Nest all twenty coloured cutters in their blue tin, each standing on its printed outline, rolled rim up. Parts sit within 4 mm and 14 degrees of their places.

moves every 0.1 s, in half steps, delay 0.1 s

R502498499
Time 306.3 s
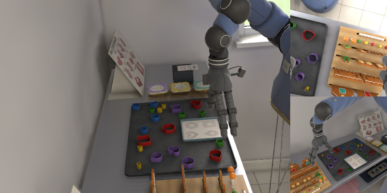C525 R547645518500600500516500401152t500408677i515590678m485590678e546538628

B496503498
B486510493
B473519487
B463527482
B458531479
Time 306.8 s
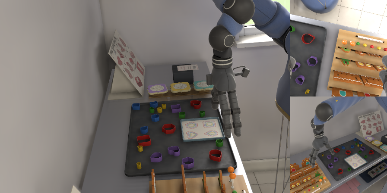C525 R552646517500600500513500401152t500408677i515590678m485590678e552538627

B458531479
B463527482
B474518487
B488509494
hold
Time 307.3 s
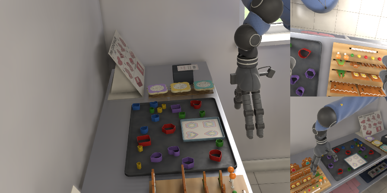C525 R568645513499600500507500400152t500408677i515590678m485590678e574538624

hold
hold
hold
hold
hold
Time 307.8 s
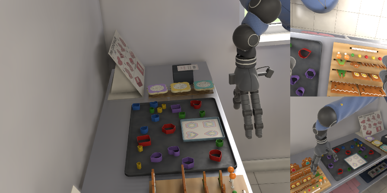C525 R567645514500600500507500400152t500408677i515590678m485590678e575538624

hold
hold
hold
R504498500
R498500501500498500500t500507500i500493500m500493500
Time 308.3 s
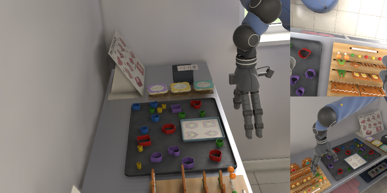C525 R567646514500600500507500400152t500408677i515590678m485590678e575538624

R486506504500494500500t500512500i500488500m500488500
R470516512500490500500t500511500i500489500m500489500
R450526519500482500500t500509499i500490499m500490499
R431534526500474500500t500507499i500489499m500489499
R414538532500470500500t500506500i500489500m500489500e484516517
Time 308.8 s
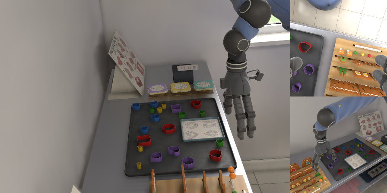C525 R556651518500600500520500402127t500423677i515573678m485573678e572541626

R404538536498466501500t500506500i500488500m500488500e486514516
R399534539499464503500t500507500i500487500m500487500e487512513
R398524540499462503500t500508500i500488500m500488500e487512510
R397516538499462503500t500508500i500488500m500488500e491510505
R395510539499462503500t500508500i500488500m500488500e494508499
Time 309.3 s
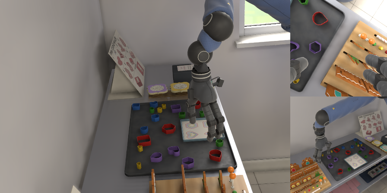C525 R532659527500600500548500412102t500433677i515557678m485557678e570543629

R397506538499462503500t500509500i500488500m500488500e496506493
R395508539501462502500t500510500i500488500m500488500e494510487
R397516538501462502500t500510500i500488500m500488500e489518483
R401528538499464503500t500510500i500488500m500488500e485528479
R403538537499464503500t500511500i500488500m500488500e478538480
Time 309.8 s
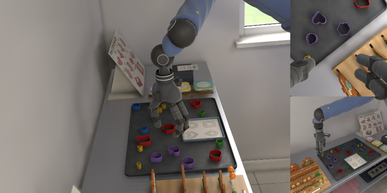C525 R504663537501600500575499434070t500447677i515539678m485539678e568545628

R408552533499466503500t500512500i500488500m500488500e463560485
R414566532499468503500t500512500i500489500m500489500e449578489
R425580527501472502500t500512500i500495500m500495500e441600496
R438592524501476502500t500512500i500495500m500495500e444602497
R456594516501484502500t500512500e457592498
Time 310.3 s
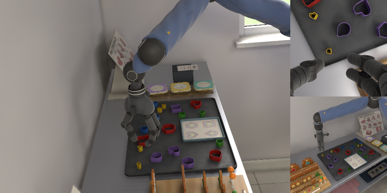C525 R480679545501600500591499459039t500464677i515525678m485525678e559561625

R475582509499490503500t500502499e462582503
R490562504t500507498i500493498m500493498e472564503
R498540501501498502500t500502500i500499500m500499500
R502522499t500508499i500496499m500496499
Rt500500501i500503501m500503501
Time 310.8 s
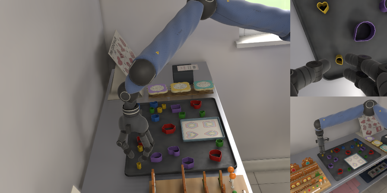C525 R475697548501600500594499465023t500474676i515520677m485520677e551577626

Rt500501501
hold
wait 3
R505496497
hold
hold
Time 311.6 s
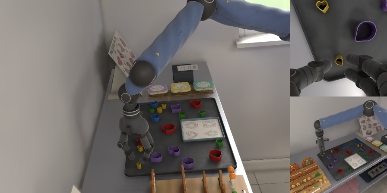C525 R475697547500600500594500465024t500475677i515522678m485522678e550578626

hold
R501516497t500506500i500495500m500495500
R500532496500498500500
R501534497t500506500i500495500m500495500
R501520497t500506500i500495500m500495500
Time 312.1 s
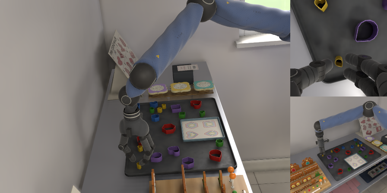C525 R475701547501600500594499465017t500479677i515519678m485519678e550580625

Rt500506500i500495500m500495500
R503500498t500506500i500495500m500495500
Rt500501500i500498500m500499500
Rt500502499i500498499m500499499
R502496499t500502498i500499499
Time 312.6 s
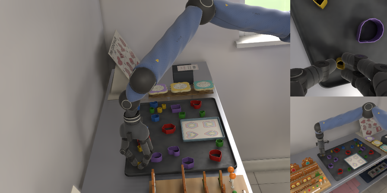C525 R475704547500600500594500466007t500485678i515515679m485515679e549582625

R502478499
R504460500
R515454505501508502500
R530458514501518502500
R551468530500534500500
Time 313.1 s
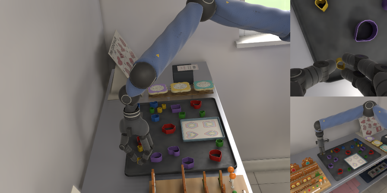C525 R475698548500600500593500464008t500485677i515515678m485515678e550578627

R572480545499548498500
R591488556501562497500e494492605
R604494562502570499500e496500611
R611496565502574499500e499506613
R612500567501576497500e500514610
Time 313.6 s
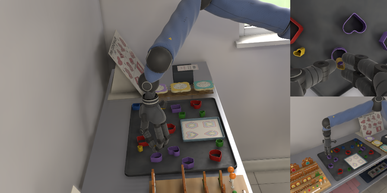C525 R497693562498600500562501422008t500485677i515515678m485515678e549574658

R611498565501576497500e504514601
R611500565501576497500e506518597
R611500565501576497500e510520592
R612500567502576496500e512520589
R611500565501574494500e514520583
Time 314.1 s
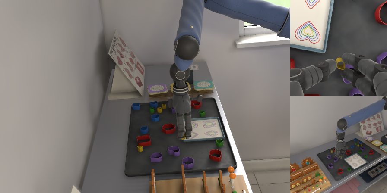C525 R523693578498600500506500400008t500485677i515515678m485515678e551576680

R606502561501570497500e521500572
R595506554501564497500e526480554
R582508546502556496500e521486546
R558510533502540496500e510504536
R539512521501526497500e504512526
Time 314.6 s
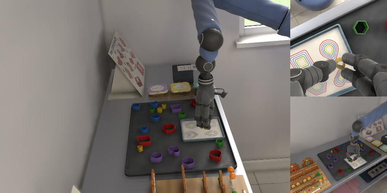C525 R548694594499600500448499415008t500485677i515515678m485515678e557574697

R520508509501512497500
hold
hold
hold
R500506500491500501500
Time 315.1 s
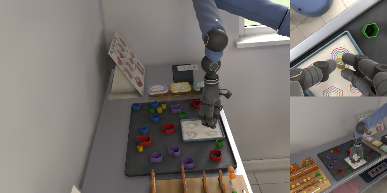C525 R553696597500600500438500421008t500485677i515515678m485515678e557575700

R499518503482500502500
R500526504
R503526501494498501500
R503518493
R501510494500500500500
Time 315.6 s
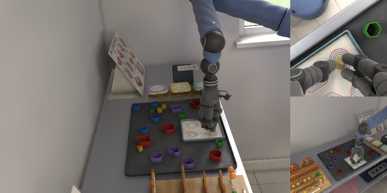C525 R552701598500600492439493421008t500485677i515515678m485515678e558582708

hold
hold
R503498501
hold
Rt500501500
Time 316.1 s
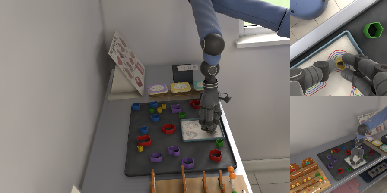C525 R552703598500600492438493421008t500485677i515515678m485515678e558583708

Ri500499500m500499500
Rt500499500i500501500m500501500
Rt500498500i500503500m500503500
Rt500496500i500504500m500504500
Rt500495500i500505500m500505500
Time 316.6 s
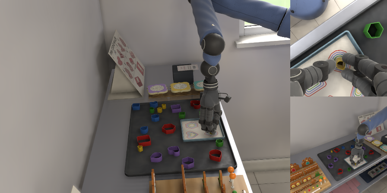C525 R552703598500600492439493421010t500484677i515516678m485516678e557583708

Rt500488500i500511500m500511500
Rt500486500i500513500m500513500
hold
hold
hold
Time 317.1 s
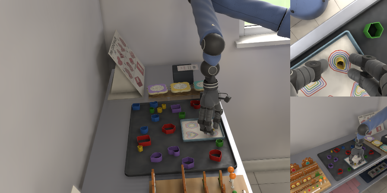C525 R552703598500600492439493421038t500469677i515529678m485530678e557583708

hold
R503492498
R503472498
R501448497e517468504
R498436497509500499500e512446478
R492436498518500498500e513420449
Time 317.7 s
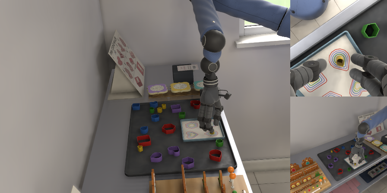C525 R552698598500600492439493421042t500467677i515532678m485532678e559580708

R480434498e524414459
R469426503e532430487
R460422511e530454510
R452424513e529460508
R445422513e539438495
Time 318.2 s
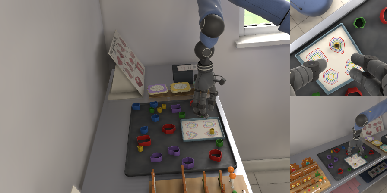C525 R544678599500600500438500421042t500467677i515532678m485532678e567559703

R439422512e539436487
R432420511
R428424514
R429430518
R435440517e519462474
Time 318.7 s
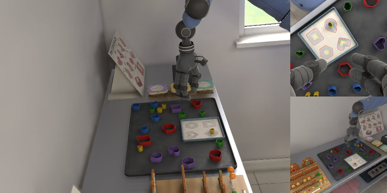C525 R528660603501600500438500421042t500467677i515532678m485532678e574548701

R450454510e525450468
R469466503e518464472
R487482501
hold
hold
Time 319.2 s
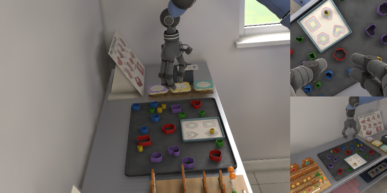C525 R517650606501600500438500421042t500467677i515532678m485532678e579540696

hold
R495506489501504502500t500505500i500495500m500495500
R484516482500506500500t500506500i500494500
R466534472500512500500t500506500i500494500m500494500
R452546464500518500500t500502499i500498499m500498499
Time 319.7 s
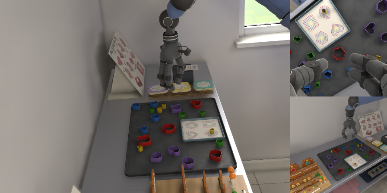C525 R514651604500600500437500423036t500470677i515528678m485529678e577541694

R433550449500526500500t500502499i500498499m500498499e446542435
R421548441501530502500t500502500
R416548437501532502500t500502500i500498500m500499500
R418550436501532502500
R421560441499532503500i500499500e447562418
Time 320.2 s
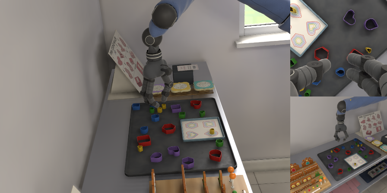C525 R496664591501600500421501439028t500474676i515525678m485526677e563552676

R429572445499528503500t500499500
R439584455499524503500m500499500
R451594462500518504500
R468586475500512504500e468566463
R484572486499508503500e476552477
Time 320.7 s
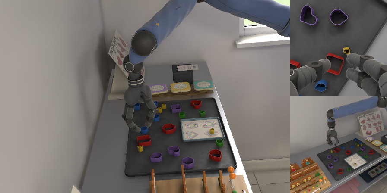C525 R479685578501600500409501459028t500474676i515524678m485525678e551569658

R496548493
R501530497
R501510497
hold
hold
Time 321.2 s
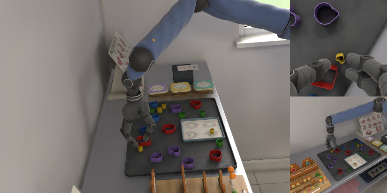C525 R476697576500600500407500463028t500474676i515524678m485524677e548577655

hold
R502516496t500504500i500497500m500497500
R503532493i500496500
R504534495t500505500m500496500
R502520496t500505500i500496500m500496500
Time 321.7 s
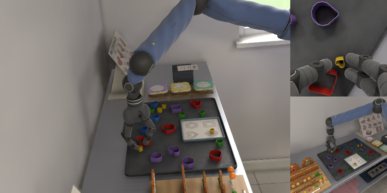C525 R476702576500600500407500462022t500477676i515521678m485522677e547580655

R503508498t500504500i500496500
Rt500504500i500496500m500496500
R502498499t500504500i500496500m500496500
R502498499t500504500i500496500
Rt500499500i500496500m500501500
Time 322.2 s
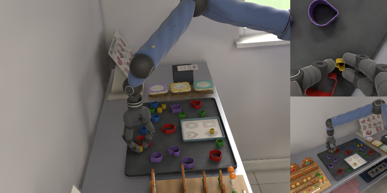C525 R476704576500600500407500462012t500483677i515516678m485517678e546582655

Rt500501499i500500499m500501500
R502488499i500501500m500499500
R503468498i500501500
R507456500500496500500t500502500i500499500e509474495
R517456504500488500500i500499500e512468500
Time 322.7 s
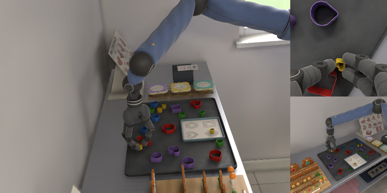C525 R476700576500600500407500462011t500483676i515516678m485517678e547580656

R532462511501472502500
R553474517500456500500
R554482519500454500500t500504500i500496500m500496500
R532492511
Rt500504500i500495500m500496500
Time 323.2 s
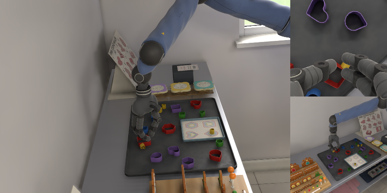C525 R486693580499600500422499437006t500486676i515514678m485515678e551570662

Rt500504500i500495500m500495500
Rt500504500i500495500
Rm500495500
Rt500499500i500499500m500500499
R501498497500502500500t500495500i500504500m500504500
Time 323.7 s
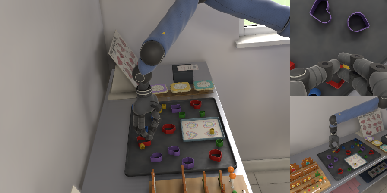C525 R486693580500600500423500437000t500491676i515507678m485508678e552569663

R494500494500504500500t500486501i500514501m500514501
R485502491500508500500t500478501i500522501m500521501
R478504488500512500500t500480500i500520500m500519500
R474504485500514500500i500514500
R474506485500516500500i500507499
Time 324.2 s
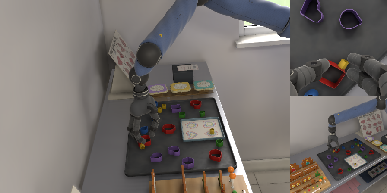C525 R482695578500600500418500442036t500469677i515528679m485529678e550572660

R480504487501512502500
R488504491501508502500m500501500
R495498496
R499498498
hold
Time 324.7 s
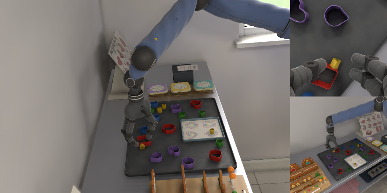C525 R478696576500600500414500449043t500466676i515532678m485532678e549575656

hold
R504498495500492500500
R506498494500482500500
R508500490500468500500e503492486
R510500489498456501500e506486482
R512502485500442500500
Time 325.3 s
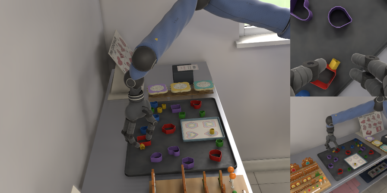C525 R478696575500600500421500438043t500466676i515533678m485532678e549574655

R514506484500436500500e499502484
R513506483498440501500e493512493
R510504489498450501500e496508493
R509502492500464500500e500502488
R507502493500478500500e499504487
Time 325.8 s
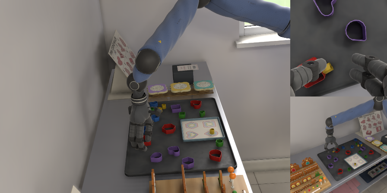C525 R481698572500600499465500406043t500466676i515533678m485532678e550571651

R504514495500490500500e493516493
R503528498
R502530499
R502524499
R503512498
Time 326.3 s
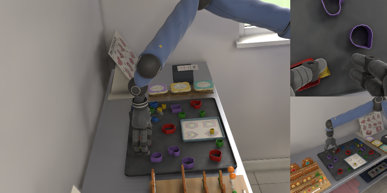C525 R481703571501600500472500404043t500466676i515533678m485532678e549574651

R503504501
R503498508
R499498517
R498498523
R494498525e494516518
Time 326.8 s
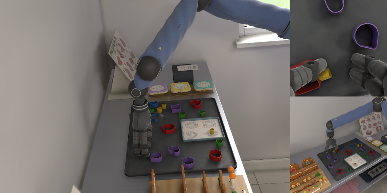C525 R481705573500600499472500404043t500466676i515533678m485532678e549576653

R490498522e492522517
R485498518e490526511
R481498512
R479500504
R482498497
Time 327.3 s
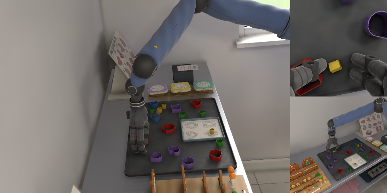C525 R478705578500600499472499404043t500467676i515533678m485532678e547579657

R487498494
R493498493
R499498494
R504498491
R504498488
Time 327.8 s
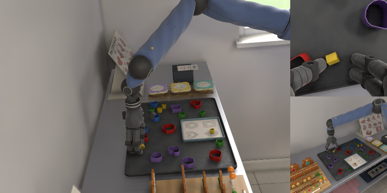C525 R474705578500600500472500404044t500466676i515533678m485532678e547580654

R504498488
hold
R503494493
R504488491
R503486486
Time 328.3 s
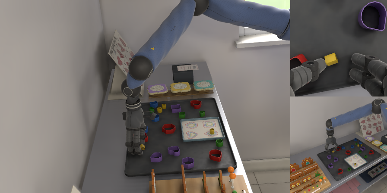C525 R475705576500600500472500404044t500466676i515533678m485532678e547580653

R505486485
R505488485
R504488483
R504492483
R505494481
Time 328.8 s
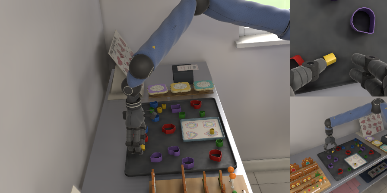C525 R475702572500600499472500404044t500466676i515533678m485532678e547579650

R506496482
R506494482
R504484488
R504472495
R506468510
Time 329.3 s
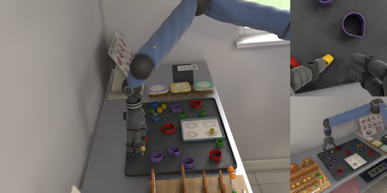C525 R476701569500600500472500404044t500466676i515533678m485532678e548578648

R511472521e506482517
R511484517
hold
hold
hold
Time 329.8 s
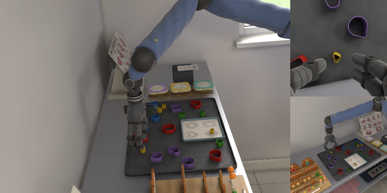C525 R477696572500600499472499404044t500466676i515533678m485532678e549574651

R503498501500506500500t500504500i500496500m500496500
R506498501501514502500t500505500
R506500501501526502500i500496500m500495500
R506502501500538500500t500505500i500496500m500496500
R507504503500548500500t500504500i500496500m500496500
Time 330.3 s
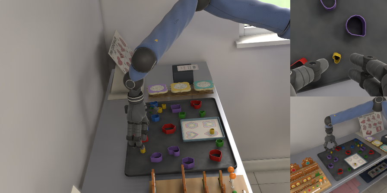C525 R477696572500600500462500407036t500470676i515529678m485528678e549575652

R507506503502552499500t500501500i500499500m500499500e491528508
R507506500502550499500t500501500i500499500m500499500
R507504500502542499500t500501500
R506502501500528500500
R503502501500516500500
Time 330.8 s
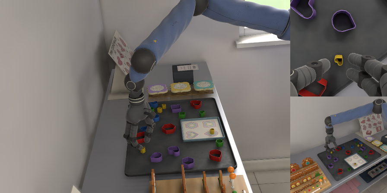C525 R478698573500600500427500432030t500473676i515526678m485525678e547581656

R503500501500508500500i500498500m500499500
R503498498t500501500i500499500
hold
Rt500499500i500501500m500501500
R503500498t500504500i500497500m500497500
R503512498i500496500m500496500
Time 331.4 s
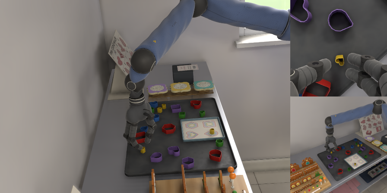C525 R479698573500600500422500438028t500475676i515525678m485525678e546582657

R502524499500502500500e494518494
R501526497t500505500i500496500m500496500e494518490
R502518499i500496500m500496500
R503508498t500504500i500496500m500496500
Rt500504500i500496500m500496500
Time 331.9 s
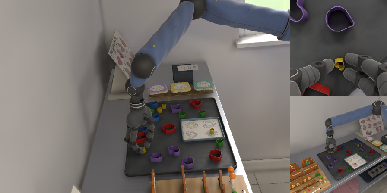C525 R479704573500600500421500438016t500481676i515520678m485520678e545585656

Rt500504500i500496500m500496500
Rt500499500i500496500m500496500
R502494499t500501500i500499500m500499500
R502478499t500501499i500500499
R504460500501498502500t500503499i500501500m500501500
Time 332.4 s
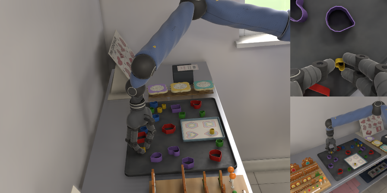C525 R479704573500600500421500438012t500482677i515516678m485516678e545585656

R514454503501490502500
R527458509500480500500
R548468520500462500500
R569480528500446500500e519460547
R586488536500430500500e525454555
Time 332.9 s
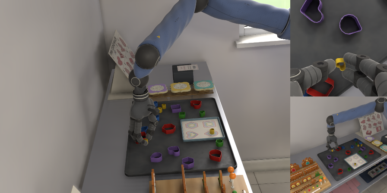C525 R484695576499600500432499427012t500483677i515518678m485517679e548577662

R598494541499420498500e528456560
R603496542501416497500e529460562
R604498544502416499500e530462559
R603500542500416500500e530464557
R603502542499418498500e531468554
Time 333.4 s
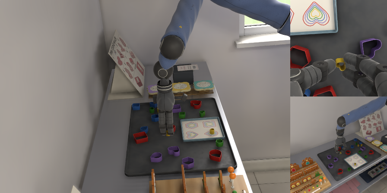C525 R508694587499600500495500400012t500483677i515518678m485517679e556564678

R590504539501428497500e525478544
R574506532501440497500e520484532
R552510520501456497500
R533510512501474497500
R515506502502488499500
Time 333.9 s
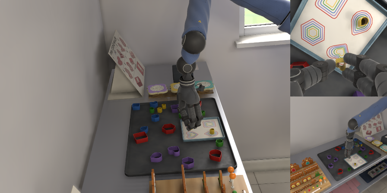C525 R529695597499600500552500415012t500483677i515518678m485517679e563557689

R506500499500496500500
hold
hold
R500506500498494497500
R498518501495490496500
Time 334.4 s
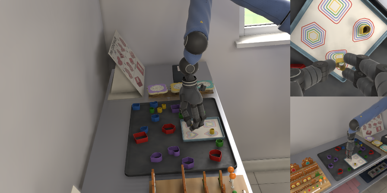C525 R531696598500600500557500418012t500483677i515518678m485517679e563558690

R498526501496492498500
R500524500
R501516497
R502510496
hold
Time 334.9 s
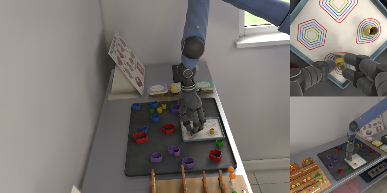C525 R530702598502600497561497421012t500483677i515518678m485517679e561562691

hold
hold
hold
Rt500501500m500499499
Rt500501500
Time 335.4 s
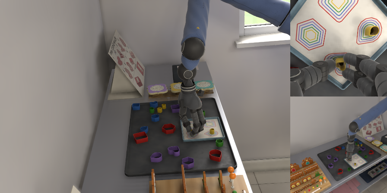C525 R530703598502600497561497421012t500483677i515518678m485517678e561563691

Rt500499500i500501500m500501500
Rt500498500i500503500m500503501
Rt500496500i500504500m500504501
Rt500495500i500505500m500505500
Rt500493500i500505500m500506500
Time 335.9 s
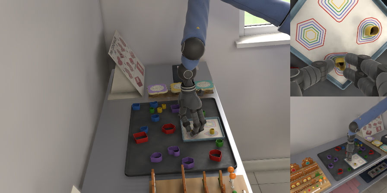C525 R530703598502600497561497421019t500480677i515521678m485521679e561563691

Ri500503500
Rm500502500
hold
R502494499
R502472499e509486504
R503450501e519472507
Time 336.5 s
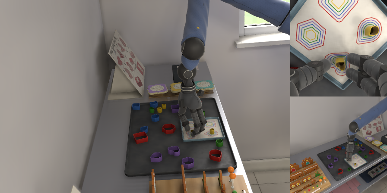C525 R530703598502600497561497421027t500474677i515524678m485525679e561563691

R497450511500502500500e519476516
R488466526500506500500e515490524
R472480550502510499500e514500538
R460486572502514499500e515512554
R450492594501516502500e512540580
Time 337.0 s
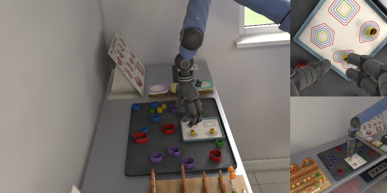C525 R527693604502600497558497418027t500474677i515524678m485525679e566557697

R445496609501518502500e514544583
R441498614503520501500e512556584
R442498611503522501500e511556575
R442504611504522502500e514540562
R442506608504520502500e517524546
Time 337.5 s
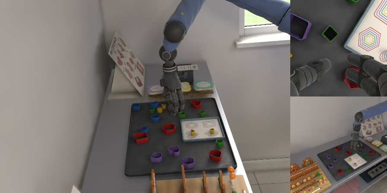C525 R512693631501600498543497410027t500474677i515524678m485525679e570568718

R448510595504518502500e512520535
R458514580503516501500e506522525
R471518556503510501500
R483520534503506501500
R494510513
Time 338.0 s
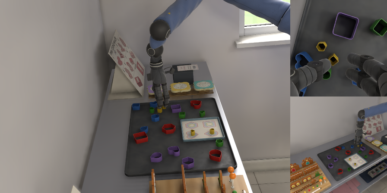C525 R499696655501600499529499404027t500474677i515524678m485525679e573573728

hold
hold
R502496496501500502500
hold
R502506499t500505500i500494500m500494500
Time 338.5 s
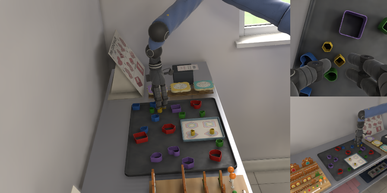C525 R498698657500600500528500404027t500474677i515524678m485525679e573574728

R501520502
R500528504t500505500i500494500m500494500
R501522502t500505500i500494500m500493500e493526507
R502510499t500505500i500494500m500494500e493526507
R503502498t500505500i500494500m500493500
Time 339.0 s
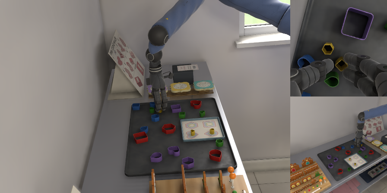C525 R497703658500600500528500404015t500480677i515518678m485518679e572578729

Rt500501499i500498499m500498499
Rt500502499m500498499
hold
R501486497t500502499
R501468497
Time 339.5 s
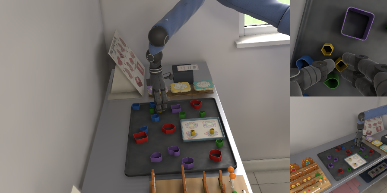C525 R497704657500600500528500404011t500482677i515516678m485515679e572579730

R509456492
R521456485500496500500
R538464470500490500500
R559474454500484500500e507480496
R580484439500480500500e506482494
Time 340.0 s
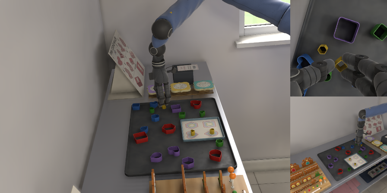C525 R503695653500600500532500405011t500482677i515516678m485515679e574575730

R593490426500476500500e502486492
R602496421500474500500e496490486
R605496419499472498500e493488481
R603498420499472498500e490490476
R605500419499472498500e486490469
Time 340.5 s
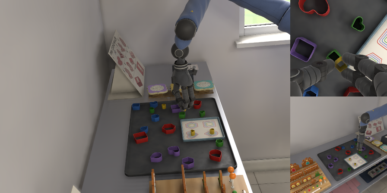C525 R528693635499600500553500415011t500482677i515516678m485515679e575569727

R598502423499474498500
R586504433499478498500
R565508448499484498500
R543510467499490498500
R523508481499494498500
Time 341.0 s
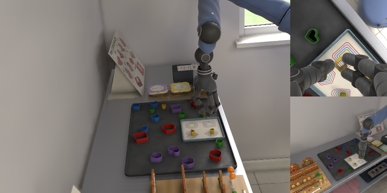C525 R549695618499600500568501427011t500482677i515516678m485515679e570567718

hold
hold
hold
hold
R502508496500496500500
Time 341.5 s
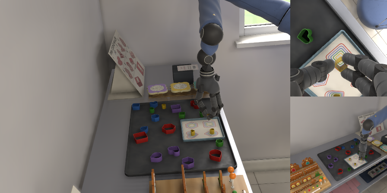C525 R551696617500600500570500428011t500482677i515516678m485515679e569567716

R501518497500494500500e494510499
R501524497
R502524499
R503518498
R503510498
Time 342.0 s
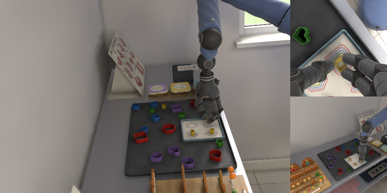C525 R551702617500600500572500430011t500482677i515516678m485515679e567570715

hold
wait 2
Rt500501500i500499500m500499500
Rt500499500i500499500m500499500
Rt500498500i500502500m500502500
Rt500497500i500503500m500503500
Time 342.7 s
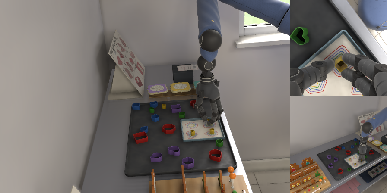C525 R551703617500600500572500430012t500481677i515516678m485515679e567571715

Rt500496500i500505500m500505500
Rt500494500i500507500m500509500
Rt500496500i500506500m500507499
hold
hold
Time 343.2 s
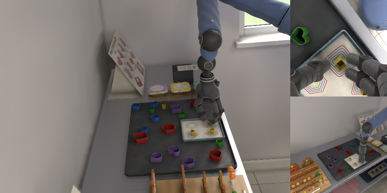C525 R551703617500600500572500430026t500475677i515523678m485524678e567571715

hold
R502484499
R502460499m500499500
R497448502500504500500
R487460513500512500500e522482520
R471474532500528500500
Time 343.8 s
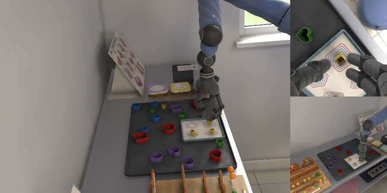C525 R551697617500600499571500430027t500475677i515524678m485524678e569568717

R452484551500544500500
R434488569502560499500
R421494582502572499500e523522552
R415496590503578501500e522526550
R413498591503580501500e519526547
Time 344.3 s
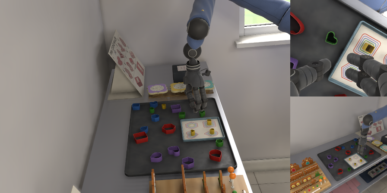C525 R536693632501600499534499406027t500475677i515524678m485524678e575569728

R413500591503580501500e515528540
R411502592503580501500e511530533
R418508588503576501500e507530526
R430514574501566502500
R446518554502550503500
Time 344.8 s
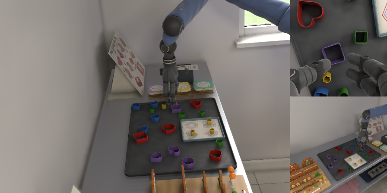C525 R512694656501600499464500407027t500475677i515524678m485524678e579576737

R465520535504532502500
R483516518503518501500
hold
hold
R503496498
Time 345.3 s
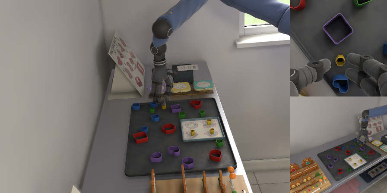C525 R503698665501600500439500421027t500475677i515524678m485524678e578581739

R502498499501500502500
R502498499
hold
R502504496t500506500i500494500m500495500
R501520497
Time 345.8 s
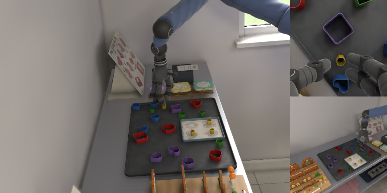C525 R503698665500600500439500420027t500475677i515524678m485524678e578581739

R501528497i500494500m500495500
R502524499t500506500i500494500m500495500e492514498
R503510498t500505500i500494500m500495500e497506499
Rt500505500i500494500m500495500
Rt500502499i500498499m500499499
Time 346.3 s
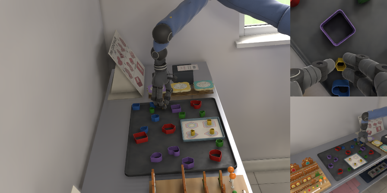C525 R503704665500600500439500420011t500483677i515516679m485517678e577583739

hold
R501498497
Rm500499500
hold
R501496497
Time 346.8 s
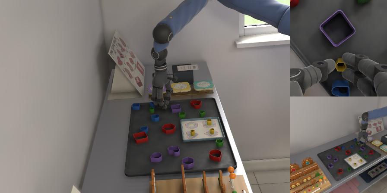C525 R503704665500600500439500420011t500483677i515516678m485517678e577584739

hold
hold
hold
R502478499
R502458496
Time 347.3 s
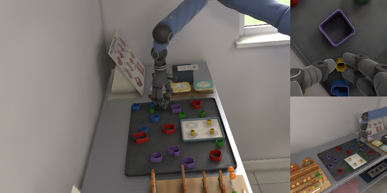C525 R503704665500600500439500420011t500483677i515516678m485517678e577584739

R509452488500496500500
R518460475500490500500
R527472455500482500500e496480486
R537480437500476500500e491480477
R547488419500468500500e484484470
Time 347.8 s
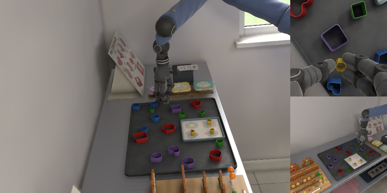C525 R507694659500600500447500415011t500483677i515516678m485517678e578579738

R555496410500464500500e478490464
R557496406500462500500e476486461
R557498406499462498500e473490456
R556498404499462498500e471490452
R555500407499464498500e471492452
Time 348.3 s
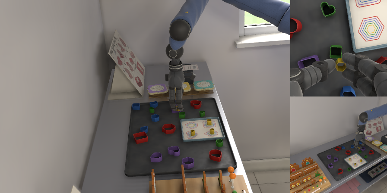C525 R521694636500600500478500403011t500483677i515516678m485517678e573573727

R550502417500468500500e474494457
R542504432500472500500e476500461
R529506452499482498500e484502474
R519506470497488499500
hold
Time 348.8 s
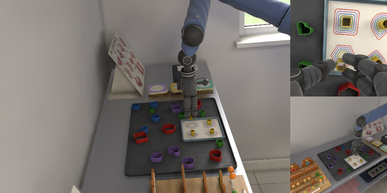C525 R532696618500600501501501400011t500483677i515516678m485517678e566571715

R504498495
hold
hold
R501508497500504500500
R501518497500508500500
R502526499500508500500
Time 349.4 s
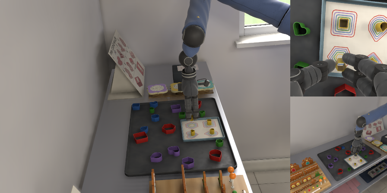C525 R532697617500600500501500400011t500483677i515516678m485517678e565573714

R502528499
R502522499
R502510499
R503502498
hold
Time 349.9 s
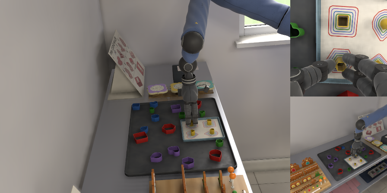C525 R532703617500600499499499400011t500483677i515516678m485517678e564576714

hold
hold
Rt500501500i500499500
Rt500499500i500499500m500499500
Rt500498500i500502500m500502500
Rt500497500i500503500m500503500
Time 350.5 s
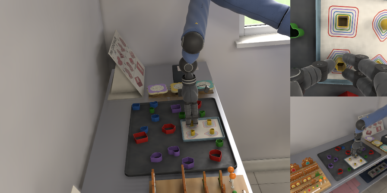C525 R532703617500600499499499400012t500482677i515516679m485517678e564576714

Rt500496500i500505500m500505500
Rt500492500i500509500m500508500
Rt500490500i500511500m500509500
hold
hold
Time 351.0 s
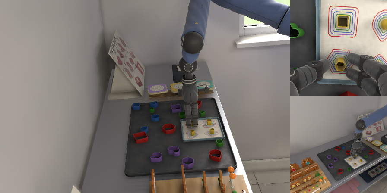C525 R532703617500600499499499400031t500472677i515526678m485526678e564576714

hold
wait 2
R502484499
R502458499e512478504
R497448502e516472507
R487458510500496500500
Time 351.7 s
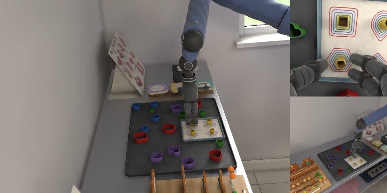C525 R532700617500600499499499400036t500470677i515529679m485529678e565574714

R474476526500494500500
R454482543500490500500
R438488559500488500500
R426494571500484500500e513506525
R421498577501484502500e513502520
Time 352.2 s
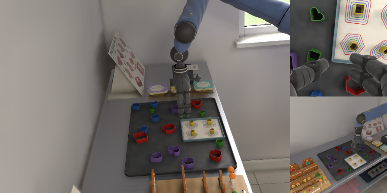C525 R522693626500600499506499400036t500470677i515529679m485529678e569572720

R418498577501484502500
R418498577501484502500
R416502580501482502500
R424508575502484503500e496510500
R434514564502486503500
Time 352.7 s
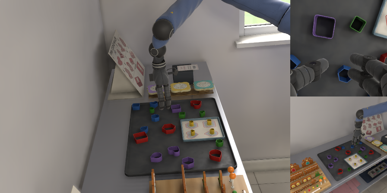C525 R500693647501600499521499402036t500470677i515529679m485529678e571573724

R451516547502490503500
R468518529501494502500
R483514515501496502500
hold
hold
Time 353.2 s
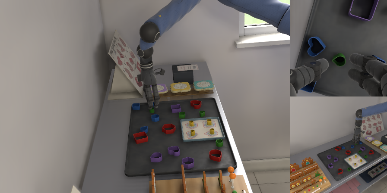C525 R487698658500600499529499404036t500470677i515529679m485529678e570576724

hold
hold
R503512498t500505500i500495500m500495500
R503528498t500506500i500494500m500494500
R503528498t500506500i500494500
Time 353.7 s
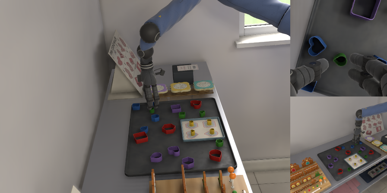C525 R487700659500600500529500404032t500472677i515527679m485527678e569578724

R501518497t500506500i500494500m500494500e489526502
Rt500506500i500494500m500494500e492520503
R503500498t500506500i500494500m500494500
Rt500502499i500498499m500499499
Ri500498499m500499499
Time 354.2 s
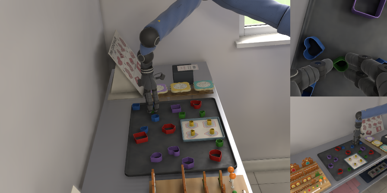C525 R487704658500600500529500404019t500478677i515521679m485520679e568580725

R502494499
R502478499t500502499
R505460497
R513454487500496500500
R523458476502488499500
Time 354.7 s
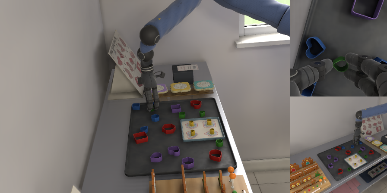C525 R488700658500600500529500404020t500478677i515521679m485520678e569579725

R539468457502476499500
R555478440500466500500e503480489
R572486427500456500500e504476488
R583492418500452500500e499480484
R587496413500450500500e494484478
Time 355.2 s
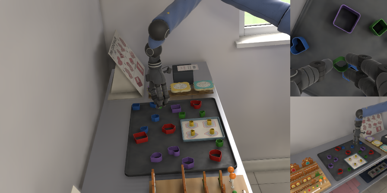C525 R499693647500600500551500414020t500478677i515521679m485520678e571572723

R586496411499448498500e492482472
R586496411499448498500e490484469
R588498410499448498500e487486463
R588498410499448498500e485484460
R589498412499448498500e483484454
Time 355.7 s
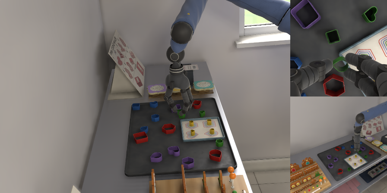C525 R522693625499600501584501447020t500478677i515521679m485520678e569566715

R587498413499448498500e483486449
R586500414499448498500e480490444
R575504423499456498500e481492446
R562508436499464498500
R544510454497474499500
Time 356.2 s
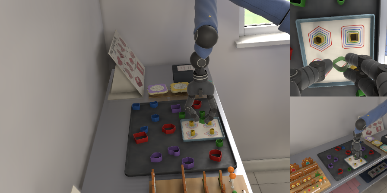C525 R544694603499600501599501489020t500478677i515521679m485520678e565561700

R527508472497484499500
R514504489499492498500
R507500496
hold
hold
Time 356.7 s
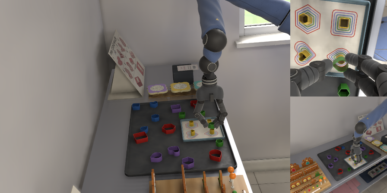C525 R551696597500600500600500503020t500478677i515521679m485520678e563561694

R501504497
R501510497500498500500
R503520498
R503526498
R502526499
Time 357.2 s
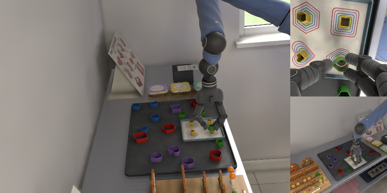C525 R551700596501600500600499504020t500478677i515521679m485520678e561564693

R502518499
R503508498
hold
hold
hold
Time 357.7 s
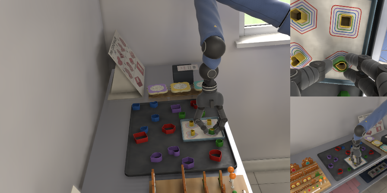C525 R551703597500600500600500504020t500478677i515521679m485520678e560566693

Rm500499500
Rt500501500i500499500m500499500
Rt500499500i500501500m500501500
Rt500498500i500502500m500502500
Rt500496500i500504500m500504500
Rt500495500i500505500m500505500
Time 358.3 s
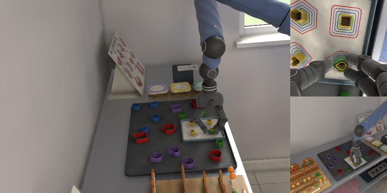C525 R551703597500600500600500504022t500477677i515522679m485521678e560566693

Rt500493500i500507500m500507500
hold
hold
hold
R502494499i500500499
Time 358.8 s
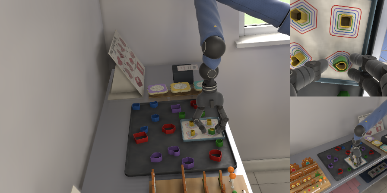C525 R551703597500600500600500504037t500470677i515529679m485529678e560566693

R502472499e512480504
R502450496
R505450485
R508468471
R510488447
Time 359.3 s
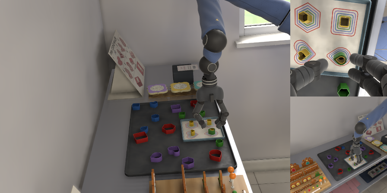C525 R551696596500600500600500504037t500469677i515529678m485529678e563560693

R514498428500502500500
R516508420e477504425
R515510425501502502500
R513512445
R510514466498502501500
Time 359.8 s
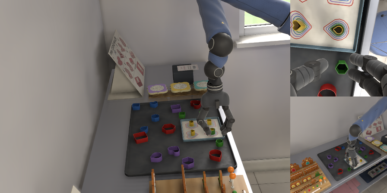C525 R554696579500600500600500503037t500469677i515529678m485529678e558560676

R505510485
hold
hold
hold
R503512498t500505500i500496500m500495500
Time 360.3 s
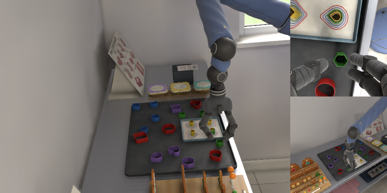C525 R555698575500600500600500502037t500469677i515529678m485529678e556562673

R502526499t500506500i500495500m500494500
R503528501t500506500m500494500
R502518499t500506500i500495500m500494500
R503508498t500506500i500495500m500494500
Rt500506500i500495500m500494500
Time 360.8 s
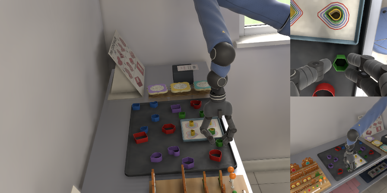C525 R555703575500600500600500502025t500476677i515524678m485523678e554566672

Rt500501499i500499500m500499499
R502498499t500502499m500498499
hold
hold
R502498499
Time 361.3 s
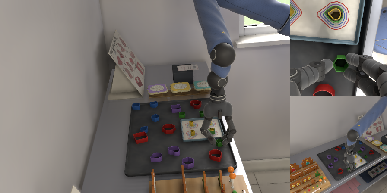C525 R555704575500600500600500502021t500478677i515523678m485521678e554566672

R503498501
hold
hold
hold
R503480498
R502460499e514476508
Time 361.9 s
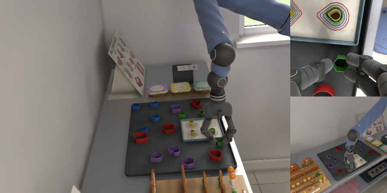C525 R555704575500600500600500502021t500478677i515523678m485521678e554566672

R496454509500504500500e519472519
R489460523500510500500
R475472546500520500500
R463484565502528499500
R454492582502534499500e517510581
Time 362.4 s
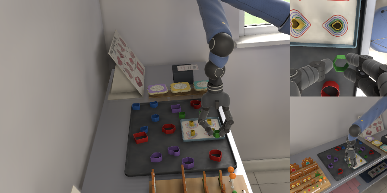C525 R552695580500600500600500495021t500478677i515523678m485521678e559560680

R450496594500540500500e522512590
R447498601500542500500e525516593
R448500598503540501500
R453504588503536501500
R461506571501532502500
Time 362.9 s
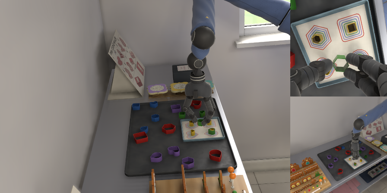C525 R538694605500600499592499461021t500478677i515523678m485521678e564564702

R474504549501522502500
R485504528503512501500e506506522
R495502510503506501500e501502506
Re499502503
hold
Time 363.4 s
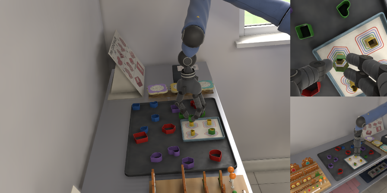C525 R531696617500600500584500445021t500478677i515523678m485521678e567567712

R502496499
hold
hold
hold
R502496496
hold
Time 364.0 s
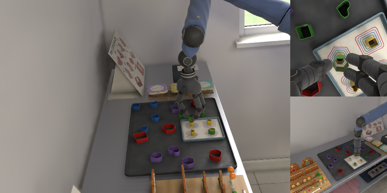C525 R531696617500600500584500445021t500478677i515523678m485521678e567567711

hold
hold
R501500497500494500500
R499506498500488500500
R501518497
R501528497
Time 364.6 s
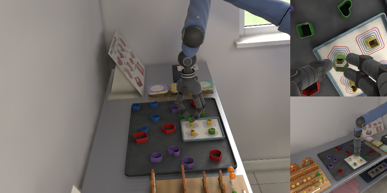C525 R531696617500600500586500449021t500478677i515523678m485521678e567567711

R501528497
R503518498
R503508498
hold
hold
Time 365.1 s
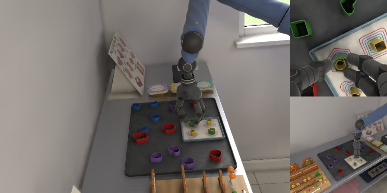C525 R531702617500600500587500450021t500478677i515523678m485521678e564571710

hold
Rt500501500m500499500
Rt500501500i500499500m500499500
Rt500498500i500502500m500502500
Rt500497500i500503500m500503500
Rt500496500i500505500m500505500
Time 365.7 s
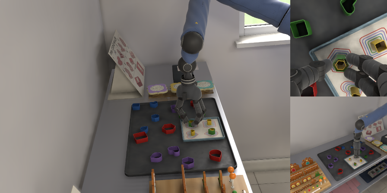C525 R531702617500600500586500450022t500477677i515523678m485521679e564571710

Rt500492500i500508500m500508500
Ri500505500
hold
Rt500498499
hold
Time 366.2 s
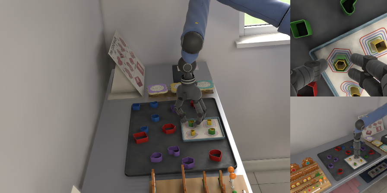C525 R531702617500600500586500450039t500469677i515530678m485530679e564571710

R503482498e507486500
R503458498m500500499
R500448504500496500500
R496458517500492500500
R488478538500486500500
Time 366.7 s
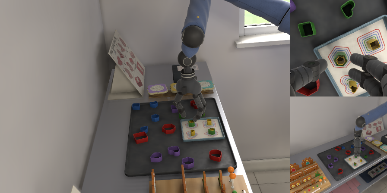C525 R531695618500600500587500452039t500468676i515530678m485530678e567566711

R481494561500480500500
R477506573500474500500e526508550
R476512576500472500500e525510548
R482516563500476500500e517514539
R489518542500484500500e507524531
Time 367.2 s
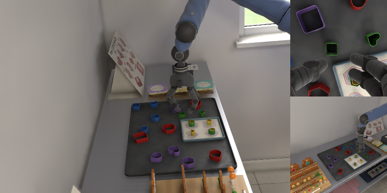C525 R525696635500600500596500470039t500468676i515530678m485530678e573566722

R495514522501492502500e499530522
Re496524512
R502498499
hold
hold
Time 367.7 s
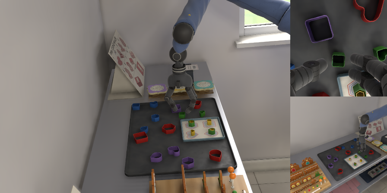C525 R523698639500600500597500476039t500468676i515530678m485530678e574570727

hold
R502512499t500504500i500495499m500497500
R500526500m500496500
R500528500t500504500i500495500m500496500
R501518497t500504500i500496500m500496500
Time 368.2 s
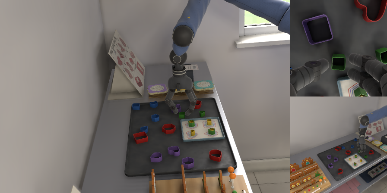C525 R523703639500600500597500475032t500472676i515526678m485527678e573573727

Rt500504500i500496500m500496500
R503500498t500504500i500495500m500496500
Rt500504500i500496500m500496500
Rt500504500i500496500m500496500
Rt500500501i500499500m500501500
Rt500501500m500500499
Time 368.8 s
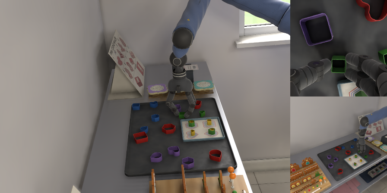C525 R523704639500600500597500475023t500476677i515522678m485522678e572574727

Rt500501499
Rm500499500
hold
hold
R503478498
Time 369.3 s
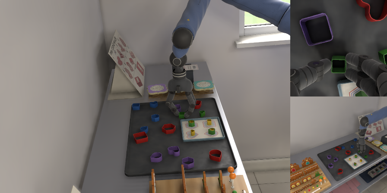C525 R523704639500600500597500475024t500476676i515522678m485523678e572574727

R504460495
R513452490500496500500e512476497
R525458480502494499500e509474492
R542472462502490499500e501480486
R559484447500486500500e493488481
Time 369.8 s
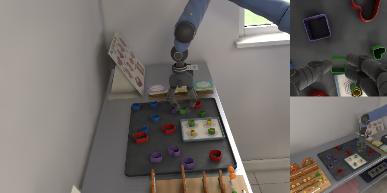C525 R526696637500600500597500478024t500476676i515522678m485523678e575569727

R577494434500482500500e489490474
R588500429500480500500e483490466
R581502433500482500500e481494465
R569502444499484498500e483496468
R548506459499488498500
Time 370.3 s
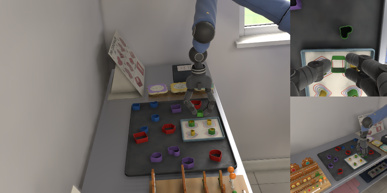C525 R544695622499600501600501493024t500476676i515522678m485523678e572564718

R529506475499494498500
R514504489
hold
hold
hold
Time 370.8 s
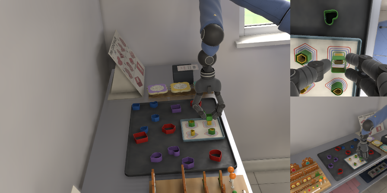C525 R551697616500600500600500498024t500476676i515522678m485523678e569564714

R502500499500502500500
R503508501500504500500
R503520501
R502528499
R503524498
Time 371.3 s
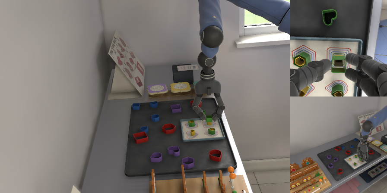C525 R551700616500600500600500496024t500476676i515522678m485523678e569566714

R503516498
R503506498
hold
hold
Rt500501500
hold
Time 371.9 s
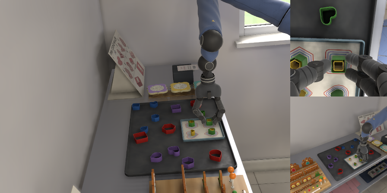C525 R552703616500600500600500496024t500476676i515522678m485523678e567569713

Rt500499500i500501500m500501500
Rt500498500i500503500m500503500
Rt500496500i500504500m500504500
Ri500504500
Rt500498500i500503500
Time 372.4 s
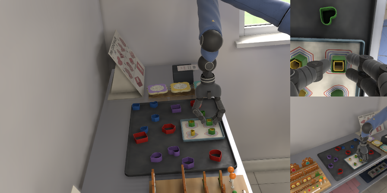C525 R552703616500600500600500496028t500473677i515524678m485525678e567569713

hold
R501494497
R501472497
R503450501e521470508
R500450512500498500500
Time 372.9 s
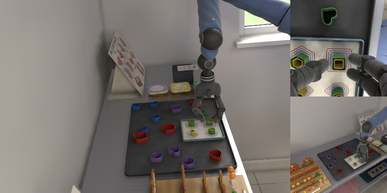C525 R551700616500600500600500496033t500471677i515527678m485527678e567568714

R497468525500494500500
R488488550500490500500
R485500571502486499500
R485508578500482500500e537516564
R486512572500482500500
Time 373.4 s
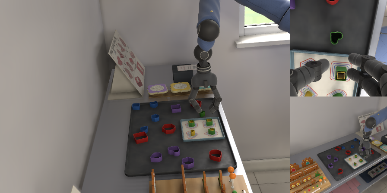C525 R549695629501600500600499505033t500471677i515527678m485527678e575565724

R490514553501488502500
R496514531501492502500
R498508513
hold
hold
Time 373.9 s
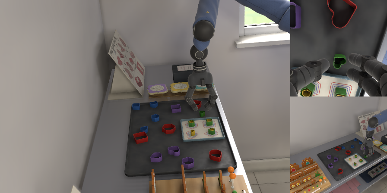C525 R546698639500600499599500514033t500471677i515527678m485527678e580569734

hold
R502512499t500505500i500494500m500495500
R500528500502502499500
R500528500t500505500i500494500m500495500
R502518499t500505500i500494500m500495500
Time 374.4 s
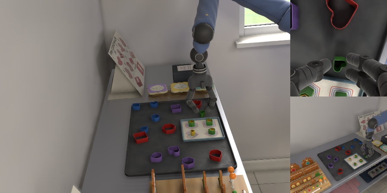C525 R546702639501600500599499513024t500476677i515522679m485523678e579570733

R503506498t500505500i500494500m500495500
R503500498t500505500i500494500m500495500
Rt500505500i500494500m500495500
Rt500500499i500493500m500500499
R502494499t500502499i500498499m500499499
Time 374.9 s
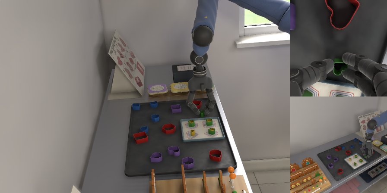C525 R546704639500600500599499513014t500480677i515516679m485518679e578572733

R502478499t500503499i500498499m500498499e510488505
R502462496500502500500e516480507
R502454492501508502500e514480503
R499460487501518502500e506488499
R494468478500534500500e498488489
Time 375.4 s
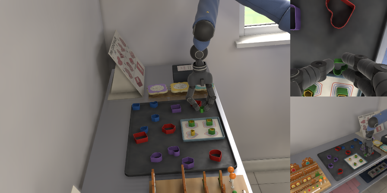C525 R546697639500600500600500509014t500480677i515515679m485518678e580568733

R490480469500550500500e487494480
R487488461500564500500e479502473
R486494455500572500500e472508466
R487496452500574500500e470510467
R488498454500576500500e471512468
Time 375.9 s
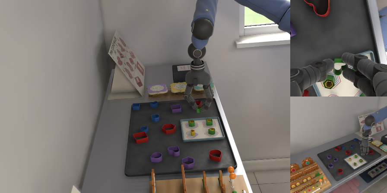C525 R542693630500600500591500458014t500480677i515515679m485518678e576566726

R486498455500578500500e471514468
R486498455500578500500e473512467
R486496455500576500500e474512469
R488498454500576500500e474514469
R488498454500576500500e474516469
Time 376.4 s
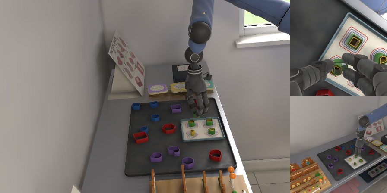C525 R539693618500600500542500409014t500480677i515515679m485518678e569568716

R485498453500576500500e475518466
R486498455500576500500e475518466
R486496455500578500500e476518468
R488498454501576502500e475518466
R488502454501574502500e475522466
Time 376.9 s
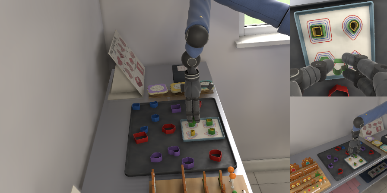C525 R534693606501600500473500404014t500480677i515515679m485518678e562571707

R488504458498566501500e479524473
R491508466498556501500e482522478
R495510477500540500500
R498508485500524500500
R500504493
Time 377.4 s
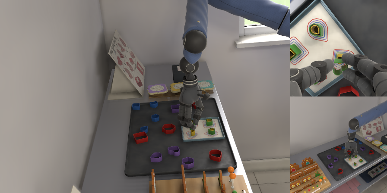C525 R532696597501600500431500428014t500480677i515515679m485518678e557575699

hold
R502498499501502502500
hold
R502498496500500500500
hold
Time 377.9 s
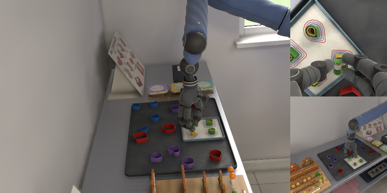C525 R532696597500600500428500430014t500480677i515515679m485518678e556576698

R502500496
R504504495
R504506495500502500500
R502508496
R501516497
R502524499
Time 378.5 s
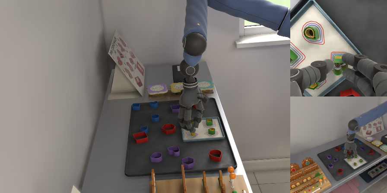C525 R532699596500600500428500431014t500480677i515515679m485518678e555578697

R503522498
R503514498
hold
hold
hold
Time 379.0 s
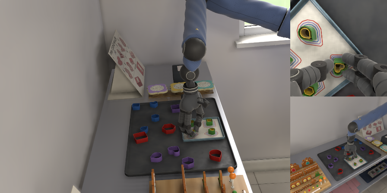C525 R532703596500600500428500431014t500480677i515515679m485518678e554581697

R501498497t500501500i500499500m500499500
Rt500499500i500499500m500499500
Rt500498500i500502500m500502500
Rt500497500i500503500m500503500
Rt500496500i500505500m500505500
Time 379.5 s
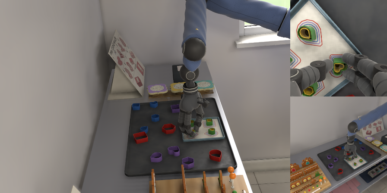C525 R532703596500600500428500431016t500479677i515516679m485519678e554581697

Rt500493500i500511500m500508500
Rt500492499i500512499m500508499
Ri500509499m500505500
Rt500497499
Ri500501500
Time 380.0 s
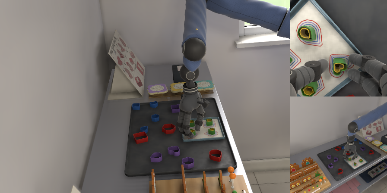C525 R532703596500600499428500431036t500470677i515528678m485528678e554581697

R503484498
R503458498e511474503
R499448506
R493458516501502502500
R483474537500508500500
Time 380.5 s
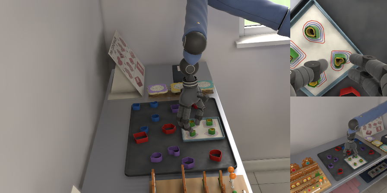C525 R531695598500600500428499431036t500469676i515529678m485528678e557575699

R470482558500512500500
R461488578500516500500e529492555
R453494592500518500500e539472551
R450494601502520499500e537482557
R449496604502520499500e532500560
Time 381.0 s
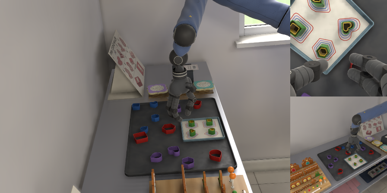C525 R521693616500600499420500441036t500469676i515529678m485528678e563573710

R447498605501522502500e529514562
R446498604501522502500e527514556
R448498603501520502500
R450498601503520501500
R448498603503520501500e520518540
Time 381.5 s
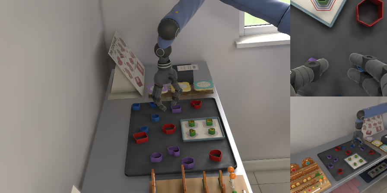C525 R506693644500600499410500457036t500469676i515529678m485528678e571574726

R448502603501520502500e519516535
R451508596501520502500e514518531
R458514585503518501500e506522522
R468518562503512501500e499524514
R480520540501508502500e498520508
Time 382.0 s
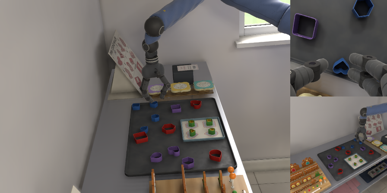C525 R493695669501600499404501473036t500469676i515529678m485528678e576579735

R491514520501504502500e495516503
R499506506e496510500
hold
hold
hold
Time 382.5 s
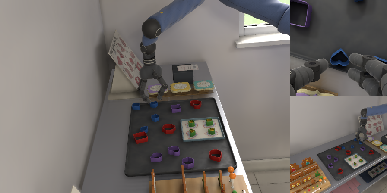C525 R491698673500600500403500476036t500469676i515529678m485528678e576581736

R503512498t500498501i500503500m500503500
R502526496
R502526499t500498500
R501514497
R503506498
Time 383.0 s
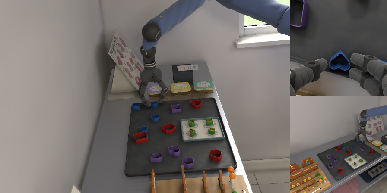C525 R491703673500600500403500476041t500468677i515531678m485531678e575584736

R503500498
hold
hold
Rt500504500i500495500m500495500
Ri500494500m500494500
Rt500505500
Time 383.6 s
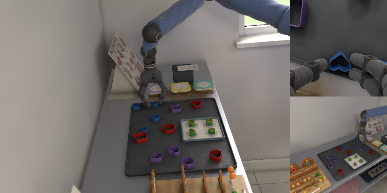C525 R491704673500600500403500476038t500469676i515530678m485529678e575584737

Rt500505500i500494500m500494500
Rt500499500i500494500m500494500
Rt500501499i500498499m500498499
R502494499t500502499
R502478499
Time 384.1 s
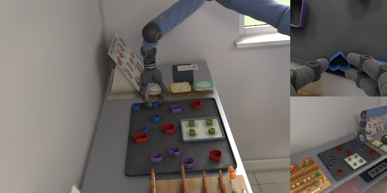C525 R491704673500600500403500476031t500470677i515525678m485524678e575584737

R504460495
R509454485500496500500e505476492
R515458472500488500500e501474486
R525466449502476499500
R534478430500464500500
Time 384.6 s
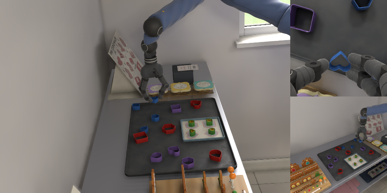C525 R493695669500600500405500470032t500471676i515526678m485525678e576579736

R542486413500456500500
R550494401500450500500e480484463
R554496394500446500500e477480455
R555496391500446500500e475482452
R554496394499446498500e474486450
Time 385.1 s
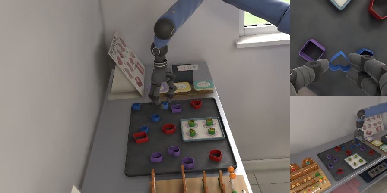C525 R505693645500600501426500433032t500471676i515526678m485525678e573573727

R553496395499446498500e474486446
R553498395499446498500e474484443
R553498395497446499500e474486439
R554498394497446499500e473488437
R553500395498448501500e472490432
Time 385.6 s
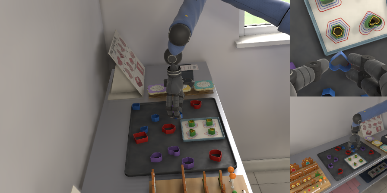C525 R520693615500600500472500404032t500471676i515526678m485525678e565567707

R547504408500454500500e476494438
R540508424499462498500e478500445
R527508448499474498500
R517508466497484499500
R509506485498492501500
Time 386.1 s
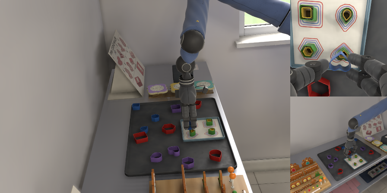C525 R529695599500600501501501400032t500471676i515526678m485525678e560565695

hold
R502496499500500500500
hold
R501498497
R501502497500502500500
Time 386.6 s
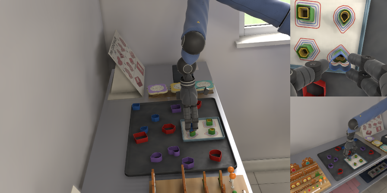C525 R529696597500600500503500400032t500471676i515526678m485525678e560566694

R502506499500504500500
R503506498500504500500
R503508498
R502516499
R502524499
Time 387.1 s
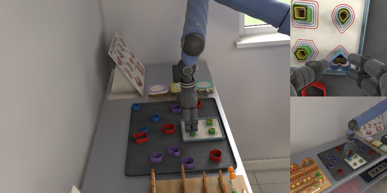C525 R529698597500600500501500400032t500471676i515526678m485525678e559567694

R503522498
R503514498
hold
hold
R501498497
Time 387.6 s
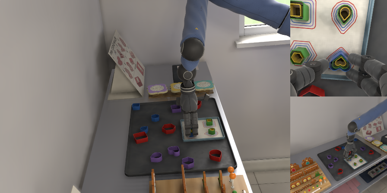C525 R529703598500600500501500400032t500471676i515526678m485525678e557570693

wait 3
Rt500501500i500499500m500499500
R503496498t500501500i500499500m500499500
Rt500498500i500502500m500502500
Rt500497500i500503500m500503500
Rt500496500i500505500m500505500
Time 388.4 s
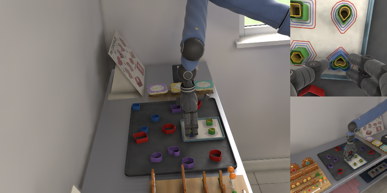C525 R529703597500600500501500400033t500470677i515527678m485526678e557570693

Rt500495500i500507500m500508500
hold
hold
hold
hold
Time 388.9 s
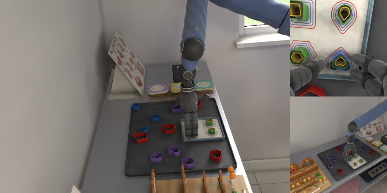C525 R529703597500600500501500400046t500465677i515534678m485534678e557570693

R502484499e504490500
R502458499e514472501
R498448501501496502500e517472508
R492460510500492500500e513484513
R476476526500482500500
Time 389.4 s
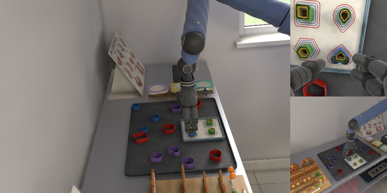C525 R529696598500600500503500400047t500465677i515534678m485534678e560566694

R461484543500470500500
R447490559500460500500
R437494569500452500500e515494528
R430496574500448500500e512500528
R429496575501446502500e505524539
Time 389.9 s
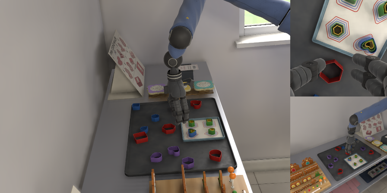C525 R513693614501600499540499408047t500465677i515534678m485534678e564563702

R430500576501446502500e501530537
R431504578501446502500e499534536
R435506570501450502500e496536531
R445514562501456502500
R459518544501466502500
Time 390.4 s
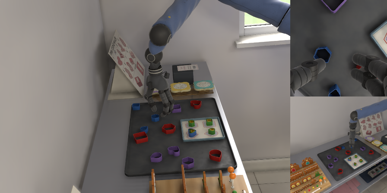C525 R496694632501600499574499433047t500465677i515534678m485534678e565570710

R473518528501478502500
R487512513501488502500
R496504505
hold
R503498498501500502500
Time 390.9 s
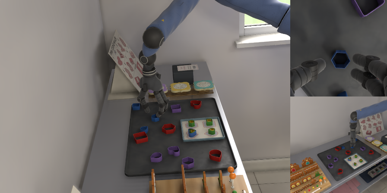C525 R491698638501600500583499445047t500465677i515534678m485534678e564572711

hold
hold
R503512498t500505500i500495500m500495500e491528508
R504526500e486548516
R503530501t500505500i500495500m500495500e487546513
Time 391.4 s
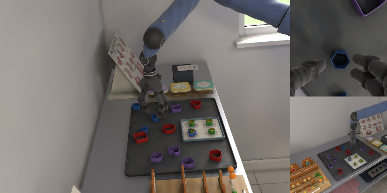C525 R491700638500600500583500445043t500467677i515532678m485532678e563574712

R502518499t500505500i500495500m500495500
R503506498t500505500i500495500m500495500
Rt500505500i500495500m500495500
Rt500501500i500495500m500495500
Rt500502499i500498499m500499499
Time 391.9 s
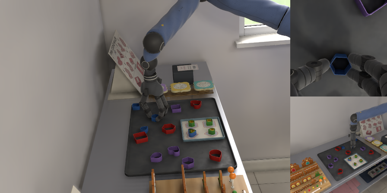C525 R491704638500600500583500445031t500472677i515526679m485526678e562579714

R501494497
R502478496i500500499
R505460497m500499500
R514454492
R527460486
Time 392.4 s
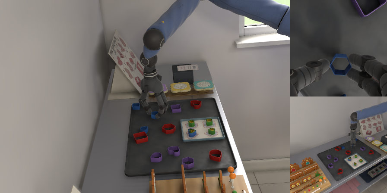C525 R491699638500600500583500445031t500473676i515527678m485527678e563577714

R545472474500498500500
R565482465e508488505
R582492454500496500500e507490503
R592496448e504494502
R598498446499496498500e502500503
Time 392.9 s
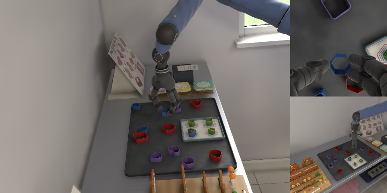C525 R507694629499600500584501446031t500473676i515527678m485527678e566573715

R597498447499496498500e499500498
R587502454e497498492
R572504460501498497500e494502490
R549504470e493506493
R531506481499498498500e493510497
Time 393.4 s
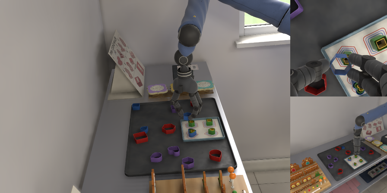C525 R529695618500600500586501448031t500473676i515527678m485527678e566571714

R515502491
hold
hold
hold
R501504497500498500500
R500510500
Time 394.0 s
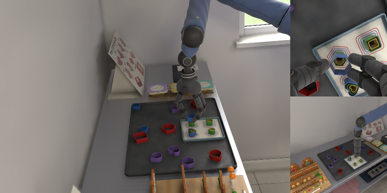C525 R531696617500600500586500449031t500473676i515527678m485527678e565571713

R500520500500498500500
R502526499
R503526498
R503518498
hold
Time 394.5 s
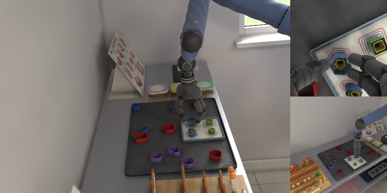C525 R531702617500600500587499450031t500473676i515527678m485527678e564575713

hold
R502498499
hold
hold
hold
Rt500501500i500499500m500499500
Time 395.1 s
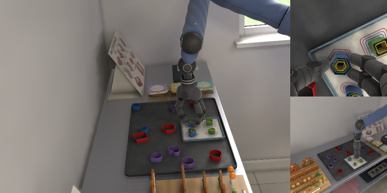C525 R531703617500600500587500450032t500472676i515527678m485527678e563576713

Rt500499500i500499500m500499500
Rt500498500i500502500m500502500
Rt500497500i500503500m500503500
Rt500496500i500505500m500505500
hold
Rt500497500m500503500
hold
R503482498
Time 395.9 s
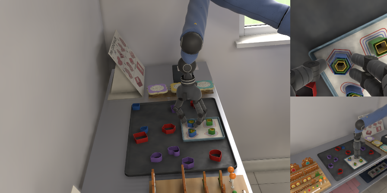C525 R531703617500600500587500450041t500467677i515531678m485531678e563576713

R503458498e513476502
R495448503500498500500
R484458512500496500500
R468474529500492500500
R447482547500488500500
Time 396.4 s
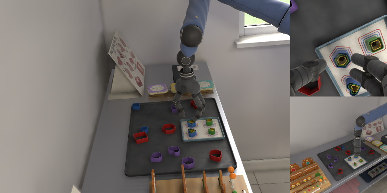C525 R530695618500600499587499451043t500467677i515532678m485532678e566571715

R427486564500484500500
R412492575501480502500e513502520
R405496582501478502500e508502514
R402498584501478502500e505504511
R403498583501478502500
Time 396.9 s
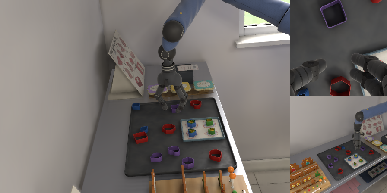C525 R509693635501600499594499465043t500466677i515532678m485532678e570571720

R403498586501478502500
R401498587502478503500
R402502584502478503500e486510485
R410508579502480503500e478528488
R422514567502482503500e474546492
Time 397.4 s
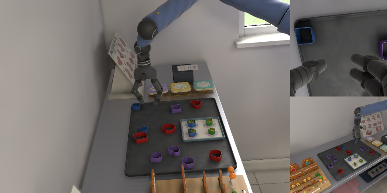C525 R483693658501600499599499485043t500466677i515532678m485532678e568573720

R440520551502486503500
R462522533501490502500
R481514514
R495506503
hold
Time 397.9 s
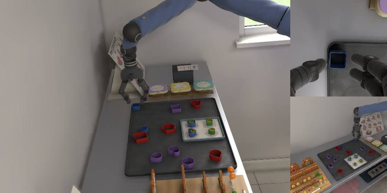C525 R468698670501600500600499496043t500466677i515532678m485532678e564580718

R503496498
hold
R503504498
R503516498
R503522498
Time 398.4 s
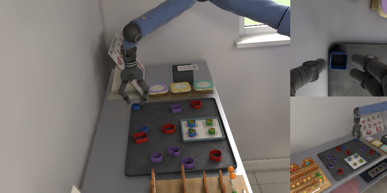C525 R468699670500600500600500496043t500466677i515532678m485532678e564580718

R503516498
R503508498
hold
R502498496
hold
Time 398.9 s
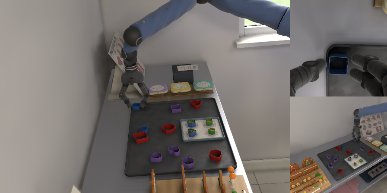C525 R468703670500600500600500496043t500466677i515532678m485532678e563583718

hold
Rt500505500i500495500m500494500
hold
Rt500505500i500495500m500494500
Rt500505500i500495500m500494500
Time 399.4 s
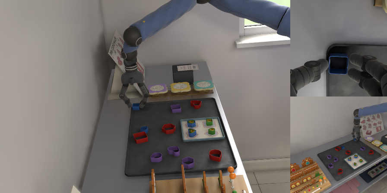C525 R468703670500600500600500496033t500471677i515527678m485527679e563583718

Rt500500499i500495500m500499500
Rt500502499i500499499m500498499
R502486499
R502468499
R509456495
R520456487i500499500
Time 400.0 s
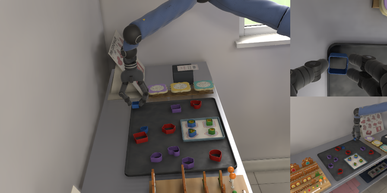C525 R468699670500600500600500496034t500470676i515527678m485526678e564581718

R536462475
R556472461500498500500e516482514
R576482448e519484519
R592488439e521486522
R598496435
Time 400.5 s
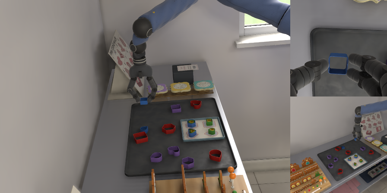C525 R482693661500600500600500497034t500471676i515527678m485526678e569575722

R599496432
R601498431
R602498430
R601498431501498497500e503494501
R603498431e501490494
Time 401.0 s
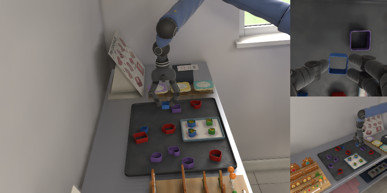C525 R508692644499600500600501497034t500471676i515527678m485527678e573573727

R601496431e499494494
R601498431e495498491
R602498430e491496485
R601500431e488494481
R594502435499498498500e485498476
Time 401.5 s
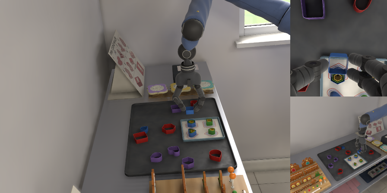C525 R534693627499600500600501498034t500471676i515527678m485527678e572570724

R583508444e484500474
R563510457
R541512472
R523508484
hold
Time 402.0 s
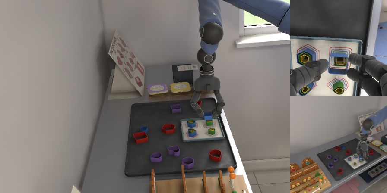C525 R551695617500600500600500499034t500471676i515527678m485527678e569569717

hold
R503498498
hold
R502500496
R502504499500498500500
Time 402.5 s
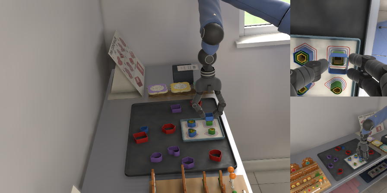C525 R552696616500600500600500499034t500471676i515527678m485527678e568570716

R502514499
R502524499
R503526498
R503520498
R503512498
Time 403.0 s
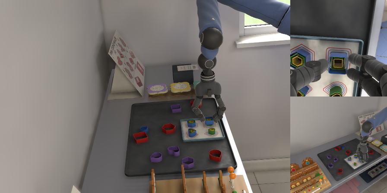C525 R552701616500600500600500500034t500471676i515527678m485527678e566573716

hold
hold
hold
Rt500501500m500499500
Rt500499500i500499500m500499500
Rt500498500i500502500m500502500
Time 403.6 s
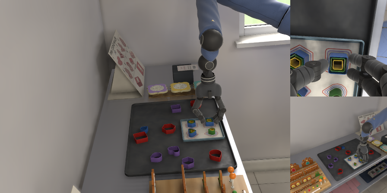C525 R552702616500600500600500500034t500470677i515527678m485527678e565574716

R502498499t500497500i500503500m500503500
Rt500497500i500505500m500504500
Rt500498500m500505500
Rm500503500
hold
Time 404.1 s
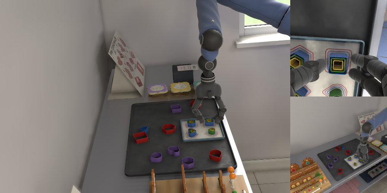C525 R552702616500600500600500500042t500467677i515531678m485531678e566574716

R501484497
R501458497e516474507
R496448498
R485458498
R463474497500502500500
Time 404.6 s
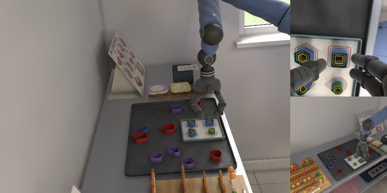C525 R551695616500600500600500500043t500467677i515532678m485532678e568570716

R436482495500504500500
R412488495500506500500e489502483
R395492494501506502500e484504474
R390496493501506502500e478508469
R386498495501506502500e475512464
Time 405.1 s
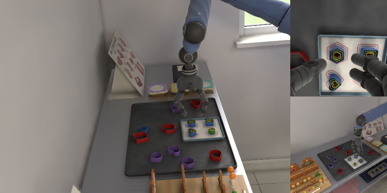C525 R527692615501600500600499495043t500467677i515532678m485532678e565569711

R385498496501508502500e474512462
R385498496499508503500e473514456
R385500496499506503500
R386504495502506503500
R394508495502506503500
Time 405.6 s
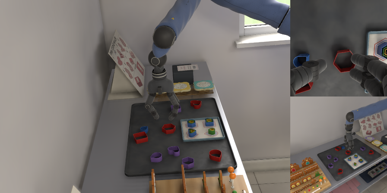C525 R499692614501600499599499489043t500467677i515532678m485532678e560571702

R410516495500506504500
R430522496499504503500e475524456
R456524497e481520465
R477518498502502503500e487520482
Re492516495
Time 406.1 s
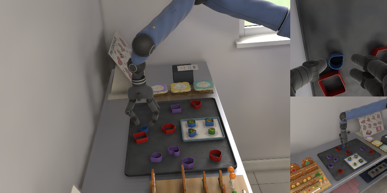C525 R480698613501600500599499486043t500467677i515532678m485532678e553577689

R501498497
hold
hold
R502514496t500505500i500495500m500494500
R503528498
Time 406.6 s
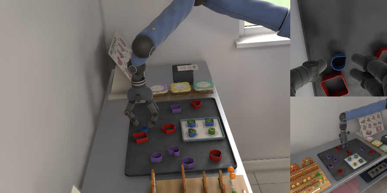C525 R479699613500600500599500485041t500467677i515531678m485531678e552578689

R502530499t500505500i500495500m500494500
R502518499t500505500i500495500m500494500
R503506498t500505500i500495500m500494500
Rt500505500i500495500m500494500
Rt500501500i500499500m500499500
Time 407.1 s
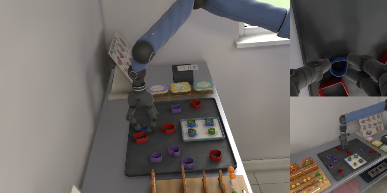C525 R479704613500600500599500485027t500474677i515525678m485523679e551581689

Rt500502499m500498499
R502494499
R502478499i500499499
R503460498500498500500
R511454495500490500500
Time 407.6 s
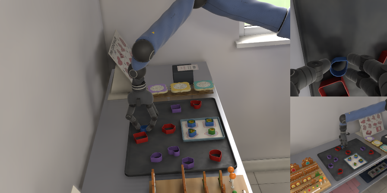C525 R479701613500600500599500485027t500474677i515525678m485523678e552581689

R524460492500480500500
R542468488500462500500e515468505
R559476485500446500500e519464507
R575486480500430500500e518466510
R582494477499422498500e518470510
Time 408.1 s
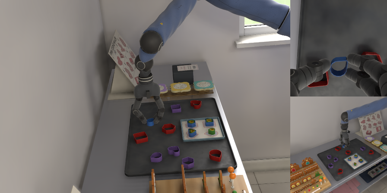C525 R489694611499600500598501518027t500474677i515525678m485523678e556572691

R587496477499416498500e518470510
R590498478499414498500e519470507
R589496476500416500500e518468503
R589498476499416498500e516472499
R587496474499416498500e515472498
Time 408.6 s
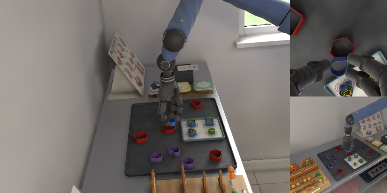C525 R511693606499600500559500581027t500474677i515525678m485523678e562562693

R589498476499414498500e514474496
R587498477500416500500e515474493
R588498479499414498500e514476492
R589498476499416498500e513474490
R587500477499418498500e510478486
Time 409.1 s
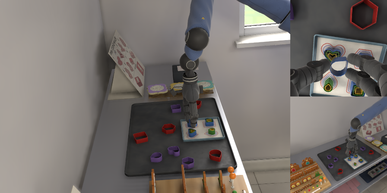C525 R534694600500600500485500599027t500474677i515525678m485523678e566553691

R576504479500426500500e507484484
R564506482499438498500e503492486
R545508486499458498500
R526508493499476498500
R514506496500488500500
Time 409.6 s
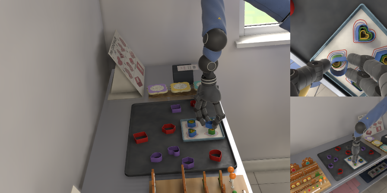C525 R550696596500600500436500577027t500474677i515525678m485523678e568548687

R505500497
hold
hold
R501504497
R501512497500502500500
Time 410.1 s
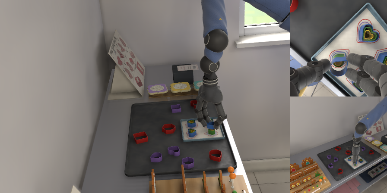C525 R551697596500600500433500574027t500474677i515525678m485523678e568549686

R501522497
R502528499
R502524499
R502516499
R503506498
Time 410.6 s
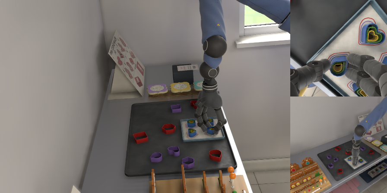C525 R551702596500600500434500575027t500474677i515525678m485523678e565552685

hold
hold
hold
Rt500501500m500499500
Rt500501500i500499500m500499500
Rt500498500i500502500m500502500
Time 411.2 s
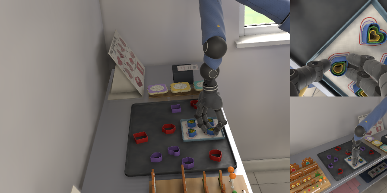C525 R551703596500600500434500575028t500474677i515525678m485523679e565553685

Rt500497500i500503500m500503500
Rt500496500i500505500m500505500
Rt500492500i500508500m500510500
Ri500507500
hold
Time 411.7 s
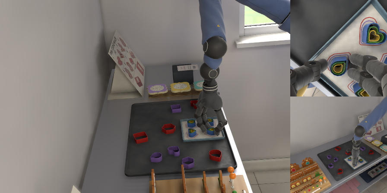C525 R551703596500600500434500575040t500467677i515531678m485530679e565553685

hold
Ri500501500
R502484499
R502460499e518476510
R497448495500502500500e521470508
R487458487500508500500
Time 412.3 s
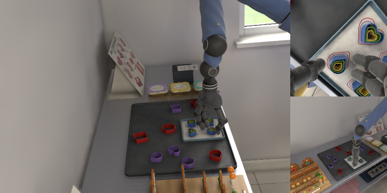C525 R551700596500600500434500575047t500464677i515534678m485534679e566551686

R469476477500516500500
R447482464502524499500
R429488454502530499500
R419494444500538500500e473522449
R411496440500542500500
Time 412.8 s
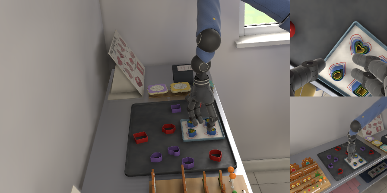C525 R540693589500600500447500585047t500464677i515534678m485534679e566550681

R407496437501542502500
R407498437501542502500
R408498439499542503500
R407500440499544503500
R408502442499542503500e473540425
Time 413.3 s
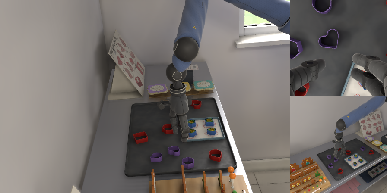C525 R516693573501600500483500598047t500464677i515534678m485534679e558558664

R413508443501538502500
R426514449501534502500
R444518462499526503500
R464520475500518504500
R481514488500510504500
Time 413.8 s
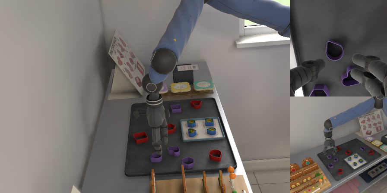C525 R495696559502600500515500599047t500464677i515534678m485534679e552568647

R496508493
hold
hold
R502496499500500500500
hold
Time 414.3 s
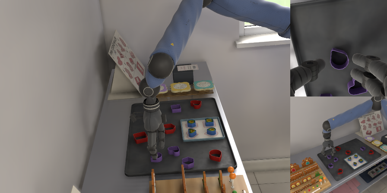C525 R492698558500600500520500598047t500464677i515534678m485534679e551570645

hold
R502514499t500506499i500495500m500494499
R502530499
R502530499t500505500m500494500
R502518499t500504500i500495500m500495500
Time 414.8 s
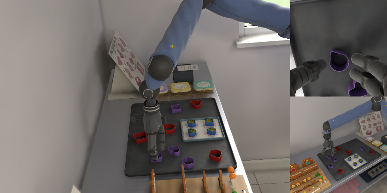C525 R492701558500600500520500598040t500468676i515531678m485531678e550572644

R502508499t500504500i500495500m500495500
Rt500505500m500495500
Rt500499500i500495500m500499500
Rt500502499i500499499m500498499
R503494498
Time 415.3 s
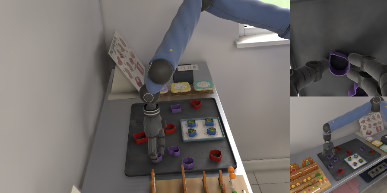C525 R492704558500600500520500598033t500471677i515526678m485526679e549574645

R503478498t500504499m500498499
R504460500i500499500
R512454504500504500500
R526462512500506500500
R546470525500510500500
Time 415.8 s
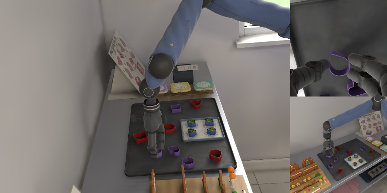C525 R493698559500600500521500598032t500472676i515527678m485527678e551570646

R564478538500514500500
R583488550502518499500e511484571
R593494555502520499500e512488577
R600498558501522497500e513492581
R600500558501522497500
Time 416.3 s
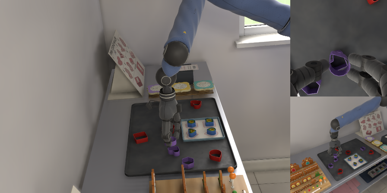C525 R510694570499600500533501594032t500472676i515527678m485527678e554565663

R597498558502522499500
R598498559502522499500
R600500558501520497500e517500574
R597502558501520497500e519500568
R587504550501520497500e515504559
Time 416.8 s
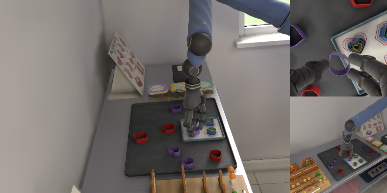C525 R535694586499600499551501586032t500472676i515527678m485527678e559563685

R572508540501516497500e511508548
R550510528501510497500
R532508518502506499500
R516504507
R507500500501502497500
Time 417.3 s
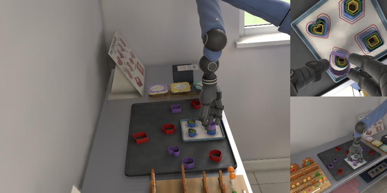C525 R551696596499600499561501579032t500472676i515527678m485527678e561563695

hold
R502498499502500499500
hold
hold
R502502499
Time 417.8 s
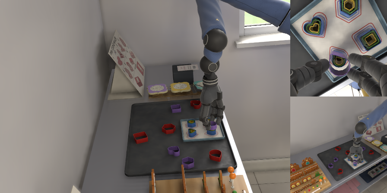C525 R552696597500600500562500578032t500472676i515527678m485527678e561564695

R502508499498498501500
R502520499
R502528499
R501526497
R502516496
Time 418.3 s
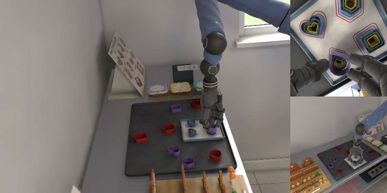C525 R551701597500600499561500579032t500472676i515527678m485527678e560567695

R503506498
hold
R502498499
hold
hold
hold
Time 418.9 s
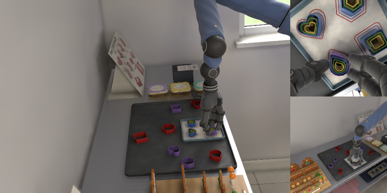C525 R551703597500600499561501579032t500472676i515527678m485527678e559568695

Rt500501500i500499500m500499500
Rt500501500i500499500m500499500
Rt500498500i500502500m500502500
Rt500497500i500503500m500503500
Rt500496500i500505500m500504500
Rt500496500i500505500m500505500
Rt500497500
Rt500498500
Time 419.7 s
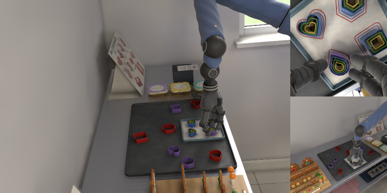C525 R551703597500600499561501579041t500468677i515531678m485531678e559568695

hold
Rt500499500
R503484498
R503458498e517476508
R497448492500502500500e519470505
R491458482500504500500
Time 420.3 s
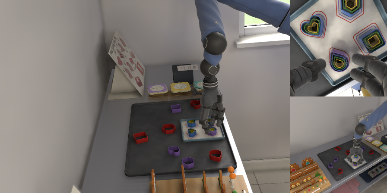C525 R551698597500600499562501579045t500465677i515533678m485533678e560566696

R482476464502510499500
R467484443502514499500
R454490422500520500500
R447494410500524500500e471510419
R445496403501526502500e472512409
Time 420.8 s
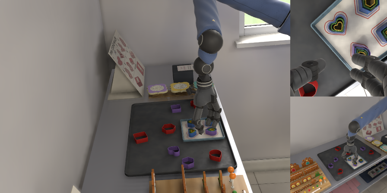C525 R542693581501600500573500569045t500465677i515533678m485533678e557564681

R442496399501528502500e473516404
R442500399499528503500e475522407
R441502400499528503500e478524408
R446508409499524503500e480530411
R452514419499522503500e483532419
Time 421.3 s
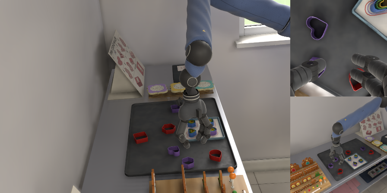C525 R528693557501600500586499551045t500465677i515533678m485533678e552567660

R465518439499516503500
R479518462498510501500
R490514480498506501500
R497506492
hold
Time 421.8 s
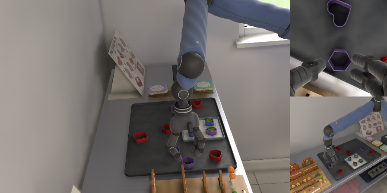C525 R521698545501600500591500541045t500465677i515533678m485533678e550573646

R503498498
hold
R502506499t500497500i500503500m500503500
R502522499500498500500
R503530498
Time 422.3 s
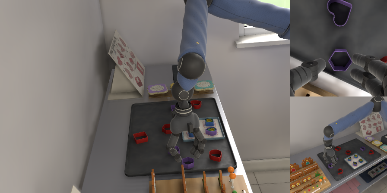C525 R521699545500600500591500541047t500464677i515534678m485534678e549574646

R503524498501498502500
R503512498
hold
hold
hold
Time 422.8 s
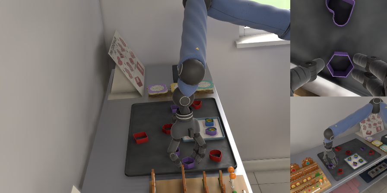C525 R521704545500600500591500542051t500462677i515536678m485536678e548577645

hold
Rt500505500i500495500m500495500
hold
Rt500505500i500495500m500495500
Rt500505500i500495500m500495500
Rt500501500i500495500m500499500
Rt500501500i500499500m500499500
Rt500503499i500499499m500497499
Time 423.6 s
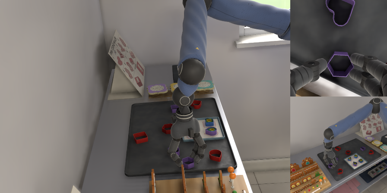C525 R521704545500600500591500542041t500467677i515530678m485531679e548577645

hold
R502488499t500504499i500498499
R502470499
R503456505
R506456517
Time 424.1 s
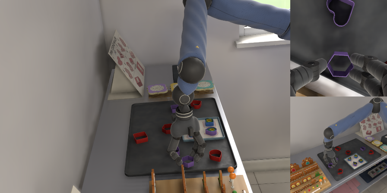C525 R521701545499600500591501542041t500467677i515530678m485531678e549575645

R509466537e510476536
R512476561500498500500
R516484584501496497500
R518492602501496497500
R518496609500496500500
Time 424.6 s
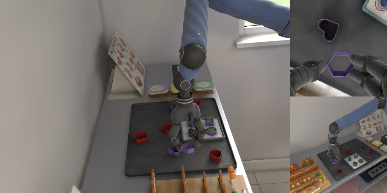C525 R523694558500600500590500543041t500467677i515530678m485531678e552569658

R521498610e518492602
R522498611502496499500e523490598
R522498611e526496599
R520500612502496499500e530502602
R522500611e534502601
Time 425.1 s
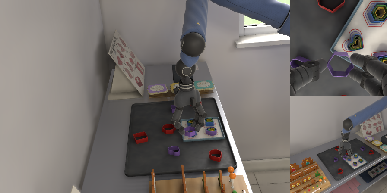C525 R527693588499600499589501546041t500467677i515530678m485531678e557567686

R519502603502496499500e533504592
R517502588e531508580
R514506564502498499500e521510557
R509508541e513510537
R506506522
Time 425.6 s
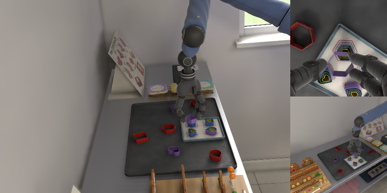C525 R531695613500600499587501549041t500467677i515530678m485531678e565568709

hold
hold
hold
R500500500
R500506500500498500500
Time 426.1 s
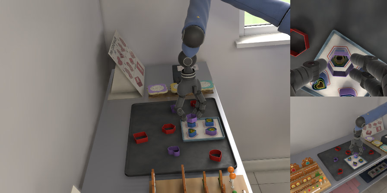C525 R531696616500600500587500549041t500467677i515530678m485531678e566568712

R502520499
R501530497
R501528497
R502516499
R503506498
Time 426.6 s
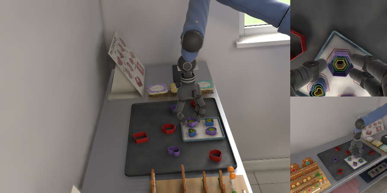C525 R531701616500600500587500549041t500467677i515530678m485531678e564572711

hold
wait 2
R502498499t500502500i500499500m500499500
Rt500501500i500499500m500499500
Rt500498500i500502500m500502500
Rt500497500i500503500m500503500
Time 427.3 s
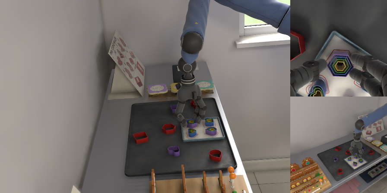C525 R531703616500600500587500549042t500467677i515531678m485532679e564572711

Ri500503500
Rm500502500
hold
Ri500501500
R503484498
R503458498e512478504
R500448504500502500500e518472510
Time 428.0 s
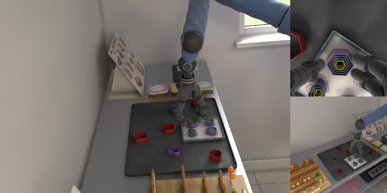C525 R531701616500600500587500549047t500464677i515534678m485534679e564572711

R497456514500506500500
R489476532500510500500
R483486553500516500500
R477492573500524500500
R474496587500528500500e532514560
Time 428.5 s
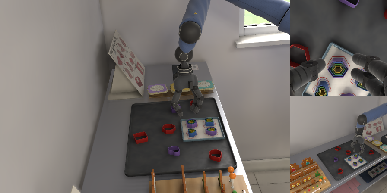C525 R528693625500600499591500541047t500464677i515534678m485534679e570568718

R472500595502530499500e535514561
R470502596503532501500e533518557
R472508588503530501500e528524553
R475512577501526502500e523526545
R482518558503520501500
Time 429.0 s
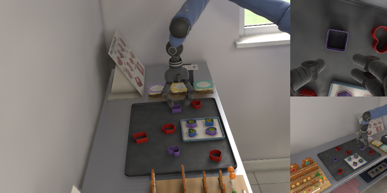C525 R519695651500600499599500513047t500464677i515534678m485534679e580573736

R490518537503512501500
R494514518501506502500
R499506506
hold
hold
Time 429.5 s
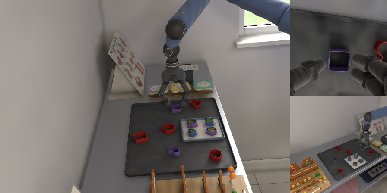C525 R517698657500600500600500507047t500464677i515534678m485534679e581576739

R504512500t500498500i500502500m500502500
R504524500
R503526501i500502500
R502514499500500500500
hold
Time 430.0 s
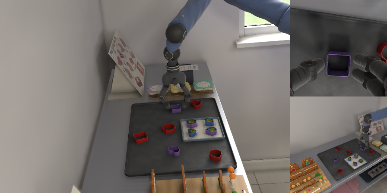C525 R517703657500600500600500507051t500462677i515536678m485536679e580579739

hold
hold
R502498499t500506500i500495500m500494500
hold
Rt500506500i500495500m500494500
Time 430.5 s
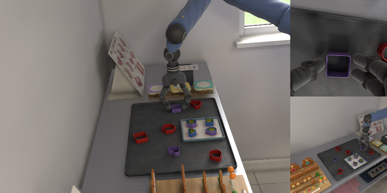C525 R517704657500600500600500507046t500465677i515534678m485534679e579579739

Rt500502500i500495500m500498500
Rt500503499i500499500m500498499
Rt500504499i500499500m500497499
R501488497i500499499
R501468497
R506456491i500498499e508478497
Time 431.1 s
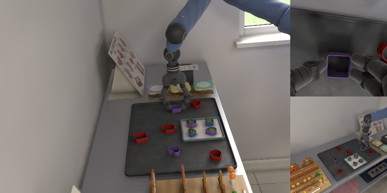C525 R517703657500600500600500507042t500467677i515532678m485532678e579579739

R517456482
R532464464502502499500
R547476443502504499500
R562484422500504500500e486488473
R575492409500504500500e479488466
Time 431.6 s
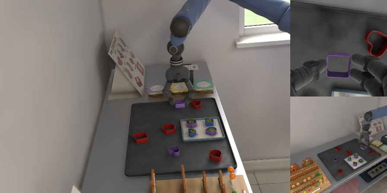C525 R523694650500600500600500505042t500467677i515532678m485532678e580573737

R583496402500506500500e471490457
R583500399499506498500e466490448
R579502404499506498500
R567504419499504498500
R553506437
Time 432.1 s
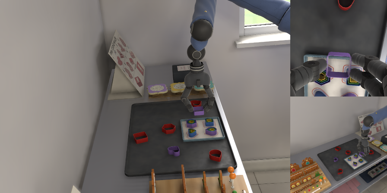C525 R543694626499600501600501500042t500467677i515532678m485532678e573569723

R534508460499502498500
R521506477
hold
hold
hold
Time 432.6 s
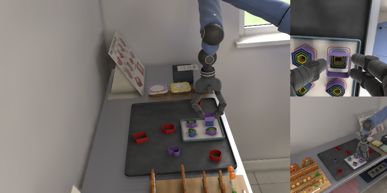C525 R552696617500600500600500499042t500467677i515532678m485532678e568569716

R502502499
R502510499500498500500
R502520499e494512499
R502526499
R502524499
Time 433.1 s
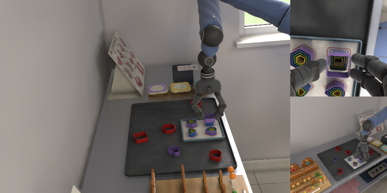C525 R552698617500600500600500500042t500467677i515532678m485532678e567571716

R502516499
R503506498
hold
R502498496
hold
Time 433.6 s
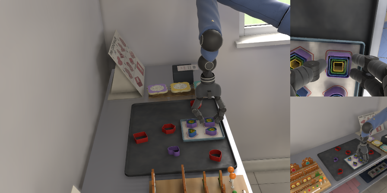C525 R552703617500600500600500500042t500467677i515532678m485532678e566573715

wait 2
Rt500502500i500499500m500499500
Rt500499500i500499500m500499500
Rt500498500i500502500m500502500
Rt500497500i500503500m500503500
Rt500497500i500504500m500504500
Ri500502500
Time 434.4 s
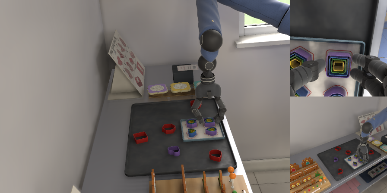C525 R552703617500600500600500500046t500465677i515534678m485534679e566573715

Rm500501500
hold
R502484499
R502458499
R497448492
R488458481501504502500
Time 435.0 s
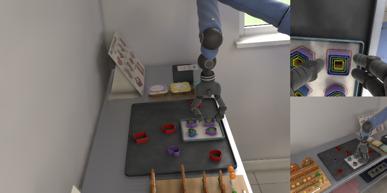C525 R552699617500600500600500500050t500463677i515535678m485536679e567571716

R473476465502510499500t500500499e489486467
R454484444500514500500e478488445
R437488424500518500500e466498429
R425492410500522500500e457508416
R421496403500526500500e455514408
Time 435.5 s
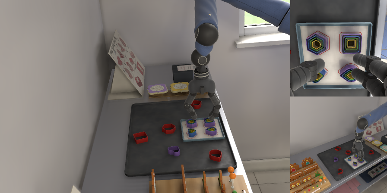C525 R542693606500600500600500490050t500463676i515535678m485536679e564567705

R418498402499526503500e459516403
R418500402499526503500e461520402
R418502402499526503500e464524400
R423506409499524503500e467528405
R433514419499520503500e472532416
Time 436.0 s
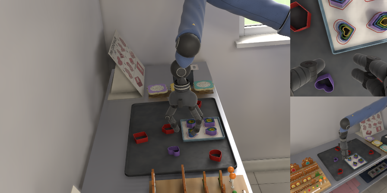C525 R521693580501600501594499467050t500463676i515535678m485536679e553570678

R449518440499516503500e479530435
R469522461499510503500e484528458
R485516479499506503500e490520480
hold
R501502497
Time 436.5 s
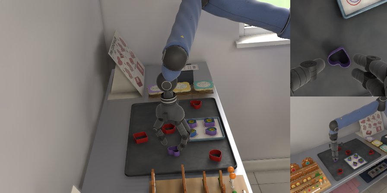C525 R509698566501600500590499455050t500463676i515535678m485536679e549576663

hold
hold
hold
R504512500t500499500i500501500m500501499
R504526500500498500500
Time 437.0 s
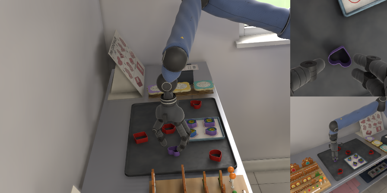C525 R508698566500600500589500455050t500463676i515535678m485536679e548577662

R503528498
R501516497
R502506499
hold
hold
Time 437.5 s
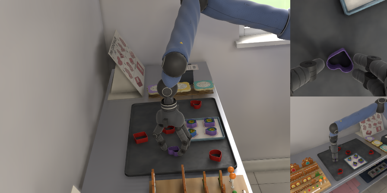C525 R509704566500600500590500456051t500462676i515536678m485536678e547580662

hold
Rt500504500i500496500m500496500
Ri500495500
R503498498t500504500i500495500m500496500
Rt500504500i500495500m500496500
Rt500504500i500495500m500496500
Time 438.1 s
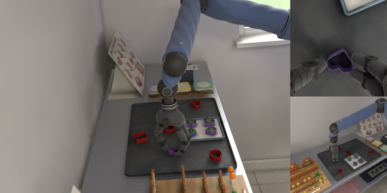C525 R509704566500600500590500456043t500466676i515532678m485533678e547580662

Rt500499500i500499500m500500501
Rt500502500i500499500m500499500
Ri500499499
R502494499t500504499i500498499
R502478499m500498499
R503462501500502500500
R509456506500508500500i500497500
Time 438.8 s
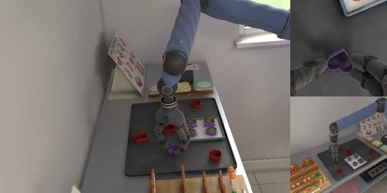C525 R509700566500600500590500456041t500467676i515531678m485532678e548578663

R514458515500516500500m500498500
R524470532500530500500e508490540
R532484548500544500500e507502557
R543494563500554500500e511504571
R549498571502562499500e520484570
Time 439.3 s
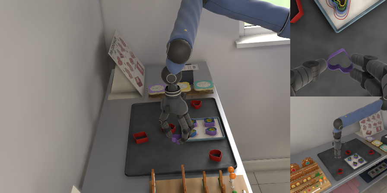C525 R514694574500600500576500435041t500467676i515531678m485532678e550575672

R552498573502566499500e524482572
R552498569502566499500e519500577
R545504566502558499500e514518572
R535504553502548499500e512518561
R527504535501534497500e507514542
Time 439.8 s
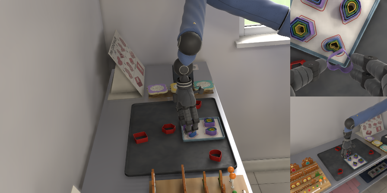C525 R526695593499600500530500404041t500467676i515531678m485532678e555574691

R517504520501520497500
R510502508502510499500
hold
hold
hold
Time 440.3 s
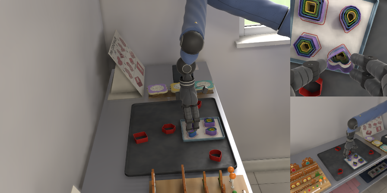C525 R529696598500600500516500401041t500467676i515531678m485532678e556576698

R501500497500498500500
R502504496
R502508496
R502510496
R502516496
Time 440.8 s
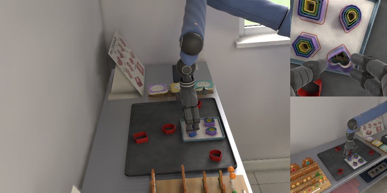C525 R529697597500600500517500401041t500467676i515531678m485532678e556576697

R503522498
R502522499
R502514499
hold
R503500498
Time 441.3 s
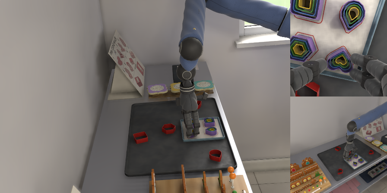C525 R529702597500600500517500401041t500467676i515531678m485532678e554580697

hold
hold
Rt500502500i500498500
Rt500501500i500499500m500499500
Rt500499500i500501500m500501500
Rt500498500i500502500m500503500
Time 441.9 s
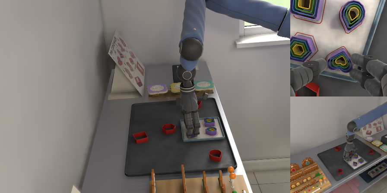C525 R529703597500600500517500401042t500467677i515531679m485532678e554580697

Rt500497500i500503500m500503500
hold
Rt500499500i500503500
hold
R502492499
R502470499
R501450497e514472503
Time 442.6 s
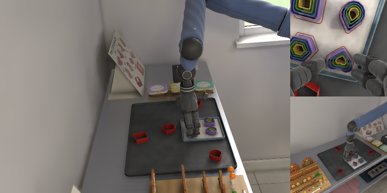C525 R529702597500600500517500401048t500464677i515535679m485535678e554580697

R489452497500498500500i500500499
R470466497
R442480498500496500500
R417488499500494500500
R393494498500492500500e485504465
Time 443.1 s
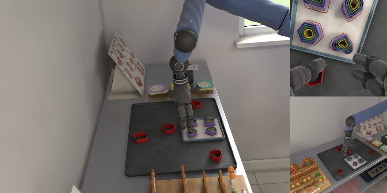C525 R520693597500600500519500402048t500464677i515535678m485535678e556575696

R381498498501492502500e482504452
R374500498501492502500e479510443
R377504498499492503500e476520442
R388510498499494503500e477522444
R408516500500494504500
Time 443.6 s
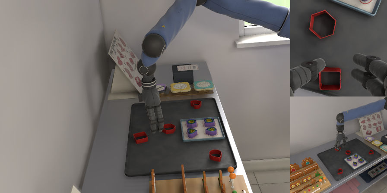C525 R488694596502600500526499404048t500464677i515535678m485535678e552577683

R438520498
R462520500
R483512499501498502500
hold
R503498498
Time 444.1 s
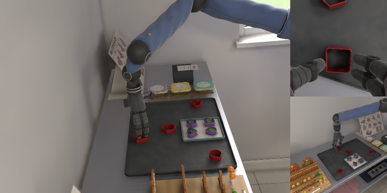C525 R475698597501600500529500404048t500464677i515535678m485535678e548581674

R503496498499500503500
hold
R502498499
hold
R503498498
hold
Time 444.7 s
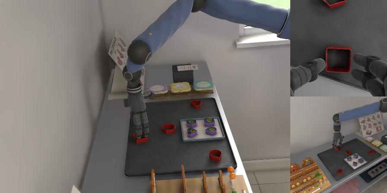C525 R475698597500600500529500404048t500464677i515535678m485535678e548581675

R506498499
hold
R503498498
hold
hold
R502512499t500494500i500506500m500506500
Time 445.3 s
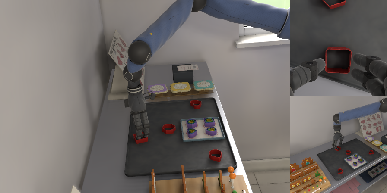C525 R476698597500600500529500404048t500464677i515535678m485535678e548581675

R502524499
R502524499
R502514499
hold
Rt500499500
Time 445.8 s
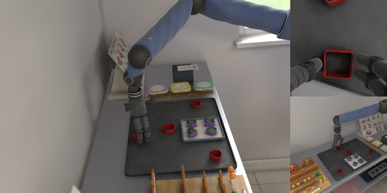C525 R476704597500600500529500404059t500458677i515540678m485540678e547584676

hold
hold
R502498499
hold
hold
R502496499
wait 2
R502498499
hold
Rt500505500i500495500m500495500
hold
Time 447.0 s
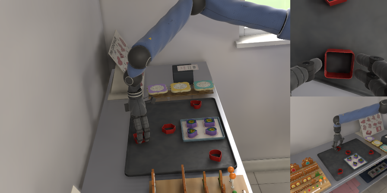C525 R475703597500600500529500404060t500458677i515541678m485540678e547585676

Rt500505500m500495500
Rt500505500i500496500m500495500
Rt500501500i500496500m500499500
Rt500502499i500499500m500498499
Rt500503499i500499500m500498499
Rt500504499m500497499
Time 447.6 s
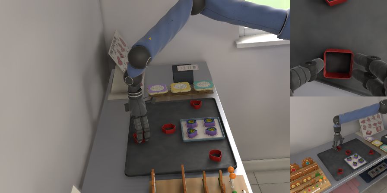C525 R475703597500600500529500404051t500462677i515536678m485536678e547585676

R503486498i500498500
R503468498
R509456499500496500500e507478496
R523456502500490500500e512470504
R545464508500480500500
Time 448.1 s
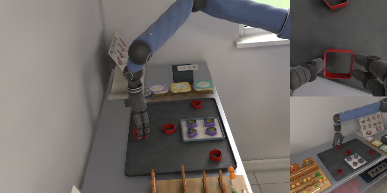C525 R476697597500600500531500405051t500462676i515536678m485536678e548581676

R569472514500468500500
R594482522500458500500
R612490525500448500500e530470564
R623496528502444499500e532470563
R626498526501440497500e533472562
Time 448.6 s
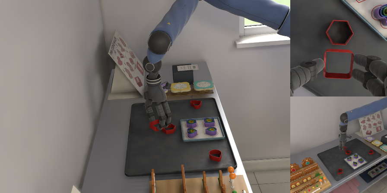C525 R498693603499600500562501422051t500462676i515536678m485536678e555572689

R625498527501442497500e534476559
R625498527501442497500e534480559
R625498527501442497500e533484557
R627502527501440497500e533486553
R617504526501444497500e530488545
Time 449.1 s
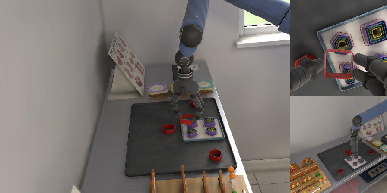C525 R530693611499600500593501464051t500462676i515536678m485536678e565565705

R602506521501452497500e523494537
R578508515501464497500e513500529
R553510510501476497500e506506517
R528508504501488497500e501506509
R512504500
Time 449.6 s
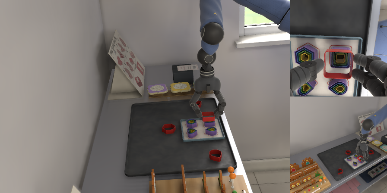C525 R551695616499600500600501498051t500462676i515536678m485536678e570562713

hold
hold
hold
R502502499
R501508502502498499500
R501518502
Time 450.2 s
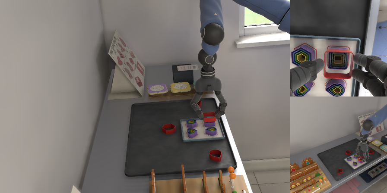C525 R552696616500600500600500498051t500462676i515536678m485536678e570563713

R502528499
R502526499
R502516499
R503506498
hold
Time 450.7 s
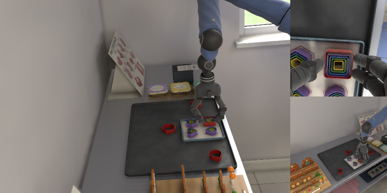C525 R552702617501600501600499499051t500462676i515536678m485536678e567566712

hold
hold
Rt500502500i500499500m500499500
Rt500500499i500499500m500499500
Rt500498500i500502500m500502500
hold
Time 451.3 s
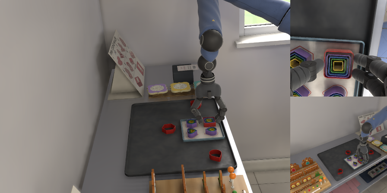C525 R552702617501600501600499499052t500461676i515536678m485536678e567567712

hold
Ri500502500m500501500
R502484499i500501500
R502458499m500501500e519476507
R500448504501502502500
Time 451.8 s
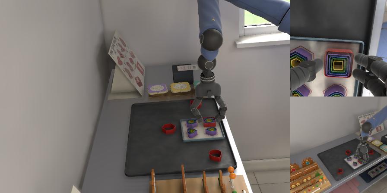C525 R552700617501600501600499499055t500461676i515538678m485538678e568566712

R501458516501504502500
R495476538500510500500
R488486564499516498500
R484492588500520500500e546516582
R483496602500524500500e556518590
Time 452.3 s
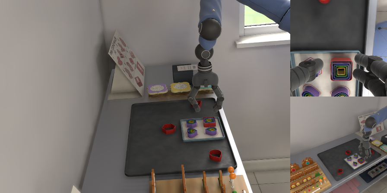C525 R549693627501600500600500491055t500461676i515538678m485538678e575563721

R482498612500528500500e561526594
R482502615501528502500e562532593
R481508606501526502500e557536580
R486516591503522501500e545536566
R488520568503516501500e531530547
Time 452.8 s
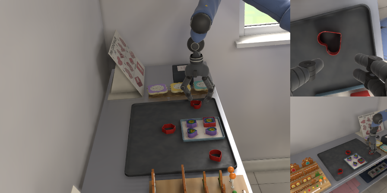C525 R544694656500600499595500467055t500461676i515538678m485538678e591569745

R491520543503510501500
R498516523503506501500
hold
hold
R502496499500500500500
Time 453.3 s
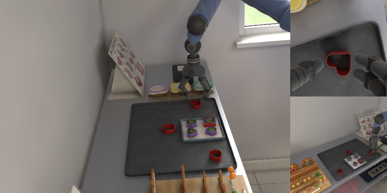C525 R542698665500600500592500461055t500461676i515538678m485538678e595574752

hold
hold
R501512497t500498500i500502500m500502500
R501524497
R502524499
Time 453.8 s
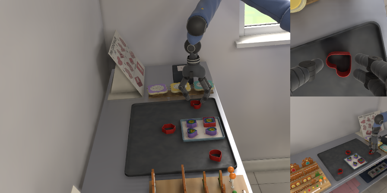C525 R542700665500600500592500461057t500460676i515539678m485539678e595575752

R502516499
R503506498
hold
hold
hold
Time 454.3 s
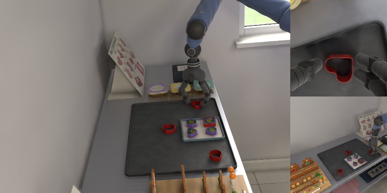C525 R542703665500600500592500461058t500459676i515540678m485540678e593577752

Rt500504500i500496500m500496500
Rt500505500i500495500m500495500
Ri500495500
Rt500505500i500495500m500495500
Rt500499500i500495500m500500501
Rt500499500i500495500m500501500
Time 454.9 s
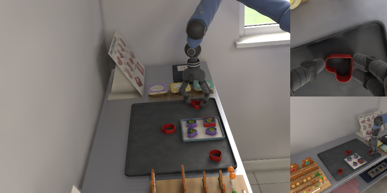C525 R542704665500600500592500461049t500463677i515535678m485536678e593577752

Rt500502499i500499499m500498499
Rt500505499m500497499
R501494497
R501478497i500499500
R501460494i500498500e513482502
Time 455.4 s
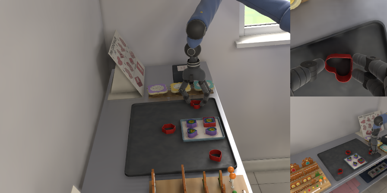C525 R542703665500600500592500461049t500463676i515534678m485536678e593577752

R501454483500502500500e505476492
R496460467500506500500e492474479
R489470441500510500500e469476458
R485480415502516499500
R480488392502520499500
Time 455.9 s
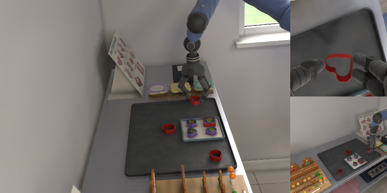C525 R540694656500600500590500456049t500464676i515534678m485536678e592570747

R478494377500524500500e424488408
R478496370498524501500e427490401
R480496372498524501500e433492398
R478498373498524501500
R476500374498524501500
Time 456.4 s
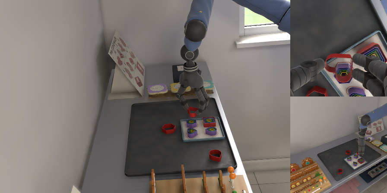C525 R534693624500600500578500438049t500464676i515534678m485536678e573565721

R480504388500522500500
R484506406500518500500e458510420
R491508435499512503500e474508446
R495508461499506503500e483510473
R498504482498504501500e490510492
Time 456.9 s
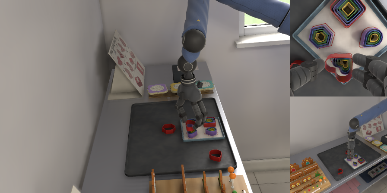C525 R530695600500600501567501426049t500464676i515534678m485536678e561567697

hold
R502498499498500501500
hold
hold
R503500498
R506506499
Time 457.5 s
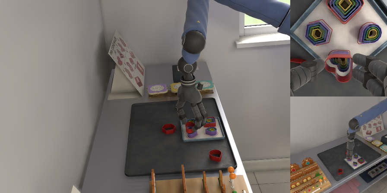C525 R530696599500600500567500426049t500464676i515534678m485536678e559567696

R504508500
R503508498
R502516496
R503524498
R502522499
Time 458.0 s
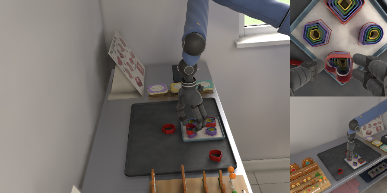C525 R530699598500600500567500426049t500464676i515534678m485536678e558569696

R502514499
hold
hold
hold
R502498499t500501500i500499500m500499500
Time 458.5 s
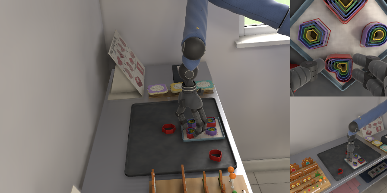C525 R530703599500600500567500426049t500464676i515534678m485536678e557572695

Rt500499500i500499500m500499500
Rt500498500i500502500m500502500
Rt500498500i500503500m500503500
hold
Ri500503500m500501500
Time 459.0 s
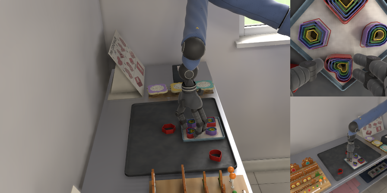C525 R530703599500600500567500426053t500461676i515537678m485538678e557572695

R501484497
R501458497t500499500i500501500
R498448501502502499500e516472507
R490458504502508499500e512478504
R476476510500518500500
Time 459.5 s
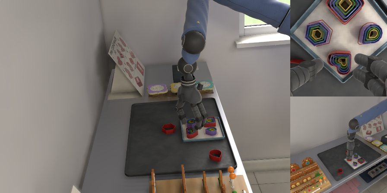C525 R530695599500600500566500425055t500461676i515538678m485538678e559568696

R459488521500530500500
R443498530500540500500
R432502535500550500500
R432506535501550502500e494522509
R441510530503544501500
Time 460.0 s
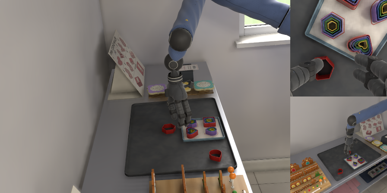C525 R515694606501600499537499407055t500460676i515538678m485538678e560570700

R454514521501532502500
R472518515501522502500
R485514509501512502500
hold
hold
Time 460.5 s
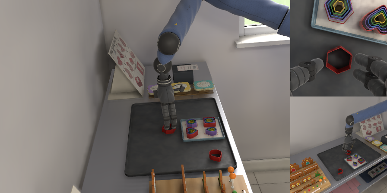C525 R506698611501600500515500401055t500460676i515538678m485538678e558575701

hold
hold
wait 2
R502496496
hold
hold
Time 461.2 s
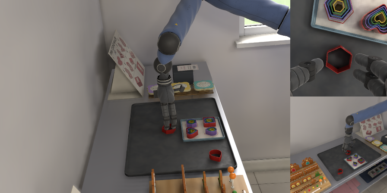C525 R506698611500600500516500401055t500460676i515538678m485538678e558575701

hold
R502512499500502500500t500497500i500503500m500502500
R503526498
R503526498t500498500i500502500
R501516497
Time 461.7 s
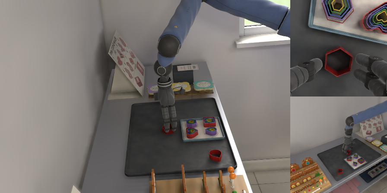C525 R506702610500600500515500401059t500458676i515540678m485540678e557577700

R502506499
R503500498
hold
hold
Rt500504500i500496500m500496500
Rt500505500i500495500m500495500
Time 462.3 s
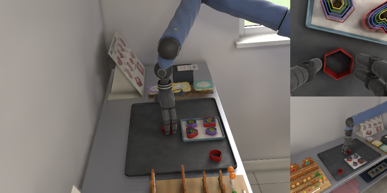C525 R506703610500600500515500401059t500458676i515540678m485540678e556579700

Ri500495500m500495500
Rt500505500i500495500m500495500
Rt500499500i500499500m500495500
Rt500501500m500499500
Rt500503499i500497499m500498499
Rm500499499
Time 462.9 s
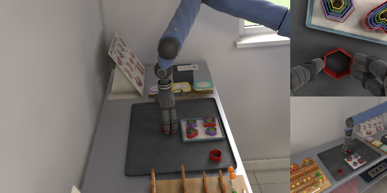C525 R506703610500600500515500401051t500461677i515536678m485534678e556579700

R502494499
R502478499i500498500e503488498
R503460498e510478501
R516454499500494500500e514476508
R535462504500486500500e516482518
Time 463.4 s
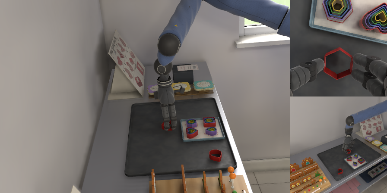C525 R506699610500600500515500401050t500462676i515536678m485535678e558575700

R560474510500472500500e521480530
R582490515500464500500e523486537
R593498518500460500500e525488541
R588502516500462500500e522492536
R566502511502470499500
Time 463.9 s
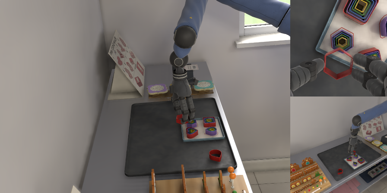C525 R525695615499600500542500409050t500462676i515536678m485535678e564570708

R543502504501482497500
R521502499501492497500
hold
R502498499
hold
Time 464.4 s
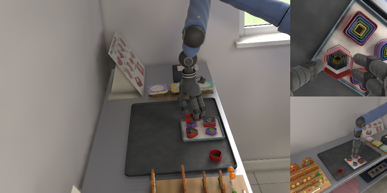C525 R532696616500600500553500415050t500462676i515536678m485535678e566569712

hold
R502500499
R502506499
R502520499
R502528499
R502526499
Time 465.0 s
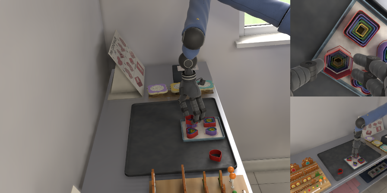C525 R532699616500600500552500415050t500462676i515536678m485535678e565570712

R503516498
R503508498
hold
hold
hold
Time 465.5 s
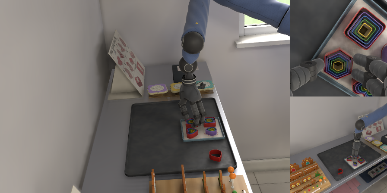C525 R532702616500600500552500415050t500462676i515536678m485535678e563573712

Rt500502500i500499500m500499500
Rt500501500i500499500m500499500
Rt500498500i500502500m500502500
Rt500497500i500503500m500503500
hold
Ri500503500m500503500
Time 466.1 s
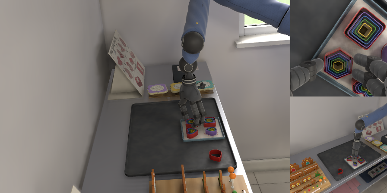C525 R532702616500600500552500415054t500460676i515538678m485537678e564573712

R501482497
R501458497i500501500e514478503
R504448491500496500500e515470498
R510458478500490500500
R513474457500478500500
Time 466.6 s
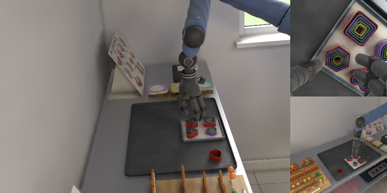C525 R532695615500600500554500416057t500459676i515539678m485539678e566569712

R519484432500466500500
R523490408500454500500e474482424
R527492392500446500500e472480405
R531494380500440500500e471484396
R533498378498438501500e474490394
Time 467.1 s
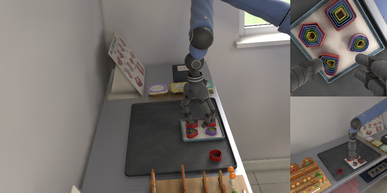C525 R539692591500600501585500447057t500459676i515539678m485539678e560563689

R532500381498438501500e477492394
R532502381498440501500e480494392
R531508387498444501500e484500395
R526516402498452501500e488506411
R519518425497462499500
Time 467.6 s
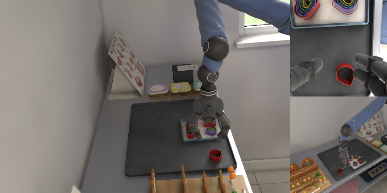C525 R547694562500600501600500496057t500459676i515539678m485539678e556560660

R514522451497474499500
R508516474498486501500
R504508491
R503500498500500500500
hold
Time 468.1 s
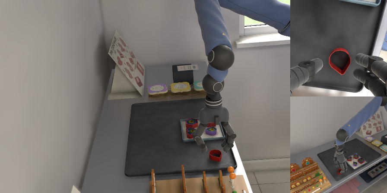C525 R548698555500600500600500509057t500459676i515539678m485539678e555562653

hold
R502512499t500505500i500495500m500495500
R502526499500502500500
R503528498i500495500
R502518499t500505500i500494500m500495500
R502508499i500495500m500495500
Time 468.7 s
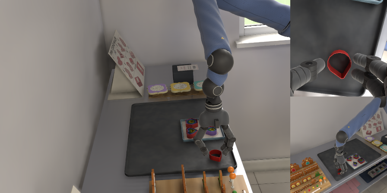C525 R548702555500600500600500508049t500464676i515535678m485535678e553566653

Rt500504500i500495500
Rt500504500i500495500m500495500
Rt500499500i500494500m500501500
R502494499t500502500i500498500m500499500
R503478498t500503499i500498499m500499499
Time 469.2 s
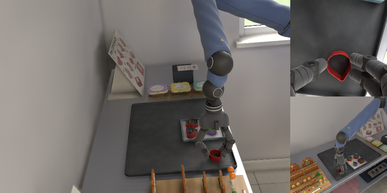C525 R548704555500600500600500508041t500466677i515529679m485531678e553567653

R504462500500502500500t500505499m500497500e511476507
R503456505500508500500
R503460512500518500500
R503470524500534500500
R503478536500550500500
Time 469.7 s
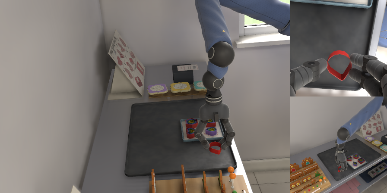C525 R549695557500600500600500498040t500468676i515530678m485530678e555562656

R505488546502562499500e499510552
R508496554502570499500e499514555
R509498556502576499500e499518559
R509498556502576499500e500520561
R507498557503576501500e501520558
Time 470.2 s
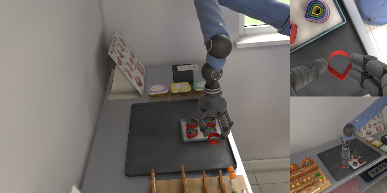C525 R550693571500600499581500441040t500468676i515530678m485530678e555564670

R509500556503576501500e502520560
R509500556502576499500e505520561
R509498556500576500500e508518566
R507498557500576500500e509518565
R508500554502574499500e509520560
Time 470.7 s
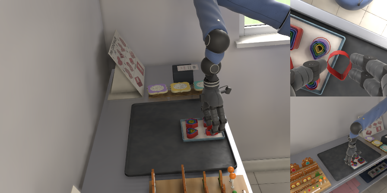C525 R551693586500600499525500403040t500468676i515530678m485530678e557568687

R506504548502566499500e508520551
R505506539502556499500e507518542
R505508527502540499500
R505508516502522499500
R503504505503510501500
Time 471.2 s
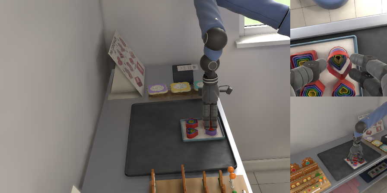C525 R552695597500600500476500403040t500468676i515530678m485530678e559572699

R503500501
hold
R502498499
hold
hold
R504500495499500506500
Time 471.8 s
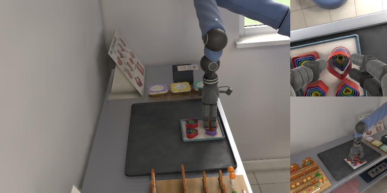C525 R552696598500600501473501404040t500468676i515530678m485530678e559572699

R507502493496500509500
R507504496498500508500
R504506500
R502516499
R501526497
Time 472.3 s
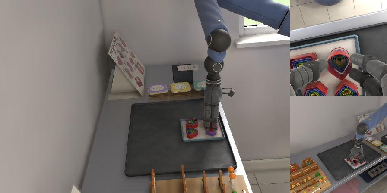C525 R552697597495600499473498404040t500468676i515530678m485530678e558573699

R501522497
R503514498
hold
hold
hold
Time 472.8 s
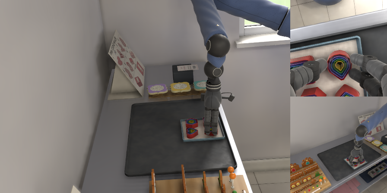C525 R552702597495600499473498404040t500468676i515530678m485530678e556576699

hold
Rt500502499m500498499
Rt500501500i500499500m500499500
Rt500499500i500501500m500501500
Rt500498500i500503500m500503500
Rt500497500i500504500m500504500
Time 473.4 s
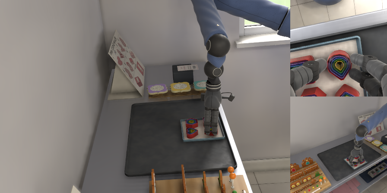C525 R552702597495600499473498404041t500467677i515530678m485531678e557576699

Rt500496500i500505500m500505500
Rt500497500
hold
R502494499
R502472499e510482505
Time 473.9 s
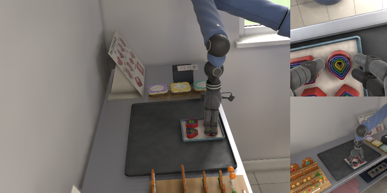C525 R552702597495600499473498404050t500463677i515536678m485536678e557576699

R502448499e518466510
R500432500501500494500e521464515
R497430502501500490500e522470517
R491424508e527466521
R487416513e532460525
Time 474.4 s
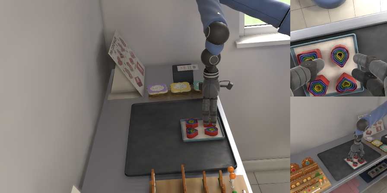C525 R552688598499600500473500404051t500463677i515536678m485536678e561569701

R483410518e536458527
R481410523e540456527
R479416523e551438518
R479426520e560418505
R485446514e555426497
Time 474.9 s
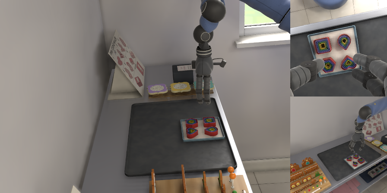C525 R546664604500600500473500404051t500463677i515536678m485536678e575551707

R490462511e535456500
R496482505e513488502
Re502500503
hold
hold
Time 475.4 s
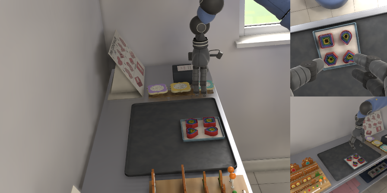C525 R544660606500600500473500404051t500463677i515536678m485536678e580544707

hold
hold
hold
hold
hold
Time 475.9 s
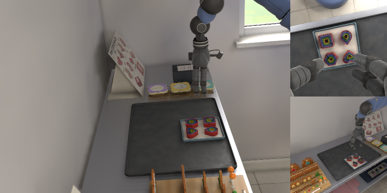C525 R544660606500600500473500404051t500463677i515536678m485536678e580544707

hold
hold
hold
hold
hold
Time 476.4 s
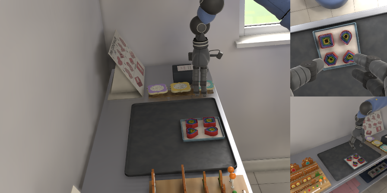C525 R544660606500600500473500404051t500463677i515536678m485536678e580544707

done
